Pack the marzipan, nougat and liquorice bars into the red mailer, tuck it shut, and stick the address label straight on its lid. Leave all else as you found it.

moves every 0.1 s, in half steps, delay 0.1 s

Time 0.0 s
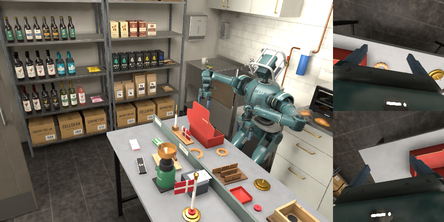C527 R583713701501600499544499410110e598668775 L641726611500600500545500411110e709681579

hold
R500496500 L500496500
R500484500e500484500 L500484500e500484500
R500468500e500466500 L500466500e500466500
R500454500e500456500 L500454500e500456500
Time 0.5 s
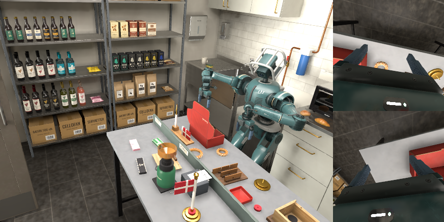C527 R583710701501600499544499410110e598667775 L641723611500600500545500411110e709680579

R500446500e501454498 L500446500e500454500
R500454500e501460498 L500456500e500460500
R500466500e500466500 L500468500e500468500
R500470500e500466500 L500470500e500466500
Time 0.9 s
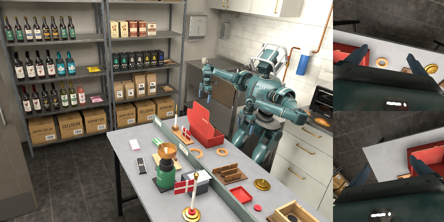C527 R583699701501600499544499410110e598656774 L641712611500600500545500411110e708669579

R500468500e500466500 L500466500e500466500
R500466500e500466500 L500464500e500466500
R500466500e500466500 L500466500e500466500
R500468500e500468500 L500470500e500466500
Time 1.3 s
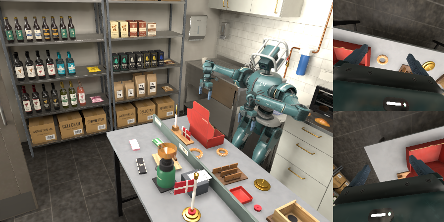C527 R583693701501600499544499410110e598650774 L641705611500600500545500411110e708663579

R500478500e499472502 L500480500e500472500
Re499484502 Le501484498
hold
hold
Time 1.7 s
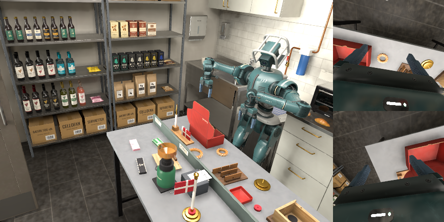C527 R583689701501600499544499410110e598644775 L641702611500600500545500411110e709657579

hold
hold
B500499499
B502497493
B505493483
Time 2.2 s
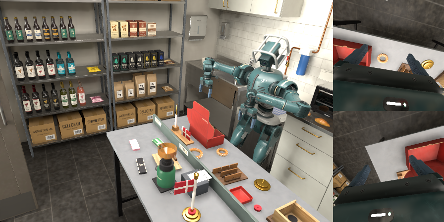C527 R583689702501600499544499410110e598644775 L641702611500600500544500410110e708657579

B509488473
B512484464
B514480455
B516476447
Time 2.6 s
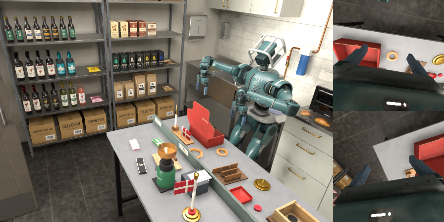C527 R577689716500600499536499407110e598644786 L626702621500600500536500407110e693657582

B518472440
B519470434
B520468429
B522466425
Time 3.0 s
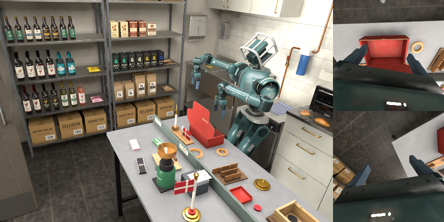C527 R567689755500600499514499401110e603644820 L594702651500600500515500401110e648657600

B523464423
B523463421
B522463420
B522464422
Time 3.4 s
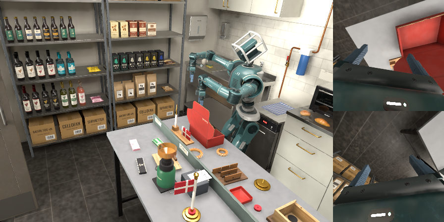C527 R565689798500600499490499400110e617644853 L567702691500600500491500400110e607657628

B522465424
B521467427
B520469431
B518472437
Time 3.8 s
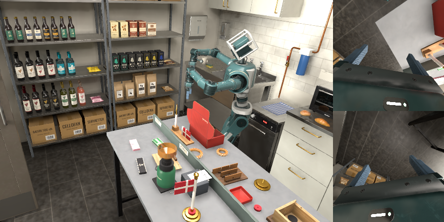C527 R572689834500600499471499404110e631644874 L553702728500600500471500404110e583657654

B516475445
B515479452
B513482460
B510486469
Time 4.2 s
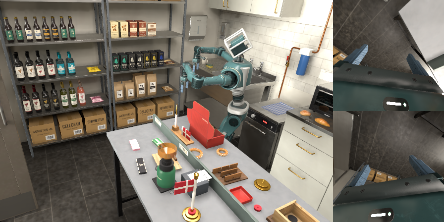C527 R583689861500600499455499411110e649644892 L547702760500600500456500410110e563657685

B506491479
B503495488
B502498498
B505498507
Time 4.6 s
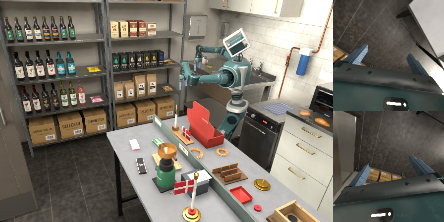C527 R588689870500600499450499413110e657644899 L546702772500600500451500413110e557657698

B511495514
B518491521
B524488529
B530485537
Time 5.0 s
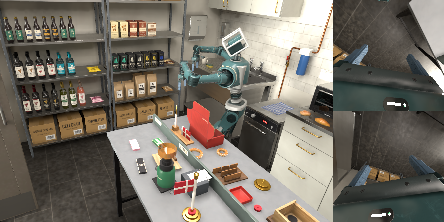C527 R578689871500600499456499410110e645644904 L542702770499600500456500410110e557657697

B535483543
B540481550
B544480555
B549478561
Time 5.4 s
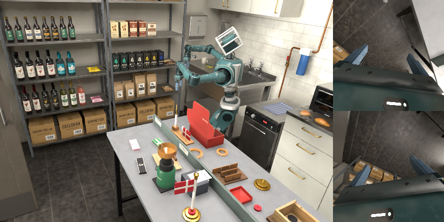C527 R552689872500600499470499405110e614644915 L532702767499600500470500404110e558657697

B553476565
B557475570
B560474573
B562473575
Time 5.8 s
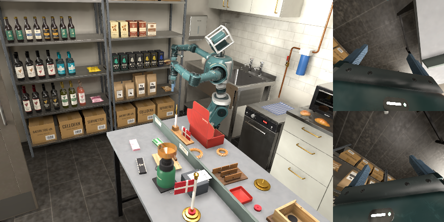C527 R517689867500600499491499400110e568644921 L519702760499600500491500400110e559657697

B564472578
B566472580
B565472580
B565472580
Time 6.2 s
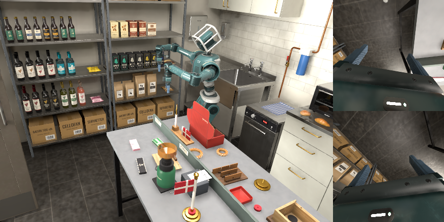C527 R478689851501600499515499401110e514644917 L506702748500600500516500401110e561657697

B565472580
B564473578
B562473576
B559474572
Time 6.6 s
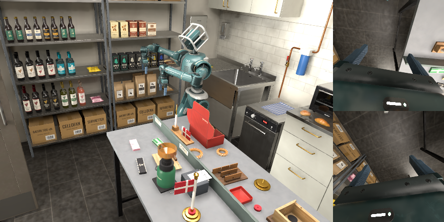C527 R448689831501600499536499407110e476644905 L498702736500600500536500407110e562657697

B556475569
B552477564
B547478559
B543480554
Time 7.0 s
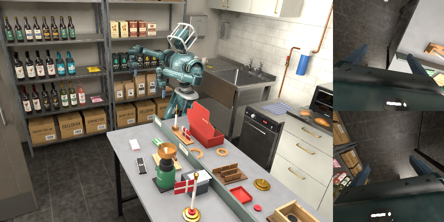C527 R424689805501600499554499416110e435644882 L492702722500600500555500416110e563657698

B539482548
B533485541
B528487534
B522489527
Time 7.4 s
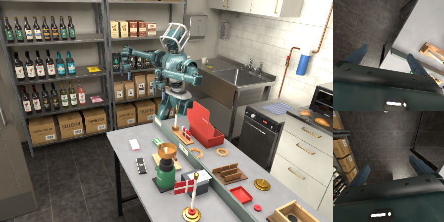C527 R411689783501600500566499425110e406644858 L490702711500600500567500425110e564657698

B516492520
B509495513
B503498505
hold
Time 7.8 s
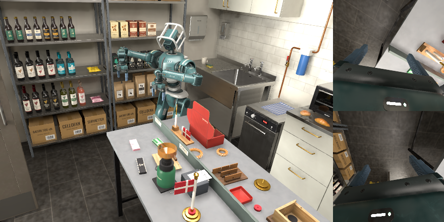C527 R407689776501600500569499428110e399644851 L490702708500600500570500428110e564657698

hold
hold
hold
B502499501
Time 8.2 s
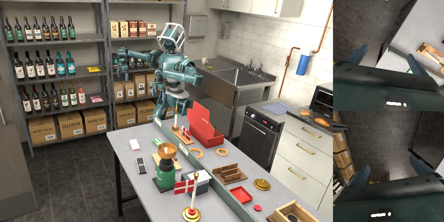C527 R408689777501600499569499428110e399644851 L490702709500600500570500428110e564657698

B506497503
B513494507
B520491511
B527488514
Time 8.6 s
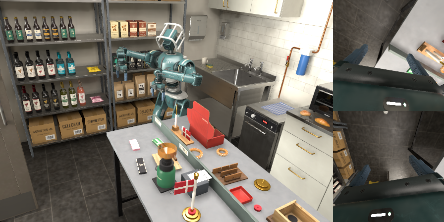C527 R404689773501600499571499429110e394644847 L487702706500600500571500430110e561657697

B533485517
B538483521
B544481524
B549479526
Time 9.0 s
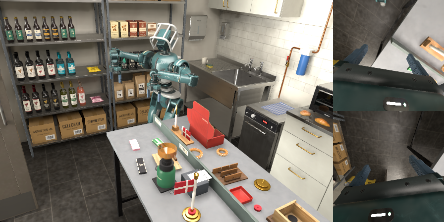C527 R392689761501600499574499433110e381644837 L479702699500600500575500434110e555657695

B553477528
B557475530
B560474532
B562473533
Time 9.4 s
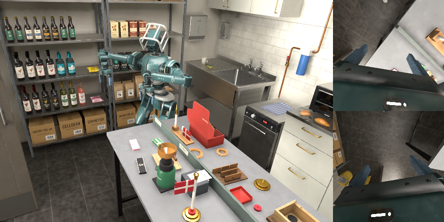C527 R374689740501600500580499440110e357644816 L466702686500600500580500440110e542657689

B563472534
B564472535
B565472535
B564472534
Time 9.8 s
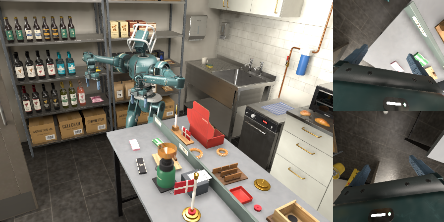C527 R353689710501600500587499450110e324644779 L451702667500600500587500450110e525657678

B563473533
B561474533
B559475532
B555476529
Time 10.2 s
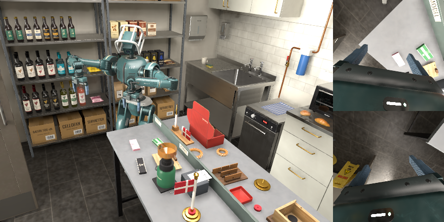C527 R339689685501600500591499458110e307644756 L441702652500600500591500458110e515657670

B551478527
B546480525
B540482522
B535484519
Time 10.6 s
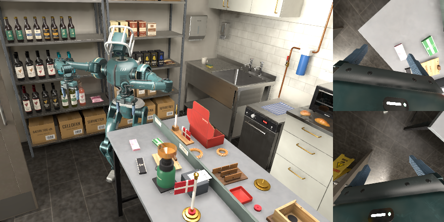C527 R328689660501600500594499466110e288644723 L433702635500600500594500467110e503657659

B529487515
B522490512
B516492509
B509495505
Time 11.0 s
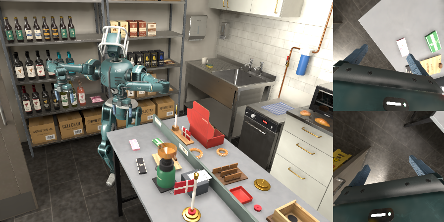C527 R324689648501600500595499470110e281644710 L429702628500600500595500470110e499657654

hold
hold
hold
hold
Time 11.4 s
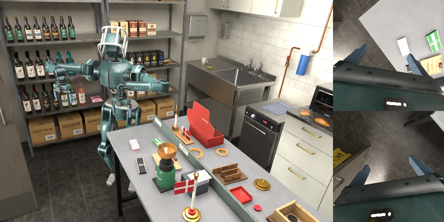C527 R324689648501600500595499470110e281644709 L429702628500600500596500471110e499657654

hold
R507510501494498501462 L507506485497496500460
R519520502489494504500 L518512466494492501460
R532536506479492506500 L531520440493488499462
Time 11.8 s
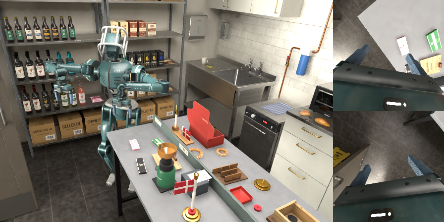C527 R326691648500600496596499472097e280645710 L431703624500600498596500473096e499658655

R543550507471488507500 L542526421490482500500
R550556508468486507500 L546530410487480500500
R549552507470486509500 L549532406484480500500
R537538505476490506500 L551534404484478500500
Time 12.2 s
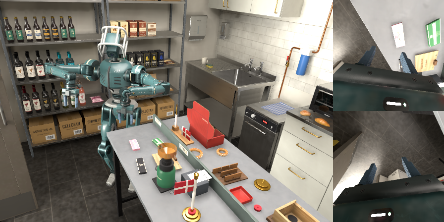C527 R336703650495596473598500482072e279649710 L440709605501599489599498487067e501661655

R526524503485494503500 L549532403484478500500
R512512502493496499500 L549532403484478500500e488506490
R503504503498498499500 L549532403484478500500
L549530403484478500500
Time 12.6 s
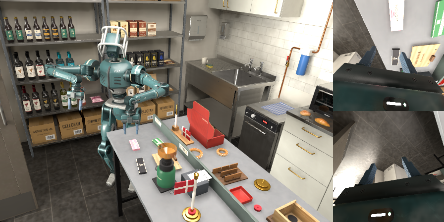C527 R339706650495594466599500485072e279651710 L450716587503598480600498503067e499662654

R500500500 L549530403484480500500
L549530406484480500500
L544528412487480500500
L533520432488484498500
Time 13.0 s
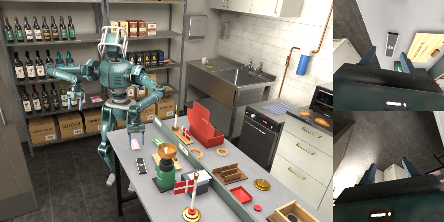C527 R339706650495594466599500485072e279651710 L461722566506596471598499518067e493666650

L520514457490490500500
L509506479
hold
hold
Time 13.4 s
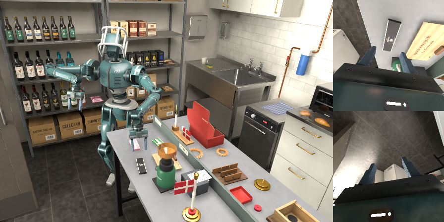C527 R339706650495594466599500485072e279651710 L465725558508594467597500525067e486668647

hold
L500516500
L500538503
L499566507e497520500
L499584507
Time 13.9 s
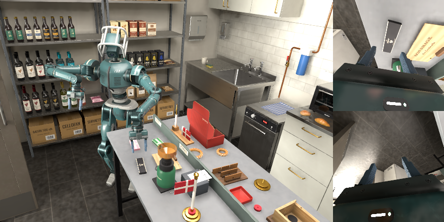C527 R339706651495594466599500485072e279651710 L465729559509594467597500524067e486670647

L501584506
L500572503
L500546503
L500522503500500500474
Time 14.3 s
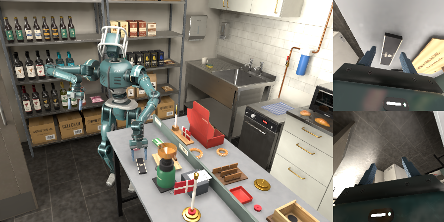C527 R339706650495594466599500485072e279651710 L465747560509594467597500525067e483678647

L500508500
hold
L500502500
hold
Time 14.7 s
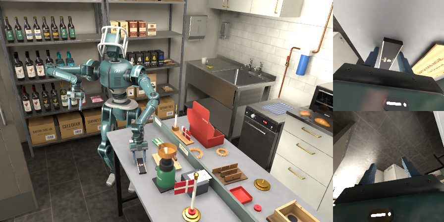C527 R339706650495594466599500485072e279651710 L465749560509594467597500525048e483678647

hold
hold
hold
L500484500
L500466500
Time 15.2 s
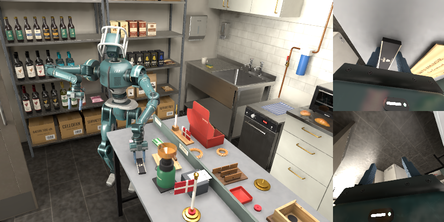C527 R339706650495594466599500485072e279651710 L465748560509594467597500525044e483678647

L500438500
L499416507
L497410526e544456516
L494414545e553454523
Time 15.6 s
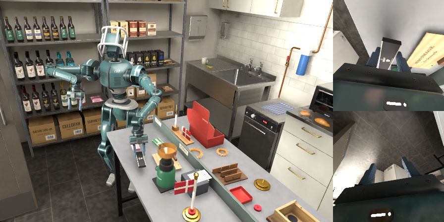C527 R339706650495594466599500485072e279651710 L465734561508594467597500525044e487673648

L493422562
R500500500 L493426575
L492428579
L491428580
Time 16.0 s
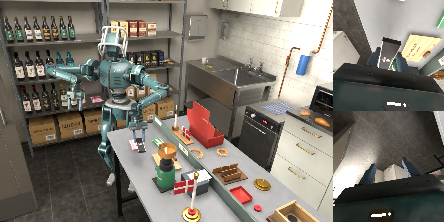C527 R339706650495594466599500485072e279651710 L464717575509594466597500525044e500664655

L491428580
L491430580
L491430580
L492428579
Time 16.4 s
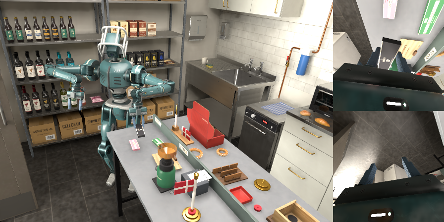C527 R339706650495594466599500485072e279651710 L462702593509594466597500524044e509660663

L490428578
L489430579e518480522
L491428580e515480520
L492428579e510482516
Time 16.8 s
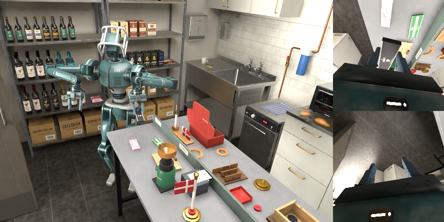C527 R339706650495594466599500485072e279650710 L459684613509594466597500524044e515655670

L492430576e505480512
L491436570
L493450556
L493468536
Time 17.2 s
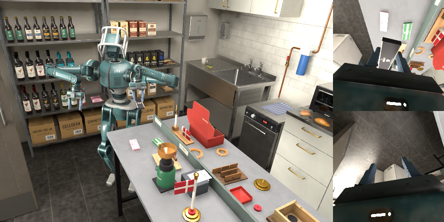C527 R339706650495594466599500485072e279651710 L458671628509594466597500524044e516652672

L497484516
hold
hold
hold
B499501501
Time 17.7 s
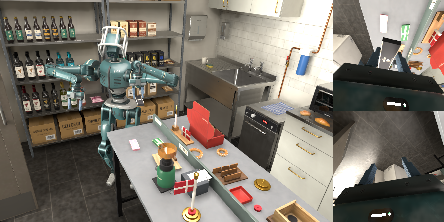C527 R339706650495594466599500485072e279651710 L458669630509594467597500524044e516651672

B494505508
B486512521
L503500503 B476519535
B469525546
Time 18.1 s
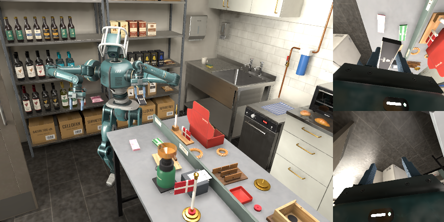C527 R344706650496594466599499488072e283651709 L463669633510594467596499527044e521651677

B466528551
B466527550
B470524543
B478518533
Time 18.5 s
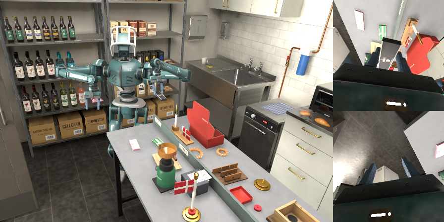C527 R378706655501594466600500504072e310651701 L498669657515594469590500543044e549651713

B488510519
L495500496 B496504510
B500507515
B498514532
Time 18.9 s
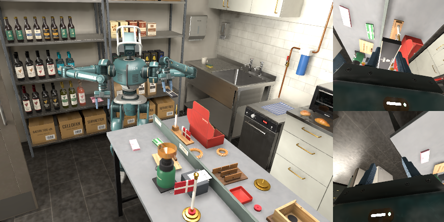C527 R389706657503594466600500509072e316651700 L508669666516594470588500547044e554651721

B495522549
B493527559
B493529561
B494526556
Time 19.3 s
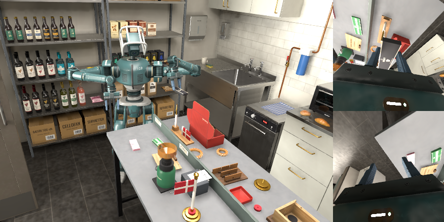C527 R416706654509594467597500525072e340651683 L533669682521594473580500561044e572651747

B496520545
B497512527
B499504510
hold
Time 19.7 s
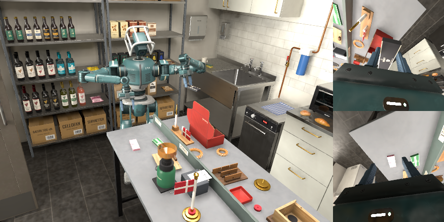C527 R437706655512594468593500536072e354651677 L550669696523594475572500569044e579651761

hold
hold
hold
hold
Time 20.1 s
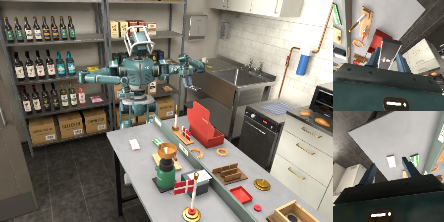C527 R436706655512594468593500536072e354651677 L549669696524594476572500569044e579651761

hold
R504506485 L508510491500502500500
R511512468 L519526480500504500500
R519522443 L535546464500508500500
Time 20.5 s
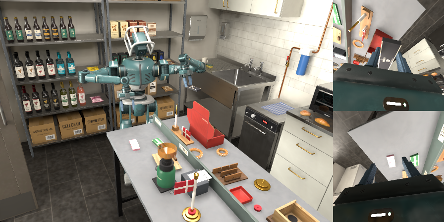C527 R437707653512594468593500536072e355652676 L550671694523594475573500568044e579652762

R524530421 L545560452500510500500
R527536411500502500500 L550568446498510499500
R528536406 L553572442498512499500
R529536405 L554572441500512500500
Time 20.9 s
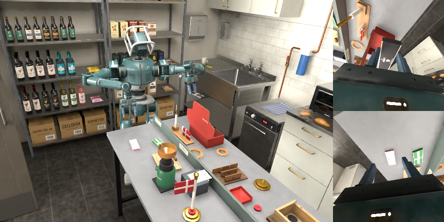C527 R442714635512594469594500535072e364656672 L560684684522594474578500563044e579657762

R529536405 L554572441500512500500
R530534408 L554572441497512500500
R526532415 L553572442497514500500
R520524436498502499500 L553572442498514499500e494512469
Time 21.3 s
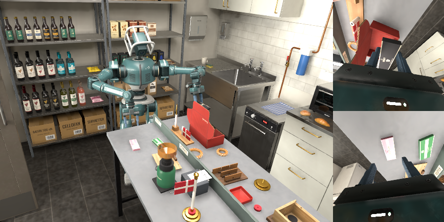C527 R447721617512594469594500535072e374661669 L571698672519594472582500557044e579659759

R513514459 L554572441498512499500e493510461
R507506479 L551570441498512499500
L546564447498510499500
L536548460498508499500
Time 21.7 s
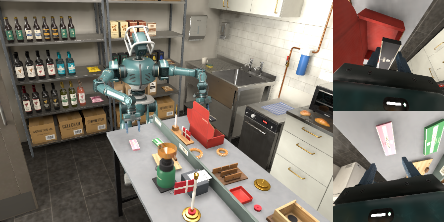C527 R451725607512594468594500534072e382664667 L584716658516594471588500547044e577664748

L523530472498506499500
L511514486
hold
hold
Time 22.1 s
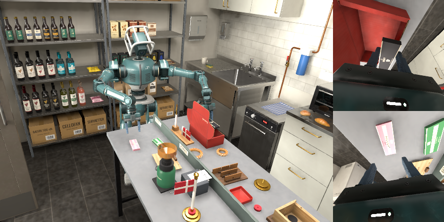C527 R451725607512594468594500534072e382664667 L588722653516594470590499544044e576665745

hold
hold
L487502494
L473508488
L459526484
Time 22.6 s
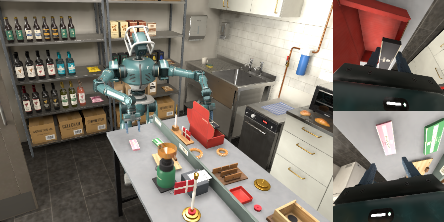C527 R451725607512594468594500534072e382663667 L586722653516594469590500545044e576666744

L454544483
L466568488
L484588494499500502500e491524482
R501500498 L494586498
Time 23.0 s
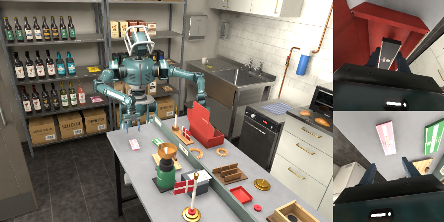C527 R450725607512594468594500534072e382663667 L579732650516594470589499545044e574669740

L497570500
L499544502
L500522500500500500517
L500508500
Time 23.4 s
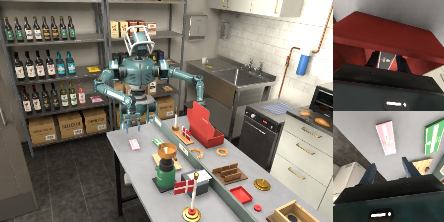C527 R451725607512594468594500534072e383663667 L578747649515594469590500545044e572674738

hold
L500500500
hold
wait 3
R488500498 L500484500
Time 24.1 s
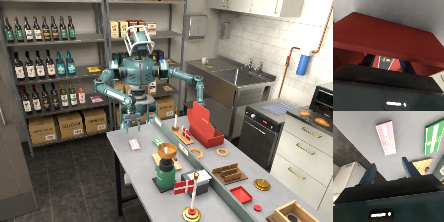C527 R451725607512594468594500534072e383664667 L578748649515594469590500545061e572674738

R475500495 L500462500
R458500491 L503432500
R449500489 L507410504
R456500490 L518406510
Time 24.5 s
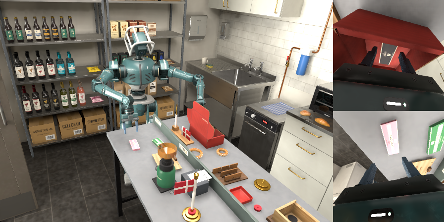C527 R446725606512594468594500534072e379663668 L578740649515594469590500544061e573671739

R470500493 L532418518500500500516e512468526
R484500497 L531428531e514472533
L518432544e517472542
L492428550500498500500e515478548
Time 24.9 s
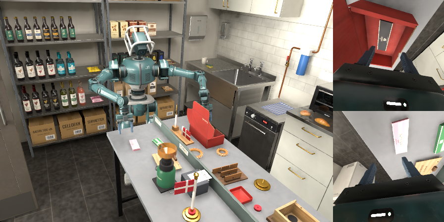C527 R438725605512594468594500534072e373663669 L583721654515594469590500544076e576665746

L471420554
L460418555502498501500
L457418555
L456418557501498498500
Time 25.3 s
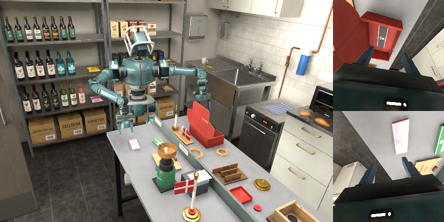C527 R438725605512594468594500534072e373664669 L579704665515594469589500545077e579660757

L456418557
L456416557502498501500
L455418554
L447430542502498501500
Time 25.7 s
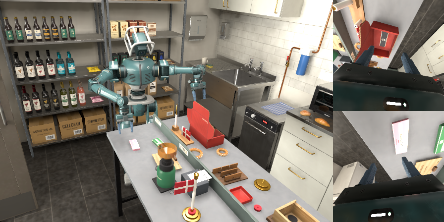C527 R438725605512594468594500534072e373664669 L568684680516594470589500547077e580657765

L434446523
L417470496500498500500e493474458
L405490476
L397500467502498501500
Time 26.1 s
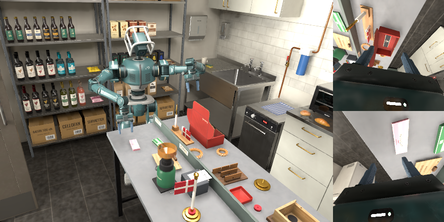C527 R438724605512594468594500534072e373664669 L552674683517594470588500548077e578652756

L394504462
L395504460499498502500
L396504463499498502500e459472414
L396504463
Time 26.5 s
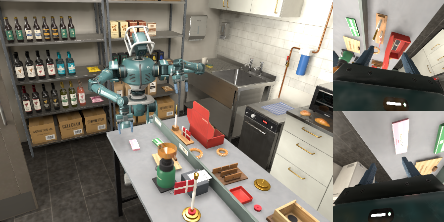C527 R438725605512594468594500534072e373664669 L532675676517594470587500549077e574649741

L396504463500498500500
L394504462
L395504460
L397504461499500502500e425480430
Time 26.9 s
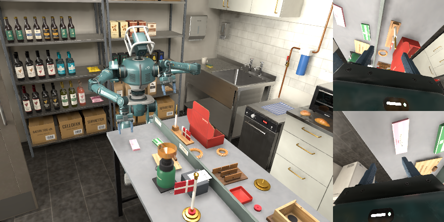C527 R438725605512594468594500534072e373664669 L509676667518594471586499550077e561643722

L397504464499498502500
L396502463
L398504463
L405508461
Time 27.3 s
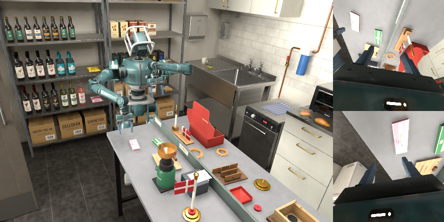C527 R438725605512594468594500534072e373664669 L486676659518594471586500551077e543640707

L419516459500498500500
L456536456
L494556451e483526486
L526572446499500502500e506534492
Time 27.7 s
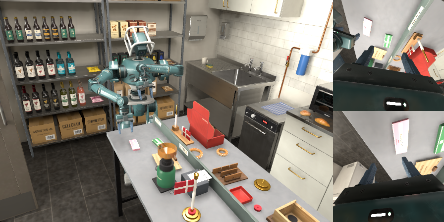C527 R438725605512594468594500534072e373664669 L470682648519594471585499552077e526643698

L540580445499498502500e517544496
L544584443e514544496
L544582443
L544582443500498500500
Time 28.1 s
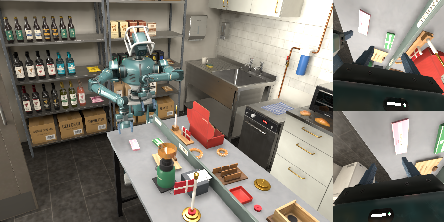C527 R438725605512594468594500534072e373664669 L478700636518594471585500553077e528652697

L544584443
L540582445
L539574449
L530556460497498500500
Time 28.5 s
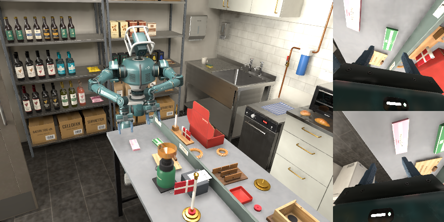C527 R438725605512594468594500534072e373664669 L486716625519594472584499554077e527660695

L519536474
L509516489
hold
hold
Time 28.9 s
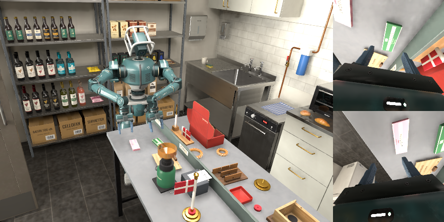C527 R438725605512594468594500534072e373664669 L491725619519594471584500555077e525666695

L500500500
L500502500
L500516500
L500536503e497512500
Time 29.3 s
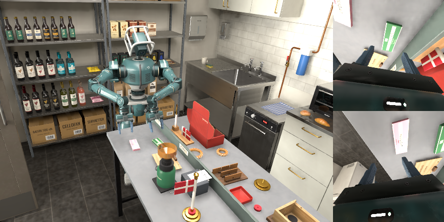C527 R438725605512594468594500534072e373664669 L491725619519594471584500555077e525666695

L500564503e494524501
L500584503
L500586503
L500570503
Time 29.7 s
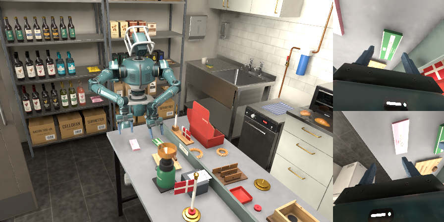C527 R438725605512594468594500534072e373664669 L492740619519594471583500555077e524672695

L500546503
L500524500500500500474
L500510500
hold
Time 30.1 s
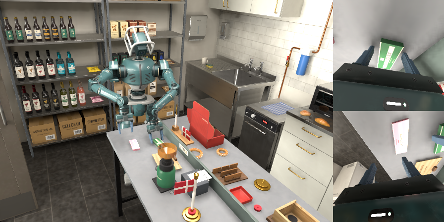C527 R438725605512594468594500534072e373664669 L492749619519594471583500555072e521678696

hold
hold
hold
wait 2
R512500502 L500486500
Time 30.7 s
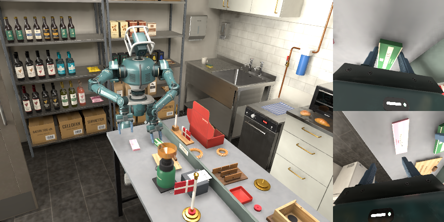C527 R438725605512594468594500534072e373664669 L492749620519594471583500555054e521678696

R525500505 L500468500
R542500509 L501444498
R551498511 L506426499e520456501
R544498510 L517414501e529448503
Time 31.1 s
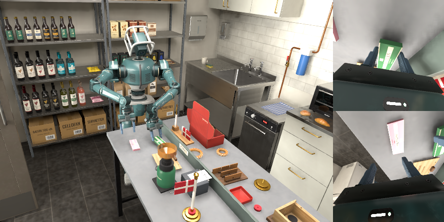C527 R444725606512594468594500534072e377664668 L491743620519594471583500555054e523675695

R529500509 L529414506e535452505
R515500504 L542422509e544458513
L549432510
R500500500 L540450508
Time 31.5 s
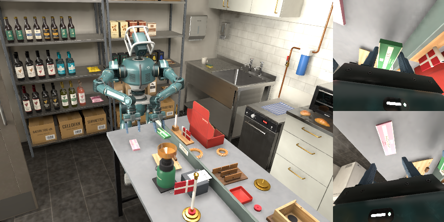C527 R451725607512594468594500534072e382664667 L497724621519594471584500555054e531664697

L525468505
L512486502
L504496501
hold
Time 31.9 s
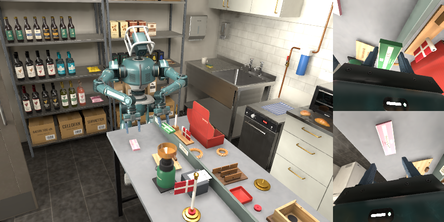C527 R451725607512594468594500534072e382664667 L504717622519594471584500555054e536661699

hold
R502518501
R502540504
R505568507
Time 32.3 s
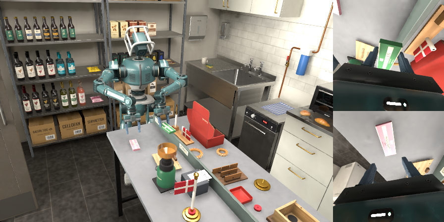C527 R451729608512594468594500534072e383666667 L504717622519594471583500555054e536661699

R506590508
R505594507
R503578503
R502550501
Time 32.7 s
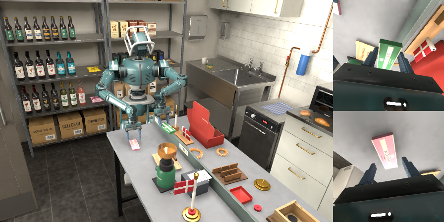C527 R452747609512594468594500534072e386675668 L504717622519594471583500555054e536661699

R502526501500500500474
R500510500
hold
hold
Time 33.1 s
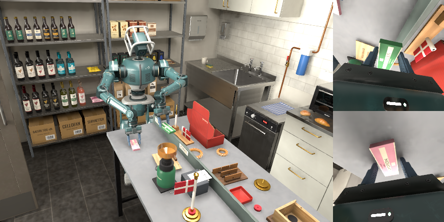C527 R452751609512594468594500534058e387677668 L504717622519594471583500555054e536661699

R500500500
hold
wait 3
R500486500 L505484507
R499468502 L513466516
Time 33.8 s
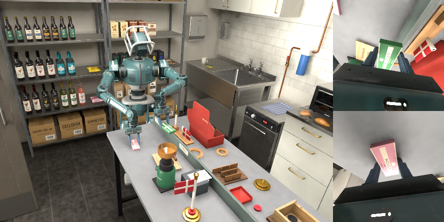C527 R452751609512594468594500534049e387677668 L504717622519594471583500555054e536661699

R499440502 L522440526500502500500
R496422505500504500500 L530420535e541460526
R493424515500516500500 L535408539500502500500e543450533
R488438527500530500500e483456499 L535406542e540452536
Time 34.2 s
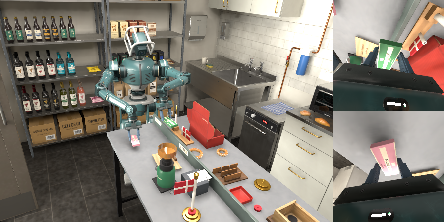C527 R452740609512594468594500533049e384671668 L508705628518594471584500554054e543655703

R482452540499544502500 L537406543500502500500e538458536
R479462547499552502500 L535406542e532462534
R476468551500556500500 L538410542e531460538
R476470551501556498500 L542416540500502500500e528466536
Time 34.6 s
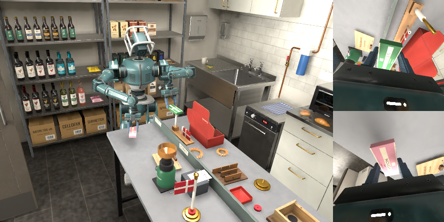C527 R447727619499594465600500498049e380661668 L517682638518594471585501553054e553643714

R477470553500556500500 L558436540e535482542
R478468555500556500500 L573460540500502500500e543492551
R478468555500556500500 L589486540
R478468555500558500500 L599498538
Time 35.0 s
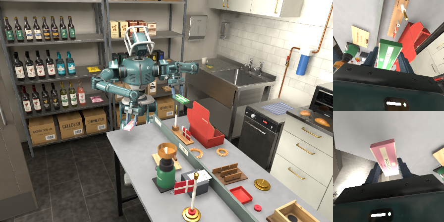C527 R443722629487594468592500461049e379658668 L529670646517594470586501552054e560641722

R478468555500558500500 L602506537501502498500
R478468555500556500500 L603506539
R478468555500556500500 L603506539
R480470556500556500500e497466503 L603504539500502500500e530516564
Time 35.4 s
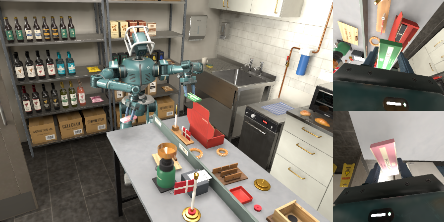C527 R438714641475594477568500426049e378655668 L551671655517594471586500551054e570645735

R481470554500554500500e498444509 L603504539e526512560
R482472550500550500500e495450509 L603504539498502499500e521514556
R487478538500538500500e496464507 L603504539e516516550
R492486525500524500500e499470507 L602504537e514514543
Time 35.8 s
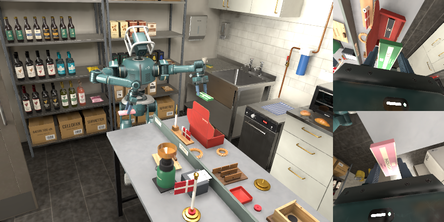C527 R434708653468594488533500406049e377647670 L573672663516594470587501549054e576649748

R497494513500512500500e501480506 L600506539501502498500e511512537
L599508538e507510529
R500500500 L582518526e505512522
L555534512500502500500e504512511
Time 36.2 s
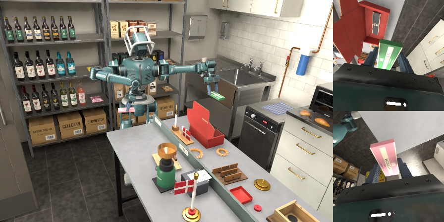C527 R432706657466594492522500402049e377642671 L596674672516594470588500548054e578651757

L517558488e502514504
L486578470498502499500
L466588459
L462592458500502500500
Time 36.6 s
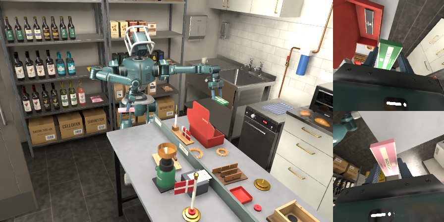C527 R433706656466594492522500402049e377642671 L601686670516594470588500547054e579655758

L462594458
L464592459
L464590459499502502500
L467582462e492518465
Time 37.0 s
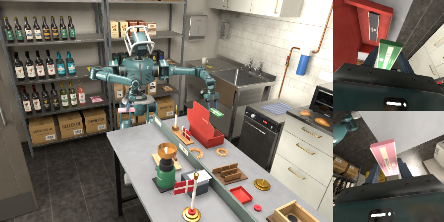C527 R433706656466594492522500402049e377642671 L593707661516594470589500546054e578659752

L475564471498502499500e495510472
L483540480
L492516491
L498504499
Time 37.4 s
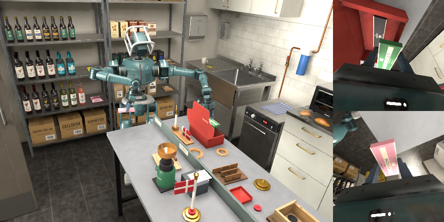C527 R432706656466594492522500402049e377642671 L587721654515594469589500545054e576663745

hold
hold
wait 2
L488502495
L476508488
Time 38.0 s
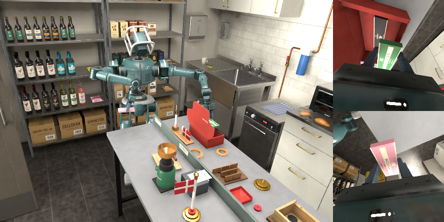C527 R432706656466594492522500402049e377642671 L587722654515594469589500545054e576663745

L464522481
L460538480
L467560486
L482574493
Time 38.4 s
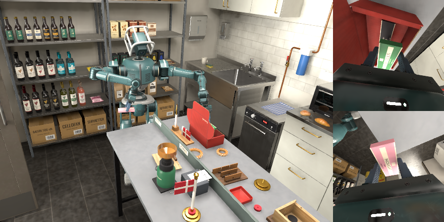C527 R432706656467594492522500402049e377642671 L580727650515594469589500545054e575665741

L491576498
L497562500
L500538500e496506492
L500518500500500500517e497502495
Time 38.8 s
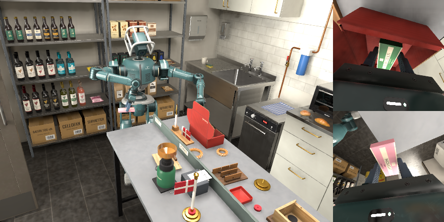C527 R433706656466594492522500402049e377643671 L578743649515594470589500545054e573670738

L500504500e498504499
hold
hold
hold
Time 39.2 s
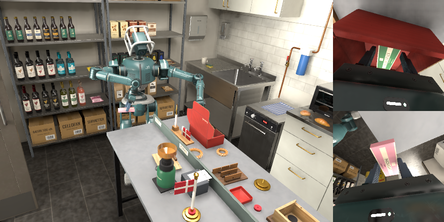C527 R432706656467594492522500402049e377642671 L578745649515594469589500545071e573671737

L500500500
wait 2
L500484500
L502462501
L507432504
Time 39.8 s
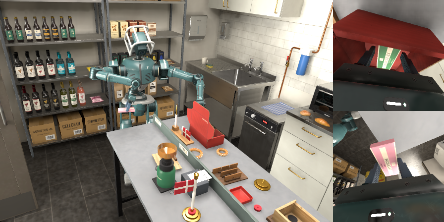C527 R433706656466594492522500402049e377642671 L578743649515594469589500545071e573670738

L513414506
L528416516
Re500502500 L543426530e515470536
L545430545
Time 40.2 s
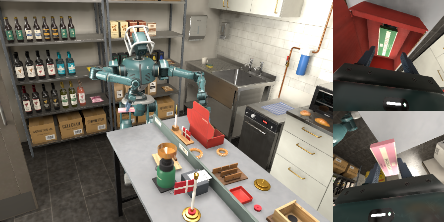C527 R432706656467594492522500402049e377642671 L581727651515594469589500545071e575665742

L538428557
L529422565
L519418568
L515416570
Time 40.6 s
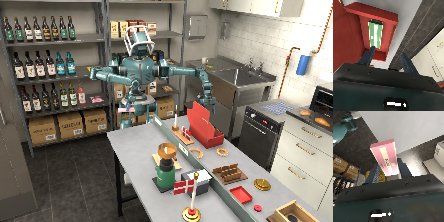C527 R433706656466594492522500402049e377642671 L590711663515594469589500545071e579660755

L517416571
L517416571
L518418569
L516420568
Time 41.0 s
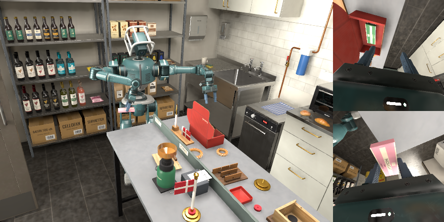C527 R432706656467594492522500402049e377642671 L593690681515594469589500545071e580658771

L516424562
L510442547
L507462532
L504482514
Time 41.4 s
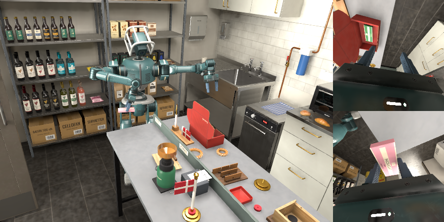C527 R432706657467594492522500402049e377642671 L596675693515594469590500545071e579658777

hold
hold
hold
hold
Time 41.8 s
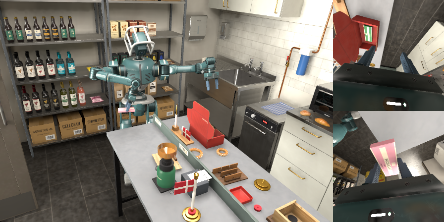C527 R432706656467594492522500402049e377642671 L596674694515594469589500545071e579658776

B498501497
B494504491
L500500503 B490507485
B485509479
B481512472
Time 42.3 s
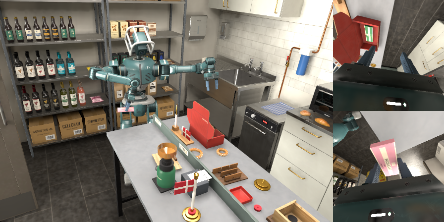C527 R431706659466594493520500402049e376642675 L595674693515594469591500542071e581658776

B478515466
L500500500 B474518461
B471520456
B467522451
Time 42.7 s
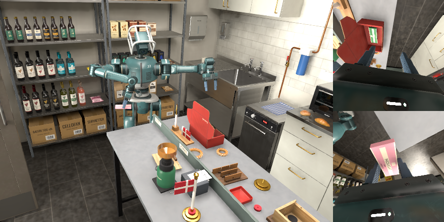C527 R424706672466594497510500400049e371642693 L591674689511594468594500533071e585658773

B464525445
B461528441
B459530437
B456531433
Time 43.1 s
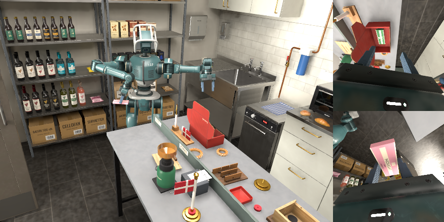C527 R416706694466594502493500400049e367642723 L584674683506594466598500517071e591658767

B454533429
B452535426
B451537423
B449538420
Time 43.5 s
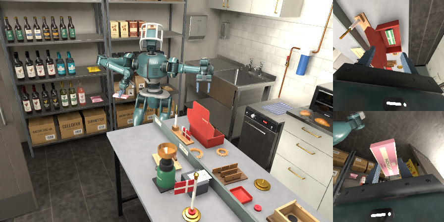C527 R411706724467594509472500404049e370642763 L573674677499594466600500496071e598658757

B448538419
B447539418
B446540416
B446540415
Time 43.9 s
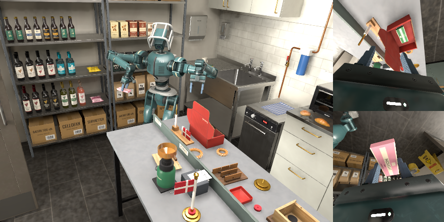C527 R415706763471594518446500416049e389642817 L557674673489594468595500468071e604658742

B446540416
B446540417
B447540418
B448539419
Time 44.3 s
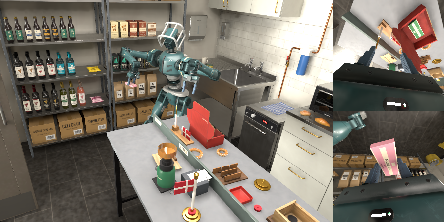C527 R426706793476594524429500430049e409642847 L544674673482594471585500448071e606658731

B449537421
B450536423
B452535426
B454533429
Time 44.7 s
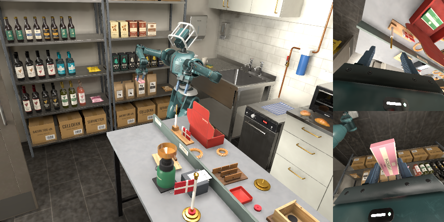C527 R445706822482594529414500449049e442642878 L531674677476594476570500428071e604658718

B456532432
B459530436
B462527441
B464525445
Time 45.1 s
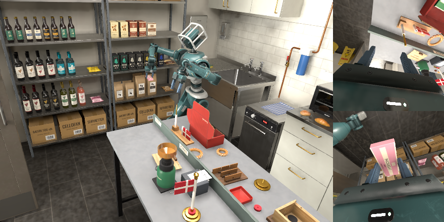C527 R467706842489594532405500468049e475642898 L520674682471594482553500415071e600658707

B467523450
B471520456
B475517462
B478515466
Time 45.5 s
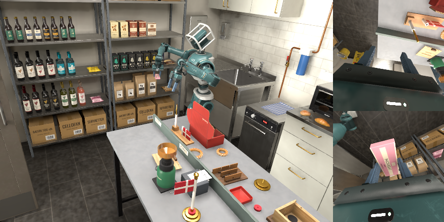C527 R485706853494594534401500484049e502642908 L513674688469594487540500408071e596658700

B481512472
B485509478
B489507485
B494504491
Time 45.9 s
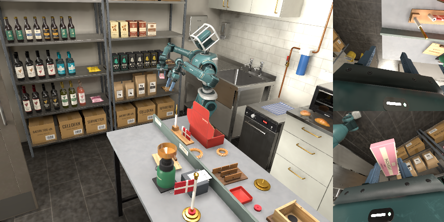C527 R496706859497594534400500492049e518642912 L510674691467594489531500405071e593658696

B497502496
B496502498
B489505496
B481509493
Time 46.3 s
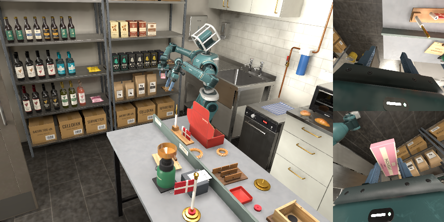C527 R499706860498594534400500494049e522642912 L509674692467594490529500404071e593658695

B473514490
B466517488
B459520485
B454523483
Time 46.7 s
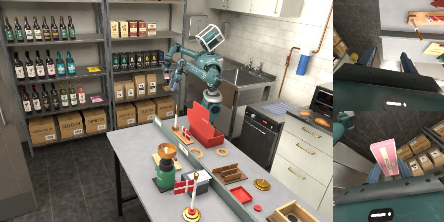C527 R513706858499594534400500498049e541642908 L518674689467594491526500404071e604658689

B449526482
B446528480
B443529479
B441530478
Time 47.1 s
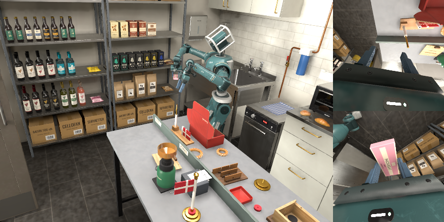C527 R539706852501594534400500504049e570642901 L533674684467594493521500402071e619658678

B439531477
B438531477
B438531478
B440531478
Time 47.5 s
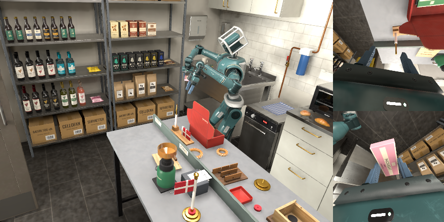C527 R564706846503594534400500510049e595642894 L549674678466594495514500401071e632658668

B443530479
B446528480
B450525481
B454523483
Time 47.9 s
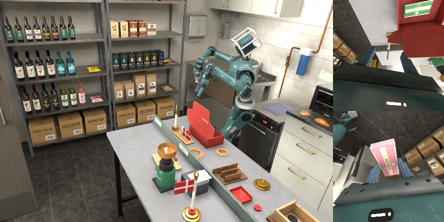C527 R594706835505594534401500517049e631642880 L567674669466594498507500400071e651658652

B460520486
B466517488
B473513490
B481509492
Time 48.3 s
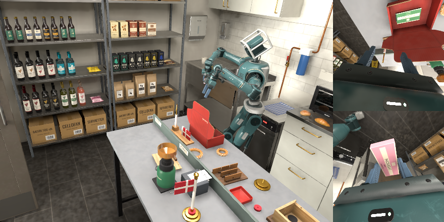C527 R610706828507594534402500521049e646642873 L576674664466594499503500400071e658658645

B488506495
hold
hold
hold
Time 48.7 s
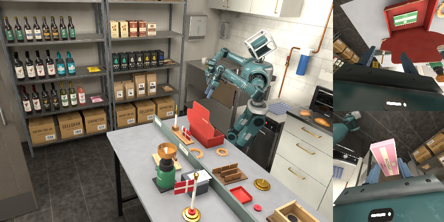C527 R616706826507594534402500522049e653642870 L580674662466594500502500400071e661658642

hold
hold
hold
hold
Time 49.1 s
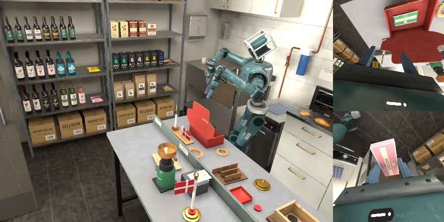C527 R616706826507594534402500522049e652642870 L579674662466594499502500400071e661658642

hold
B500501501
B501504505
B503508511
B504512518
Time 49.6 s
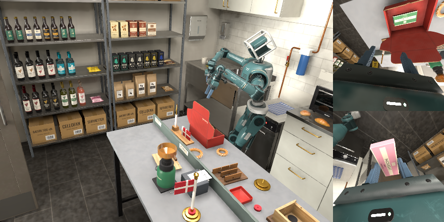C527 R615706825507594534402500521049e650642868 L580674660466594499503500400071e662658640

B505517523
B506521528
B507524533
B507527537
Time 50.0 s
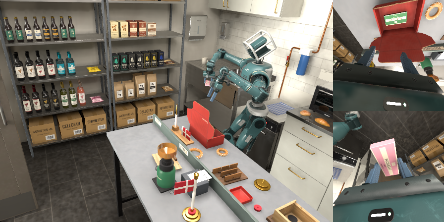C527 R608706812505594534401500515049e641642858 L584674646466594497509500400071e667658631

B508530541
B509532544
B509535548
B509536550
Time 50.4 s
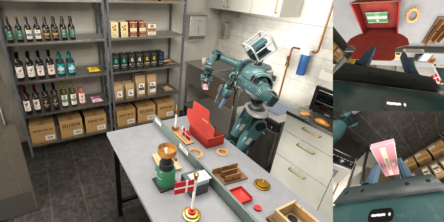C527 R597706787501594534400500502049e624642837 L594674619466594493522500402071e678658615

B510537551
B510538552
B510538552
B510538551
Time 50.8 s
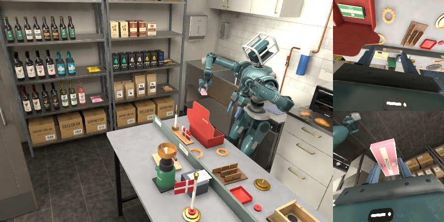C527 R587706749495594534401500485049e604642799 L614674583468594487538500408071e700658591

B510536550
B509535548
B509533546
B508531543
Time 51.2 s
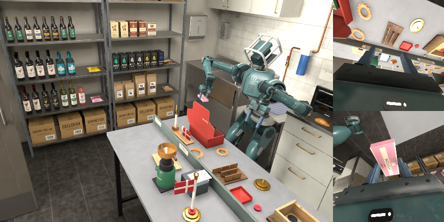C527 R584706715490594533405500470049e593642768 L636674555471594482552500415071e719658577

B508529539
B507526535
B506522530
B505518525
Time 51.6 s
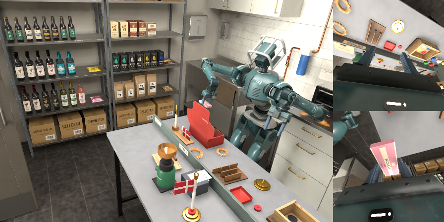C527 R586706692486594532408500460049e589642749 L653674537473594479561500420071e731658570

B504514520
B503510514
B502506508
hold
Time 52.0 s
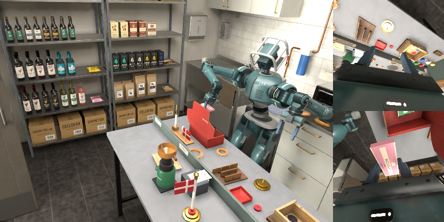C527 R588706677484594531411500454049e587642734 L665674528474594478566500425071e741658565

hold
R502506488
R504512470
R509522445
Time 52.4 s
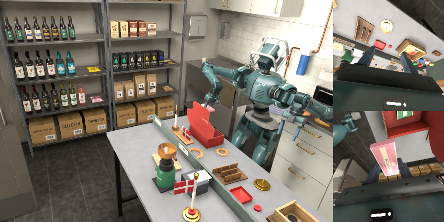C527 R588707675484594530411500454049e587643731 L666674528474594477566500425071e741658565

R512532426
R515538416500502500500
R515538413
R513536415
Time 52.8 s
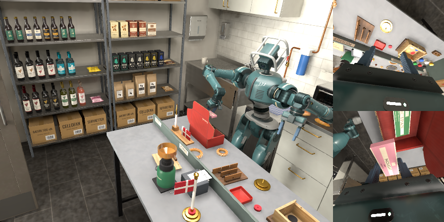C527 R590713661485594531411500455049e589647717 L666674528474594477566500425071e741658565

R513534422
R510526441
R506518461
R502508481
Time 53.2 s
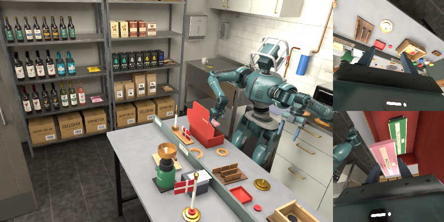C527 R593721644485594531411500455049e596654699 L666674528474594477566500425071e741658565

hold
hold
R490502497
R481510492500502500500
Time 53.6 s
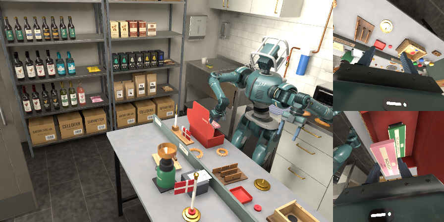C527 R593721642484594531411500455049e597655699 L666674528474594477566500425071e741658565

R471524489
R465538486
R469556487
R479566491
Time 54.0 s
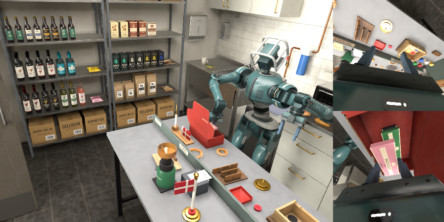C527 R587727640485594531410500456049e598658696 L666674528474594477566500425071e741658565

R489564494
R497552497
R501532498
R500514500500500500518
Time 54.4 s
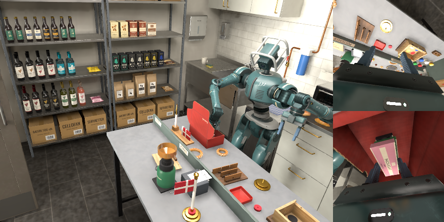C527 R584740638485594531410500456049e600666693 L666674528474594477566500425071e741658565

R497504500
R500502500
hold
hold
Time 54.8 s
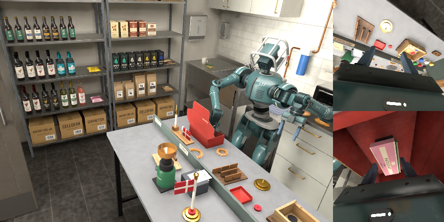C527 R584742638485594531410500456067e601668693 L666674528474594477566500425071e741658565

hold
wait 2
R500484500 L487506510500508503463
R502464501 L468512523502520504500
R509440505 L447520539502534507500
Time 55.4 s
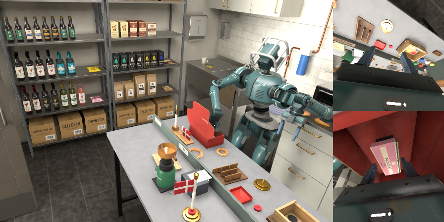C527 R585741638485594531410500456067e600667693 L665675528473594478564501423069e741658565

R519426511 L427526554502544510500
R531426523498500499500 L416530563503552513500
R535432537499500494468 L414532566503556513500
R516430547502500488500 L413532568503556513500
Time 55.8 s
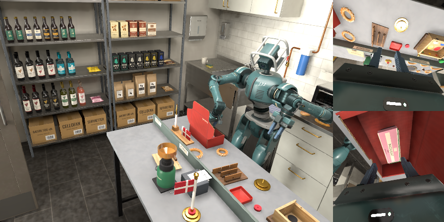C527 R590724642485594530411500455067e595655700 L647681541460591492532506405034e736658563

R494424552503500484500 L413532568503554513500
R477420556502500478500 L414534569503554513500
R470420558502500476500e484456557 L418532567503554513500e444500493
R464420559500500474500e493444556 L418532567503556513500e435500493
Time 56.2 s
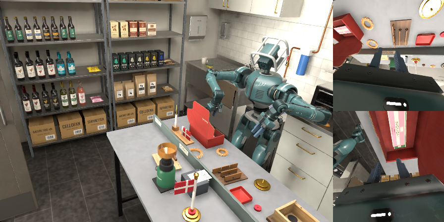C527 R588708654498595531412513455035e591646713 L628688556453587512489508401034e724659561

R463422557499500473500e499442551 L417530566503554513500
R463424557495502472500e502446551 L418532567503554513500
R463426557491502470500e503454549 L420532566503554513500
R458428556486502467500e502470548 L421532567503554513500
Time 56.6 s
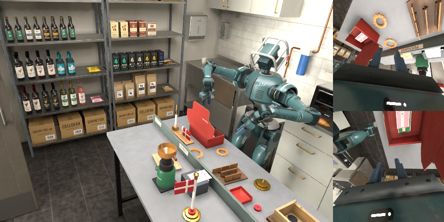C527 R580692665515595529415527455035e591637722 L612694569454583531454508412034e711660560

R456432557481504466500e500482544 L422532566503554513500
R451438553474506466500e497496541 L424532564503554513500
R450450547467508468500e491510536 L430528559503550513500
R450468539462510471500 L447522545502538510500
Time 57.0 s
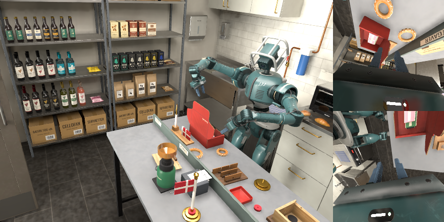C527 R571677677539591514422540452035e591633732 L595701583464579550421504438034e689665564

R450488529458512476500 L467514527501524506500
R450510516453514482500 L484506513
R454532506452516489500 L495502503499502502500
R456552497453518495500
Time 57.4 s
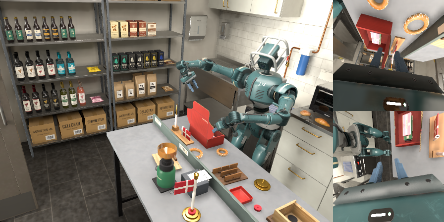C527 R559674684555581481425538445035e588640740 L586705590472577558410500456034e676667570

R456568490452520499500
R459580484455520504500
R464588481460520508500
R472588477465518510500
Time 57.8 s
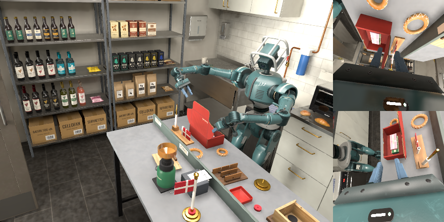C527 R549688682551567446418519446035e586653751 L586705590471577557410500456034e676667570

R478584479473516511500
R484564484482512509500
R490542490488508505500
R497522495
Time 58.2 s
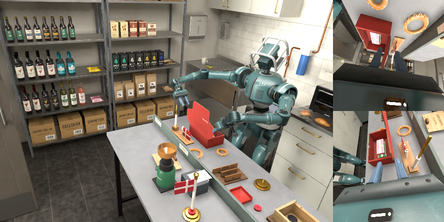C527 R544705678539557428411502454035e587665757 L586705590471577557410500456034e676667570

R498508499499502502500
R500500500
hold
hold
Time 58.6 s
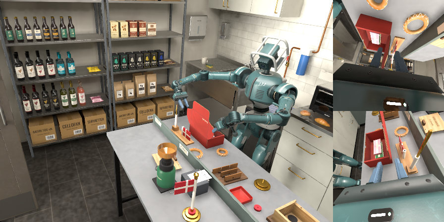C527 R544708677536556425410500456035e587667758 L586705590471577557410500456034e676667570

hold
R501498498 L501500498
R500498497
hold
hold
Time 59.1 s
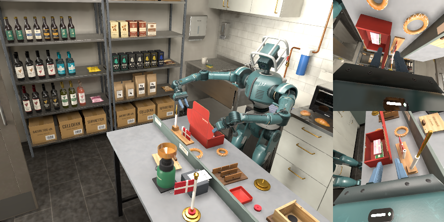C527 R544708677536556426410500456035e587667758 L587705590471577557410500456034e676667570

hold
Re500494500
Re498484499
Re497476495
hold
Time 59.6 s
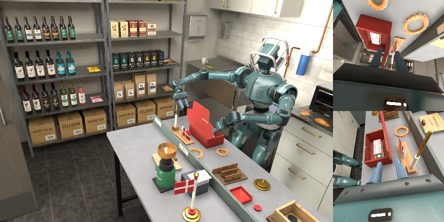C527 R544708677536556426410500456035e587664757 L587705590471577557410500456034e676667570

Re498486496 Le500498500
R502504501
hold
hold
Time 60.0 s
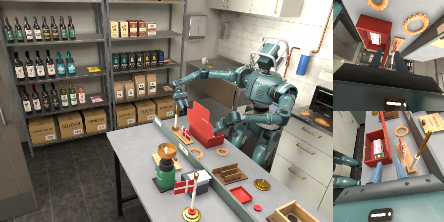C527 R544708677536556426410500456035e586662757 L587705590471577557410500456034e676667570

hold
R500506490 L496504502
R505512478 L495512506
R511522462 L489526517
R517530452 L485538527
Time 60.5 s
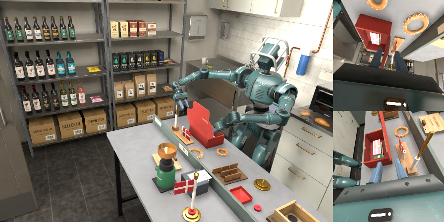C527 R544709675536556426410500456035e586663756 L586706591471577557410500456034e676668571

R518532450 L484544531
R519530458500498500466 L486540530500500500466
R513520472 L489528522
R507510485 L494516513
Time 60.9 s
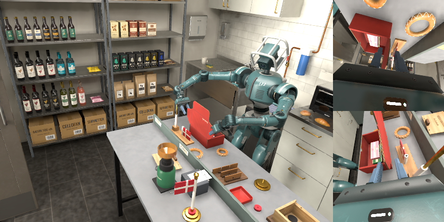C527 R548716665537556426410500455035e585666750 L583714597471577557410500456030e673672573

R502504494
hold
hold
hold
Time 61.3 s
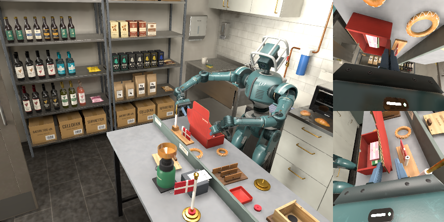C527 R549717663537556426411500455029e585667749 L582716599471577557410500456003e672673573

hold
hold
hold
hold
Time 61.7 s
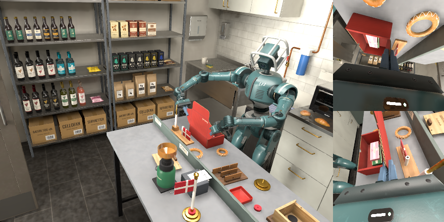C527 R549717663537556426411500455003e585667749 L582716598471577557410500456002e673673573

R503500500500508500500 L502500501500492500500
R506500502500518500500 L505500504500482500500
R510500503500532500500e510478560 L508500506500470500500
R513500503500542500500 L511500509500458500500
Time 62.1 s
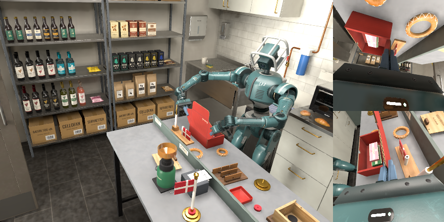C527 R550717663532556424408500461002e586666753 L582716599467577555414500450002e675673572

R517500501500548500500 L512500510500452500500e549480473
R518502500500552500500 L511500512500448500500
R520502498500552500500 L510500513501448498500
R519502495501548498500 L509500515501450498500
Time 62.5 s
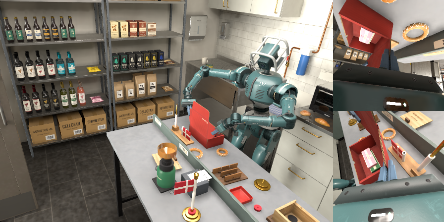C527 R553717664502556417400499497002e590660768 L585716601450576541436499423002e686670566

R515502494501538498500 L505498512501458498500
R512502495501530498500 L504498511501468498500
R511500493498526499500 L501498508500474497500
R511500493498526499500e499460463 L501500508501472498500
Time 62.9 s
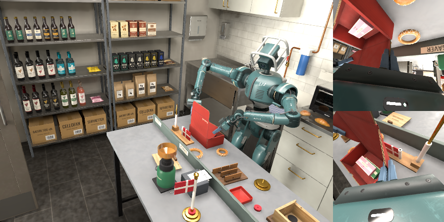C527 R556717663477556420404500528002e591645766 L587716603440576523464500407002e690666564

R512500489500536500500e498476465 L501502514501462498500e486492507
R515500489499546502500e493490461 L503502518500452500500
R516502487495548503500e486512460 L502502520499448502500
R514502486493548505500e481536461 L500504518498448506500
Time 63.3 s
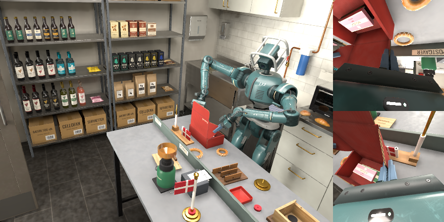C527 R558717662454556431416499555002e591637757 L587716606435576505492499400002e687665565

R516504484491550508500e476558457 L500504518498448509500
R514504486490550510500e477574447 L500504518498450512500
R516506487487546513500e481586445 L500506518499452514500
R513508490486540514500e488576443 L502508517499458517500
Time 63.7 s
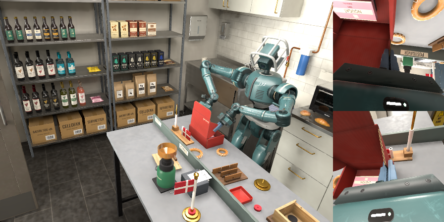C527 R562718660428550452444499583002e586647746 L588717610433571477531499405002e677669570

R512510495485528518500 L504510514496470520500
R511512499485514524500 L508512509492484525500
R510514503485502527500 L511514506490496525500
R511514506487496528500e502550491 L512514505488502524500
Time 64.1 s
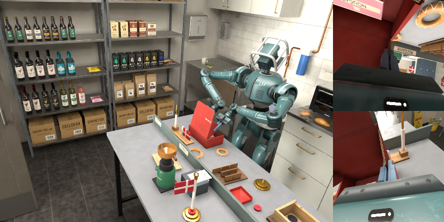C527 R565720659413534465464502593002e585661735 L589719613430558458552502415002e670675576

R509514508491492529500e503558505 L513514503487506523500
R506514508493488528500e504554517 L513514503486508520528
R505510507495490522500e504538514 L510510503490508515500
R505506504497494513500e504524508 L506506502494506511500
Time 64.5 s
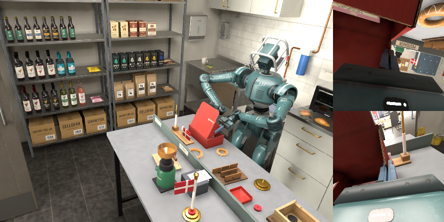C527 R567723661411511457457501590002e585673737 L592723614418537456548501412012e672682576

hold
R502502501500498503500
hold
hold
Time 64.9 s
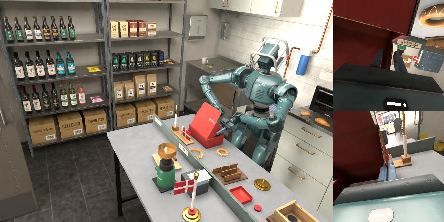C527 R568724662411507455455500589002e586674738 L592723614416534457546501411030e673682575

R501500498 L515494507
L531486516
L549472522504496498500e500496500
L559454526510488498514e494494501
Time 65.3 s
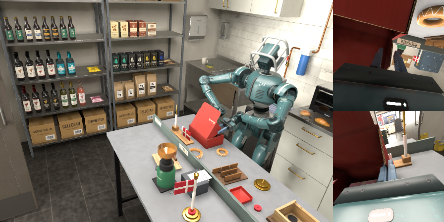C527 R568724661411507455455500589002e586674738 L597721617417535457546501411030e673682575

L556434520521478494500e488490505
L545420511530468489500e478486511
L536416504534462487500e470478514
L530420504534464487500e462432515
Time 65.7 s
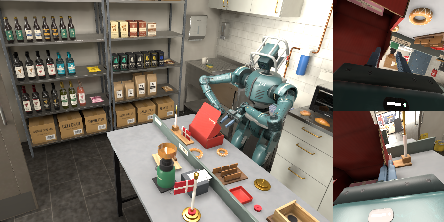C527 R568724661411507455455500589002e586674738 L608706621428547450562513423044e669679577

L530416504536462488500e464374509
L533408504537458487500e480354512
L526412506540456486500e495378512
L511422509540456486500e504402511
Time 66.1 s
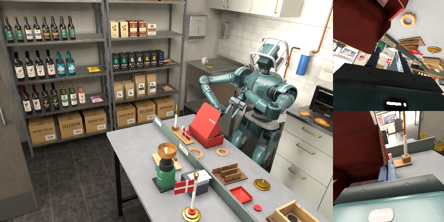C527 R568724661411508455454500589002e585674738 L614690621445565447580523445044e665658578

L480448509541456485500e500422518
L444476508541458485500e491438529
L417496509540458486500e479454537
L406502507540458486500e469466547
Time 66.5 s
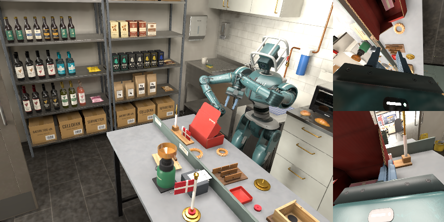C527 R568724661411507455455500589002e586674738 L610678623470585457595525482044e664640583

L404508509540458486500e455496551
L406514510540458489500e449518552
L423532509537460489500e453536544
L445550507535464490500
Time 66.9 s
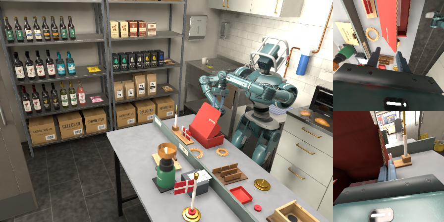C527 R568724661411508455454500589002e585674738 L587680626492598482596512525044e653640596

L477558509528472492500
L507550514518482494500
L526542516510490498500
L534538518
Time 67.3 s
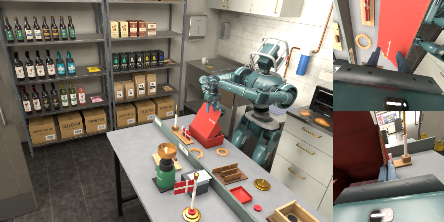C527 R568724661411508455454500589002e585674738 L583690628500600499590501543044e650647596

L530542514
L521552512
L511556506
L500556500e501518496
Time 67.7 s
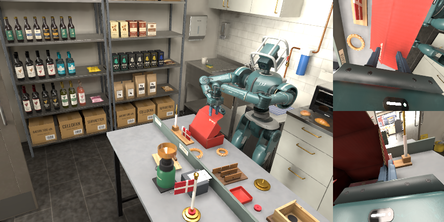C527 R568724662411506455455500589002e586675737 L589698631500600500589500545044e653651591

L491552495e496518502
R498498499500500500528 L485548493
L486548491
L489540494
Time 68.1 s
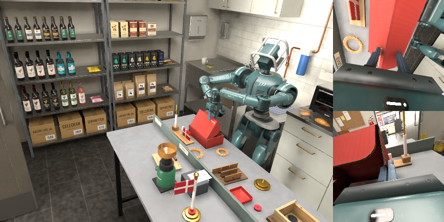C527 R568724662411507455455500589004e586675737 L588706630499600500589501545045e652655591

L492522494
hold
hold
hold
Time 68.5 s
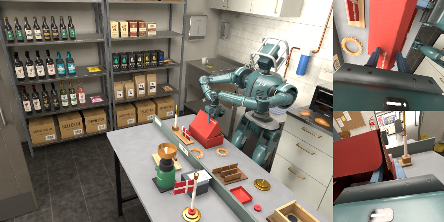C527 R568724661411507455455500589030e586674737 L587711630500600501589500545045e652657592

hold
hold
R497502500
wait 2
R502500501
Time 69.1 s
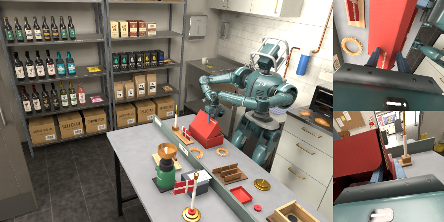C527 R568724662411507455455500589030e586675738 L587711630500600501589500545045e652657592

R515500507e503514513
R530498514e506530524
R555496527e512546536
R572492539e517558548
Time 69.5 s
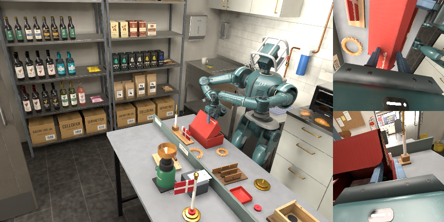C527 R575724665411507455455499589030e587680743 L587711630500600501589500545045e652657592

R564484551e521550556 L501510498496502505500
R545472558e521532572 L504514501492502509500
R516460562e525512596 L509520502490500515500
R490454565e527488603 L512524505488500521500
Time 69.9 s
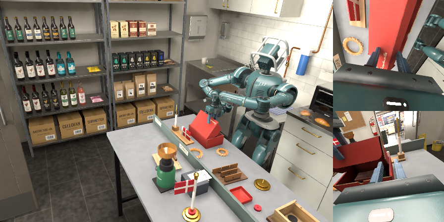C527 R585719676411508455455499589030e590687753 L587712630495600498589505545045e652657591

R484460551499500502500 L513530506485500527500
R489472532 L515532507484502528500
R493488515 L515534507485502527500e515516482
Re502496504 L513536506487502525500e516578484
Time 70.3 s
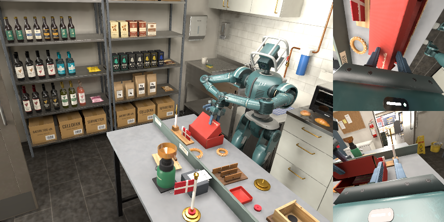C527 R582711686411507455455500589030e594683771 L591718632473595486585530543045e657659585

L512536505487502523500e518618491
L510536503490500518519e518610500
L512530505494500511500e517582504
L516526508498500506500e516564506
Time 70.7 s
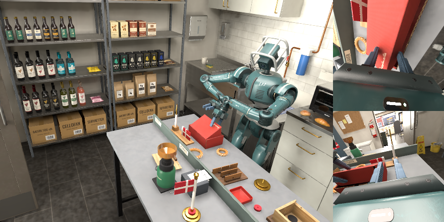C527 R582712686411507455455500589030e594683771 L594725633461590480580544540061e661680585

L519524508e513546506
L521530509501498496500e511540506
L518534507e509534508
L511536506e511530506
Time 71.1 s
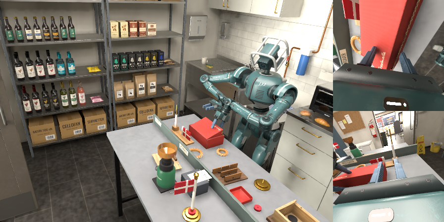C527 R582712686411507455455500589030e594683771 L597729635461590479579544542065e663687586

L507536504e512534507
L504532501e515542510
L503524500e514536509
L502516501e511524506
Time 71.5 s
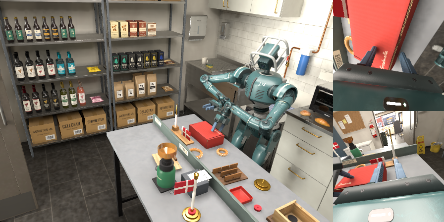C527 R582712686411507455455500589030e594683771 L598736636461590480580544541065e665695587

L502510501
hold
hold
R487492500 L500490500
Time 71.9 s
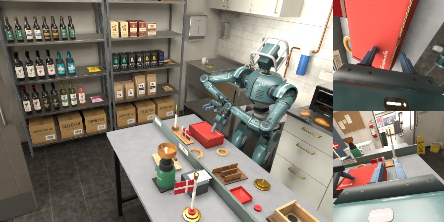C527 R582711686411507455455500589030e594683771 L598737636460589479579545542065e666697588

R471482497 L500472500501502498500
R451470496 L494444498
R434458495 L489424494
R423452493 L476416488e473452498
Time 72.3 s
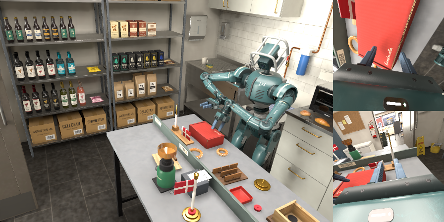C527 R572705685411507455455500589030e595676776 L597726635461590480580544541064e664693588

R417448494 L461416481
R421450495 L454420475
R429454495 L454428477
R446466497 L464446483
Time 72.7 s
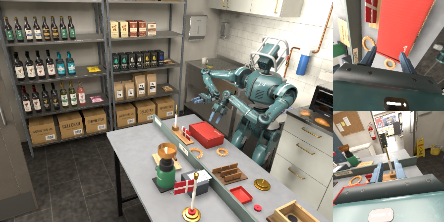C527 R557696684411507455455500589030e596670779 L589710631461590480580544541064e659685588

R464478496 L476466488
R484490497 L488484493
hold
hold
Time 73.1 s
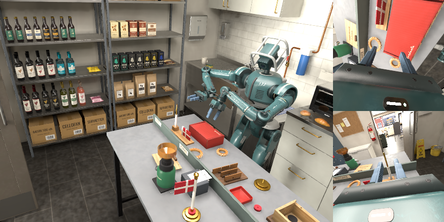C527 R550691683411507455455500589030e596667780 L585704629461590480580544541064e656680589

hold
R500500500
B500501501
B503503506
B508506516
B514510528
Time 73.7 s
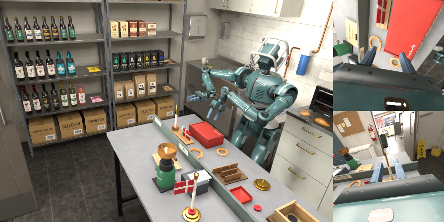C527 R550691678412507453453500588030e593667776 L586703625461590479579544543064e658680587

B519515540
B524519549
B528523558
B531526565
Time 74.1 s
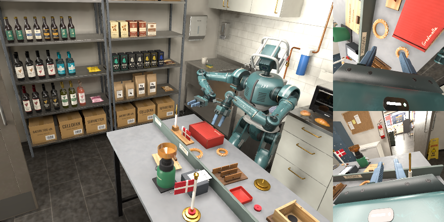C527 R548691650418507443442500582030e582667757 L591704602464590475573544552064e665680575

B533528570
B535530574
B536531577
B536531576
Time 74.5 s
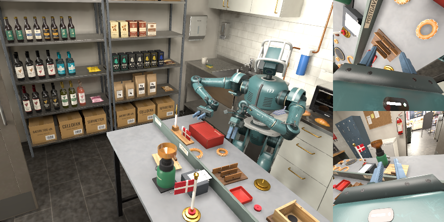C527 R556692593435507424424500565030e562667700 L610704556471590467558544569064e691680547

B535530575
B534529572
B531526567
B528524560
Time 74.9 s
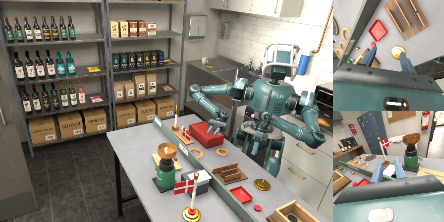C527 R573691550451507413413500549030e557667663 L632704525478590462544544579064e711680534

B525520552
L500498503 B521516543
B516512533
B510508521
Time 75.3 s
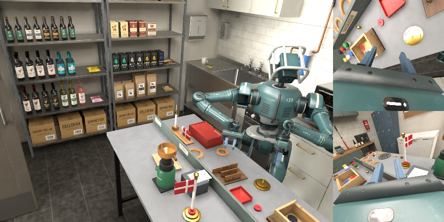C527 R592692519466507406406500534030e560667621 L655704503485590459530544585064e734680523

B504504509
hold
hold
hold
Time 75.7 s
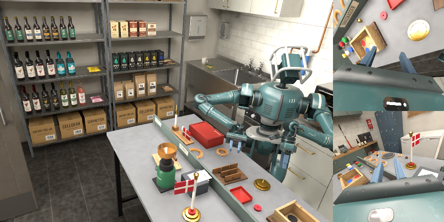C527 R595691516467507406406500533030e561667618 L658704502486590458529544585064e736680523

hold
hold
hold
R496500489502498491500 L506500502501508498466
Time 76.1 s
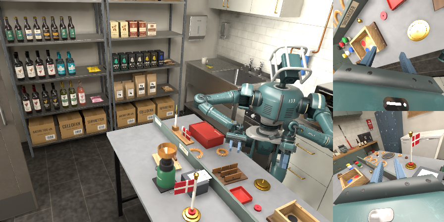C527 R595691516467507406406500533030e560667618 L658704502486590458529544585064e736680523

R492502472505494481500 L512502505502518494500
R486506454508490468500 L522502511505530491500
R476510444510486456500 L530502514507542488500
R463516457511484449500 L536504517507550485500
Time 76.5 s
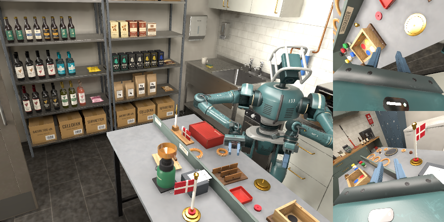C527 R592693509475517405405516528030e560666618 L661704503483592463546540580038e740680523

R449522476513482446500 L537504518507552485500
R439528496513482446500 L536504519508554484500
R435530509512484448500 L536504517508552484500
R446526515511486455500 L533502514507544488500
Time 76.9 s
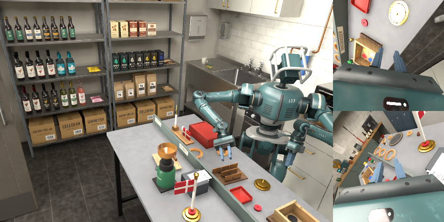C527 R581698504497531405416550520030e559664625 L669705507483595476578528556030e748680522

R460518514508486465500 L527502512505534491500e526492500
R467516512507488470500 L522502511505530491500e518488500
R465518518507490467500 L524502509506532489500
R460518532509488461500e505454497 L529502511505538488500
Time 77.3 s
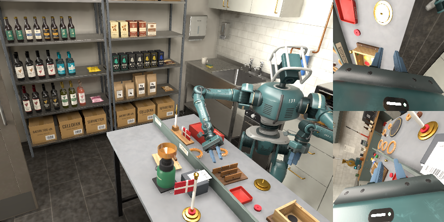C527 R570702508517535408434573516030e559654628 L676705510485598486593519531030e755677522

R462522546511486455500e503474503 L533502514506542487500e523474498
R463526557514484452500e500498510 L536502517507546485500e527472499
R462526565514482449500e495520512 L538502516507550485500e524470499
R461526569515482447500e495534509 L540504515507552485500e523470501
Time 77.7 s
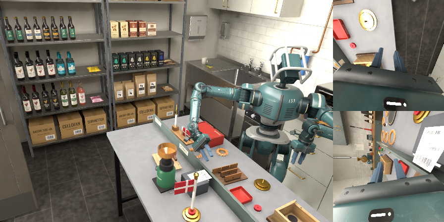C527 R561707520539533414462591517030e559652630 L684706514492600494600508497030e760672522

R465520564514484449500e497540503 L537500512509548486500e519476502
R475514549509488461500e497534497 L527500512506536489500e510480500
R484510531505492475500e499526494 L518502507504522493500e512476502
R493504515502494488500e499514494 L510502503
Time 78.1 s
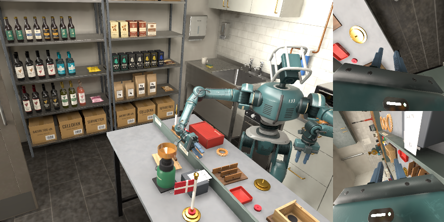C527 R555710530555525420487597521030e559658630 L689706516499600499596501471030e763668523

L503500500501502498500
R501500498500500500500
hold
hold
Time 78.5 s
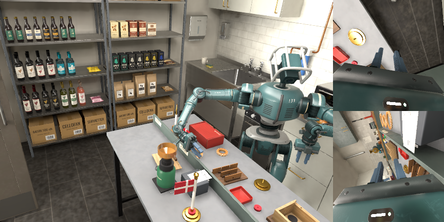C527 R555711531557524421489597522030e559660630 L690706516500600500595500469030e764666523

hold
R499498502 L499500502
L497500503
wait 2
R500500500
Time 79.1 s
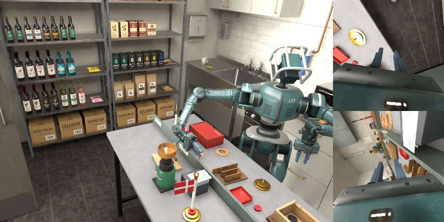C527 R555711531557524421489597522030e559660630 L690706516500600500595500469030e763666523

hold
R499504502
R496512505
R494524508e498516499
R491538508e500526497 Le499504502
R492548506500502500500e500532490
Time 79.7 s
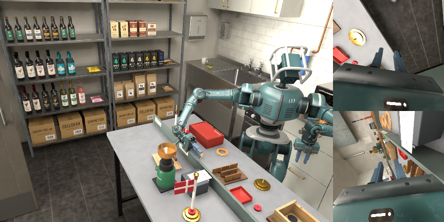C527 R554714533557524421489597522030e559663629 L690706516500600500595500469030e763667523

R499554504e501532486
R502554501e503536484
R500550500e504534483
R500542500
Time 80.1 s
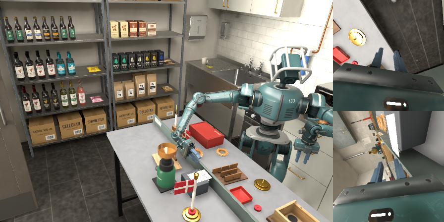C527 R553724533556524421490597522030e559669627 L690706516500600500595500469030e763667523

R500530500
R502516501
R500506500
hold
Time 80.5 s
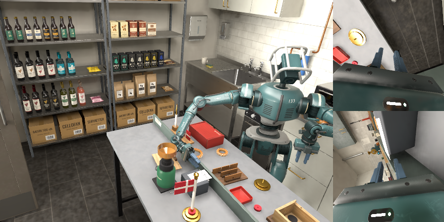C527 R553732534556524421490597522030e560673624 L690706516500600500595500469030e763667523

hold
hold
R504502498
R509502492
R516502487
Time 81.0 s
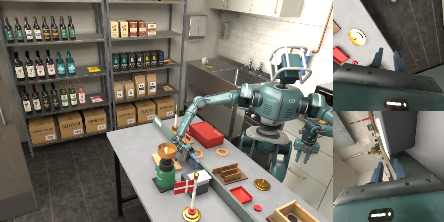C527 R554732533556524421490597522030e560673624 L690706516500600500595500469030e763667523

R520504483
R519502480
R518502478
R515500479
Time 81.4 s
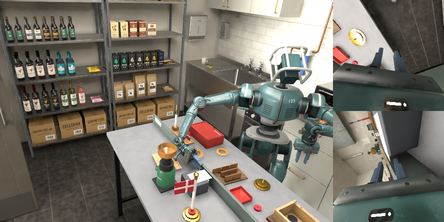C527 R557732530556524421490597522030e560673623 L690706516500600500595500469030e763667523

R511500481
R507500485
R502500491500500500470
R501500496
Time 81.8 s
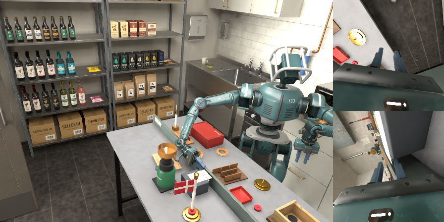C527 R560732526556524421490597522030e561674620 L690706516500600500595500469030e763667523

hold
hold
hold
R500500500
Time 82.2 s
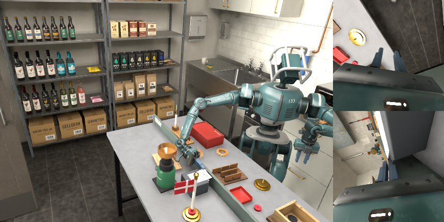C527 R560732525556524421490597522002e561674620 L690706516500600500595500469030e763667523

hold
hold
hold
R498496499
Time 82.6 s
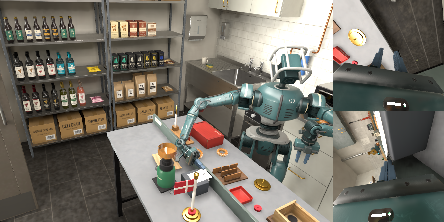C527 R560732525556524421490597522000e561674620 L690706516500600500595500469030e763667523

R498488499
R495474496
R493464496
R491452495
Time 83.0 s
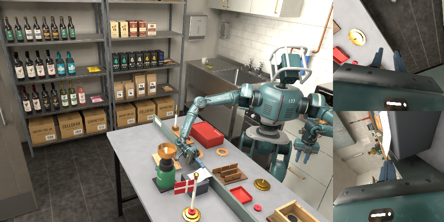C527 R559728524556524421490597522000e561673621 L690706516500600500595500469030e763667523

R493442496
R496436499e495464522
R506438505
R527446517
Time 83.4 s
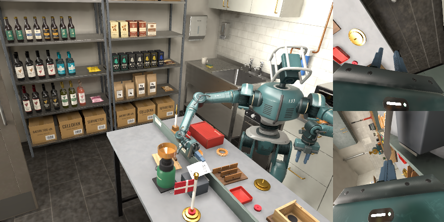C527 R558716524556524421490597522000e559667624 L690706516500600500595500469030e763667523

R553458531
R572464541
R583468548
R587470549
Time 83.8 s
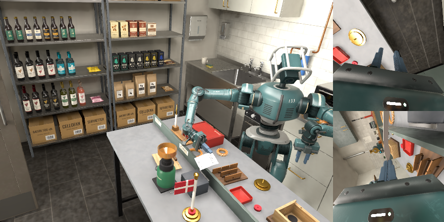C527 R571706531556524420490597522000e559662638 L690706516500600500595500469030e763667523

R587470549
R587472549
R587472549
R587470549500498500500
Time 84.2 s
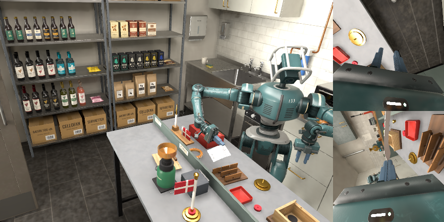C527 R592699543556524420490597522000e562664659 L690706516500600500595500469030e763667523

R585470547
R583472548
R575476544
R558482533
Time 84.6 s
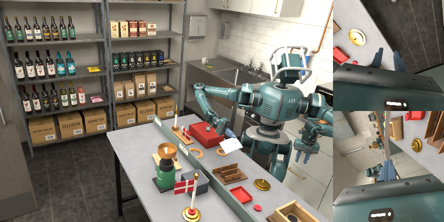C527 R608694552556524420490597522000e566665668 L690706516500600500595500469030e763667523

R537488521
R516494508
hold
R500500500
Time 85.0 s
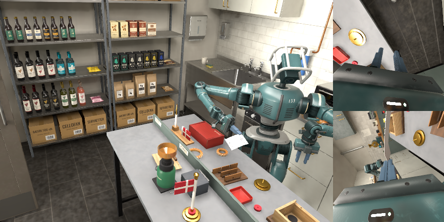C527 R615691556556524421490597522000e568664672 L690706516500600500595500469030e763667523

hold
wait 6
B499499496
B495496484
B490492467
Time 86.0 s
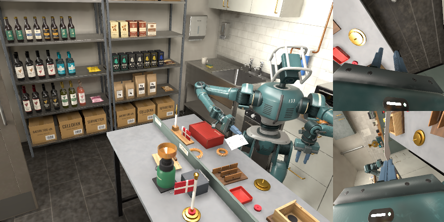C527 R615691557556524421490597522000e568665673 L690706516500600500595500469030e763667523

B485489451
B482487440
B480485435
B480485435
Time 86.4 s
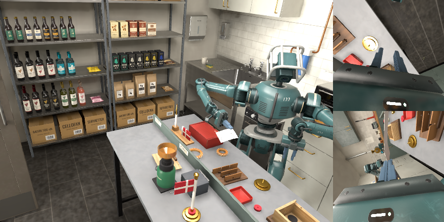C527 R603691575545524414493597523000e573665696 L672706525500600500590500456030e746667521

B482487440
B485489451
B490492465
B495496482
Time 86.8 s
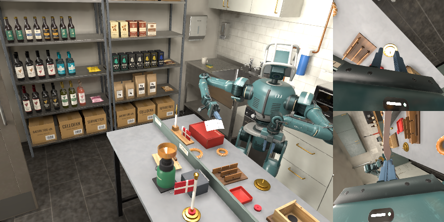C527 R593691602528523407497597524000e585665727 L651706541501600500581500441030e723667523

L500500497 B498498491
B497496485
B494491468
B491487453
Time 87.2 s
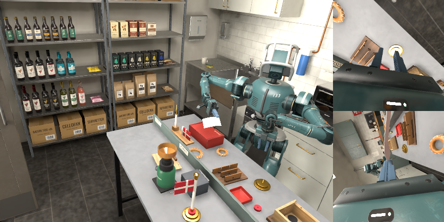C527 R591691609524524406498597524000e589665735 L646706545500600500577500437030e716667524

B489484442
B487482434
B486482432
B486482433
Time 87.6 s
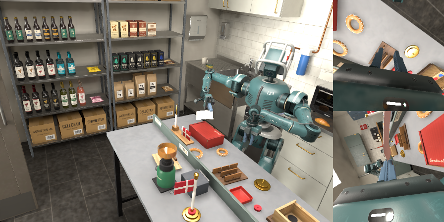C527 R583691635507524403503597524000e603665758 L627706562500600500566500425030e693667530

B487484438
B490486447
B492489460
B495493475
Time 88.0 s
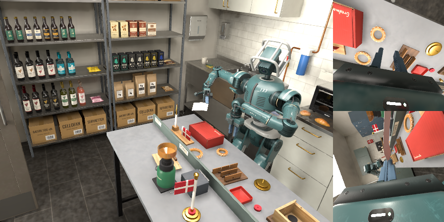C527 R581691665489523403507597523000e624665782 L611706585501600500550500414030e669667540

hold
hold
hold
hold
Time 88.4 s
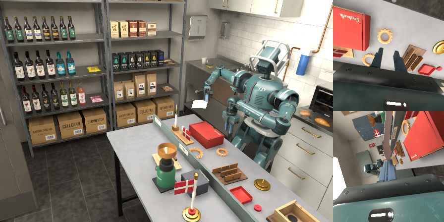C527 R582691671485524404508597523000e629665787 L608706590500600500546500411030e664667543

hold
R516504503497494497500 L489500514
R534512502497484495500 L476500529
R556524502495474491500 L457500552
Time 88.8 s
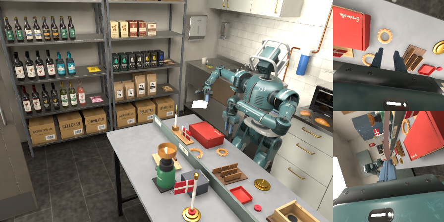C527 R583692671487523404508597522000e630665787 L607706591500600500546500411030e663667544

R570534501492464488500 L441500571
R558542486489458485500 L434502580
R534550468488456483500 L430502582
R500548453490456484500 L430502582
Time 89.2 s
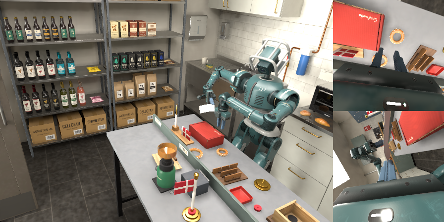C527 R596699670513517402512598519000e625666785 L595706605501600500546500411030e649667555

R471542445490456484500e414486447 L431500580e440486582
R453534443490458484500e368514383 L432500579e448486584
R443530440488454483500e369516360 L439498577500502503500e454486587
R450516451490466490500 L450502557
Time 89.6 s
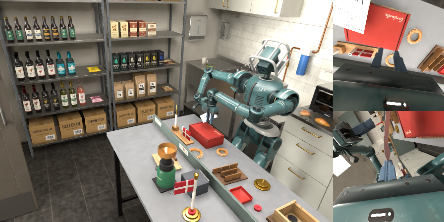C527 R591709658549504413519597515000e589666758 L578706626501600500546499411030e632664579

R472510474495480493500 L468500536
R489502491 L488496521
R497500497500498500500 L496498507
hold
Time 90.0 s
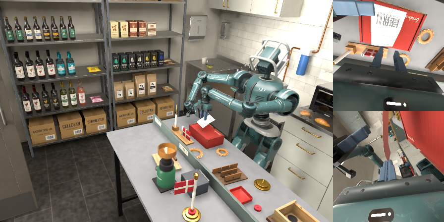C527 R585710653560499420521597515000e584668749 L572706633500600500546500411030e630663586

hold
hold
hold
hold
L500500497
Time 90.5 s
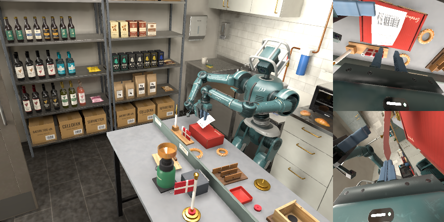C527 R585711653560499420521597515000e584668749 L572706632500600500546500411030e630663586

hold
hold
hold
R500508503 L499510502
R502520507500502500500 L499522504
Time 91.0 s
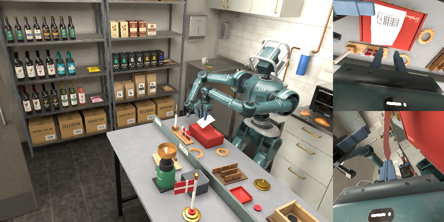C527 R585711653560499420521597515000e584668749 L572706632500600500546500411030e630663586

R503536505 L499538507
R503548503500502500500 L498550509500498500500
R505550497 L497558510
R505544491 L497554510
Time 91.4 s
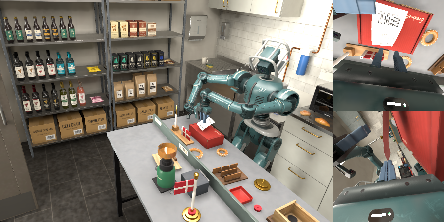C527 R586719654559499419521597515000e584673747 L572716634500600500546500411030e630669587

R502532494 L498542509
R503522497 L499528504
R501512498 L500512503
L500502500
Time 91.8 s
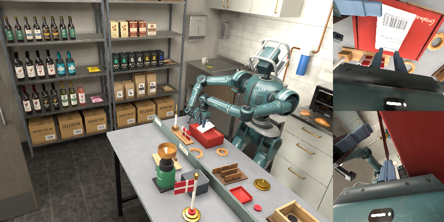C527 R587725653559499419521597514000e583676745 L571724635500600500547500411030e630672588

hold
hold
L500512500
L499526502
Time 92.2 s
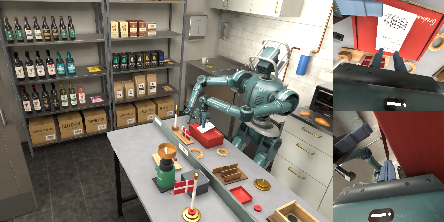C527 R587726652559499419521597515000e583676745 L571724635500600500546500411030e630672588

L499536502
L499538502
L500530500
R500500500500500500513 L500518500
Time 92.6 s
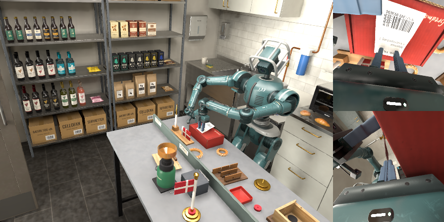C527 R586726652559499419521597515000e583676745 L571732635500600500547500411030e630677589

R502496501 Le501498498
R502494501
R506494505
R514494511
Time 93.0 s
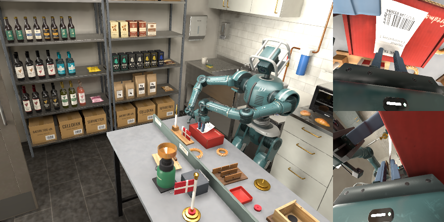C527 R587725653559499419521597515013e583676745 L571732635500600500547500411030e630676589

R529494521e513488529
R544498529502504501500e518482538
R544512526509516508500e531486554
R538526516515528513500e542486566
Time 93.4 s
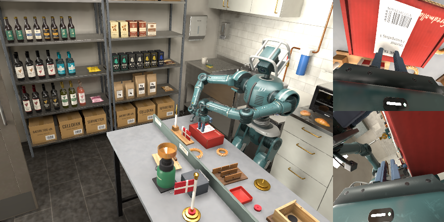C527 R596725658555503416520597517013e588673755 L571732635500600500547500411030e630676589

R526538506524538518500
R512546495527544520487
R498544490523536516500
R486534491515522510500
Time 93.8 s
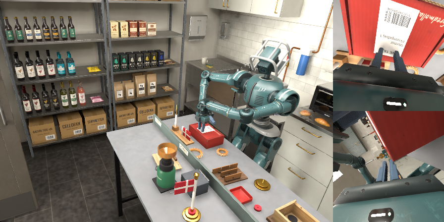C527 R599734658527524407514595529000e596672765 L571732635500600500547500411030e630676589

R484522492506510505500
R486512491
R491504495
hold
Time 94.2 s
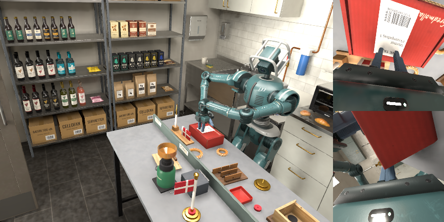C527 R597737657523527407513594531000e595673764 L571732635500600500547500411030e630676589

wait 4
R497502497
hold
hold
L500506500
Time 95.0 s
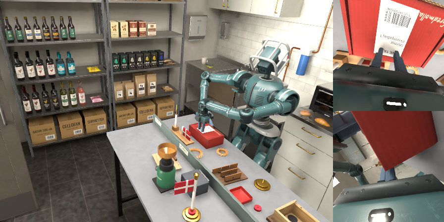C527 R596737656523527407513594531000e595673764 L571732635500600500547500411030e630676589

L504506501
L511506506
L524508512
L534508518
L540508520
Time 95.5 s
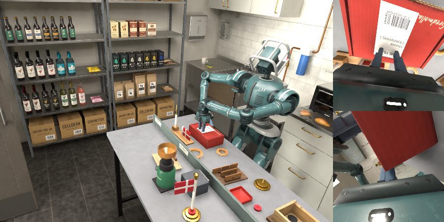C527 R596737656523527407513594531000e595673764 L573732636499600499546500411030e630677588

L542508522
L542508524
L541508523
L542508522
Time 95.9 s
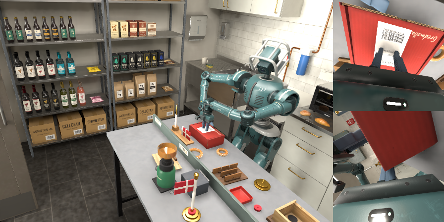C527 R597737657523527407513594531000e595673764 L580733640499600499546500411030e632678586

L543508523
L542506522
L539506519
L530504514
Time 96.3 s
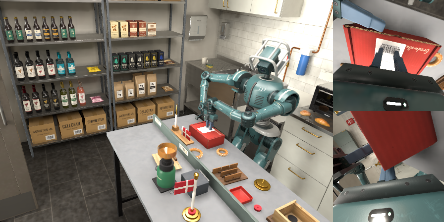C527 R597737657523527407513594531000e595673764 L589733645498600499546500411030e633680584

L519504511
hold
hold
L502504501
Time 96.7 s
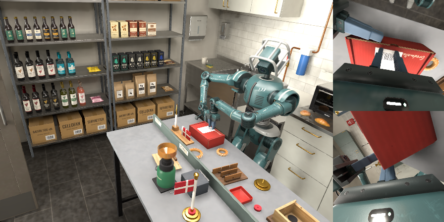C527 R597737656523527407513594531000e595673764 L592733647499600499546500411030e633681584

R498500499
R500500500
R508496506 L500492500
R518490512500502500540 L498478499501500498510
R531474528 L489452494
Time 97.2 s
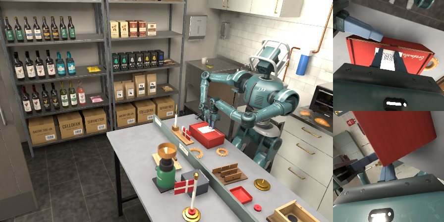C527 R598736658522528407513594531000e597673766 L592731647500600500546500411035e633680584

R541458542 L481434489
R540446549 L470422483
R533444548500498500500 L460420480
R523456538 L457424477
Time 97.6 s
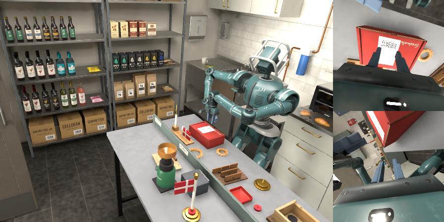C527 R605727666522528406513594531029e606668775 L588717644500600500546500411040e632674584

R515472526 L460430480
R508486512 L470448483
L481468489e496470505
L489486494e500480500
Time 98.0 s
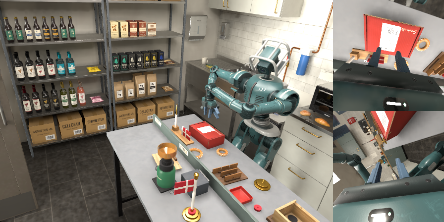C527 R608721671522528407513594531040e617665782 L580703640500600500546500411040e630664586

Le500494500
hold
hold
hold
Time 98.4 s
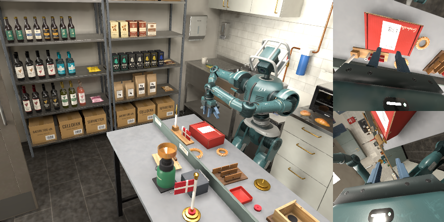C527 R608721671523528407513594531040e617665782 L579703639500600500546500411040e630663586

hold
hold
hold
hold
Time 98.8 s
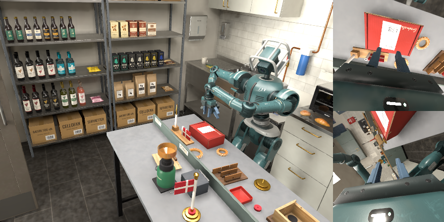C527 R608721671523528407513594531040e617665782 L579703639500600500546500411040e630663586

hold
hold
hold
hold
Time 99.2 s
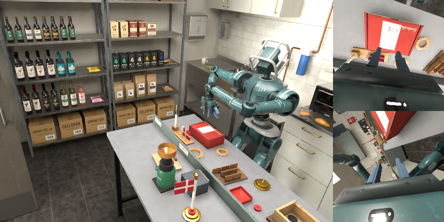C527 R608721671523528407513594531040e617665782 L579703639500600500546500411040e630663586

done
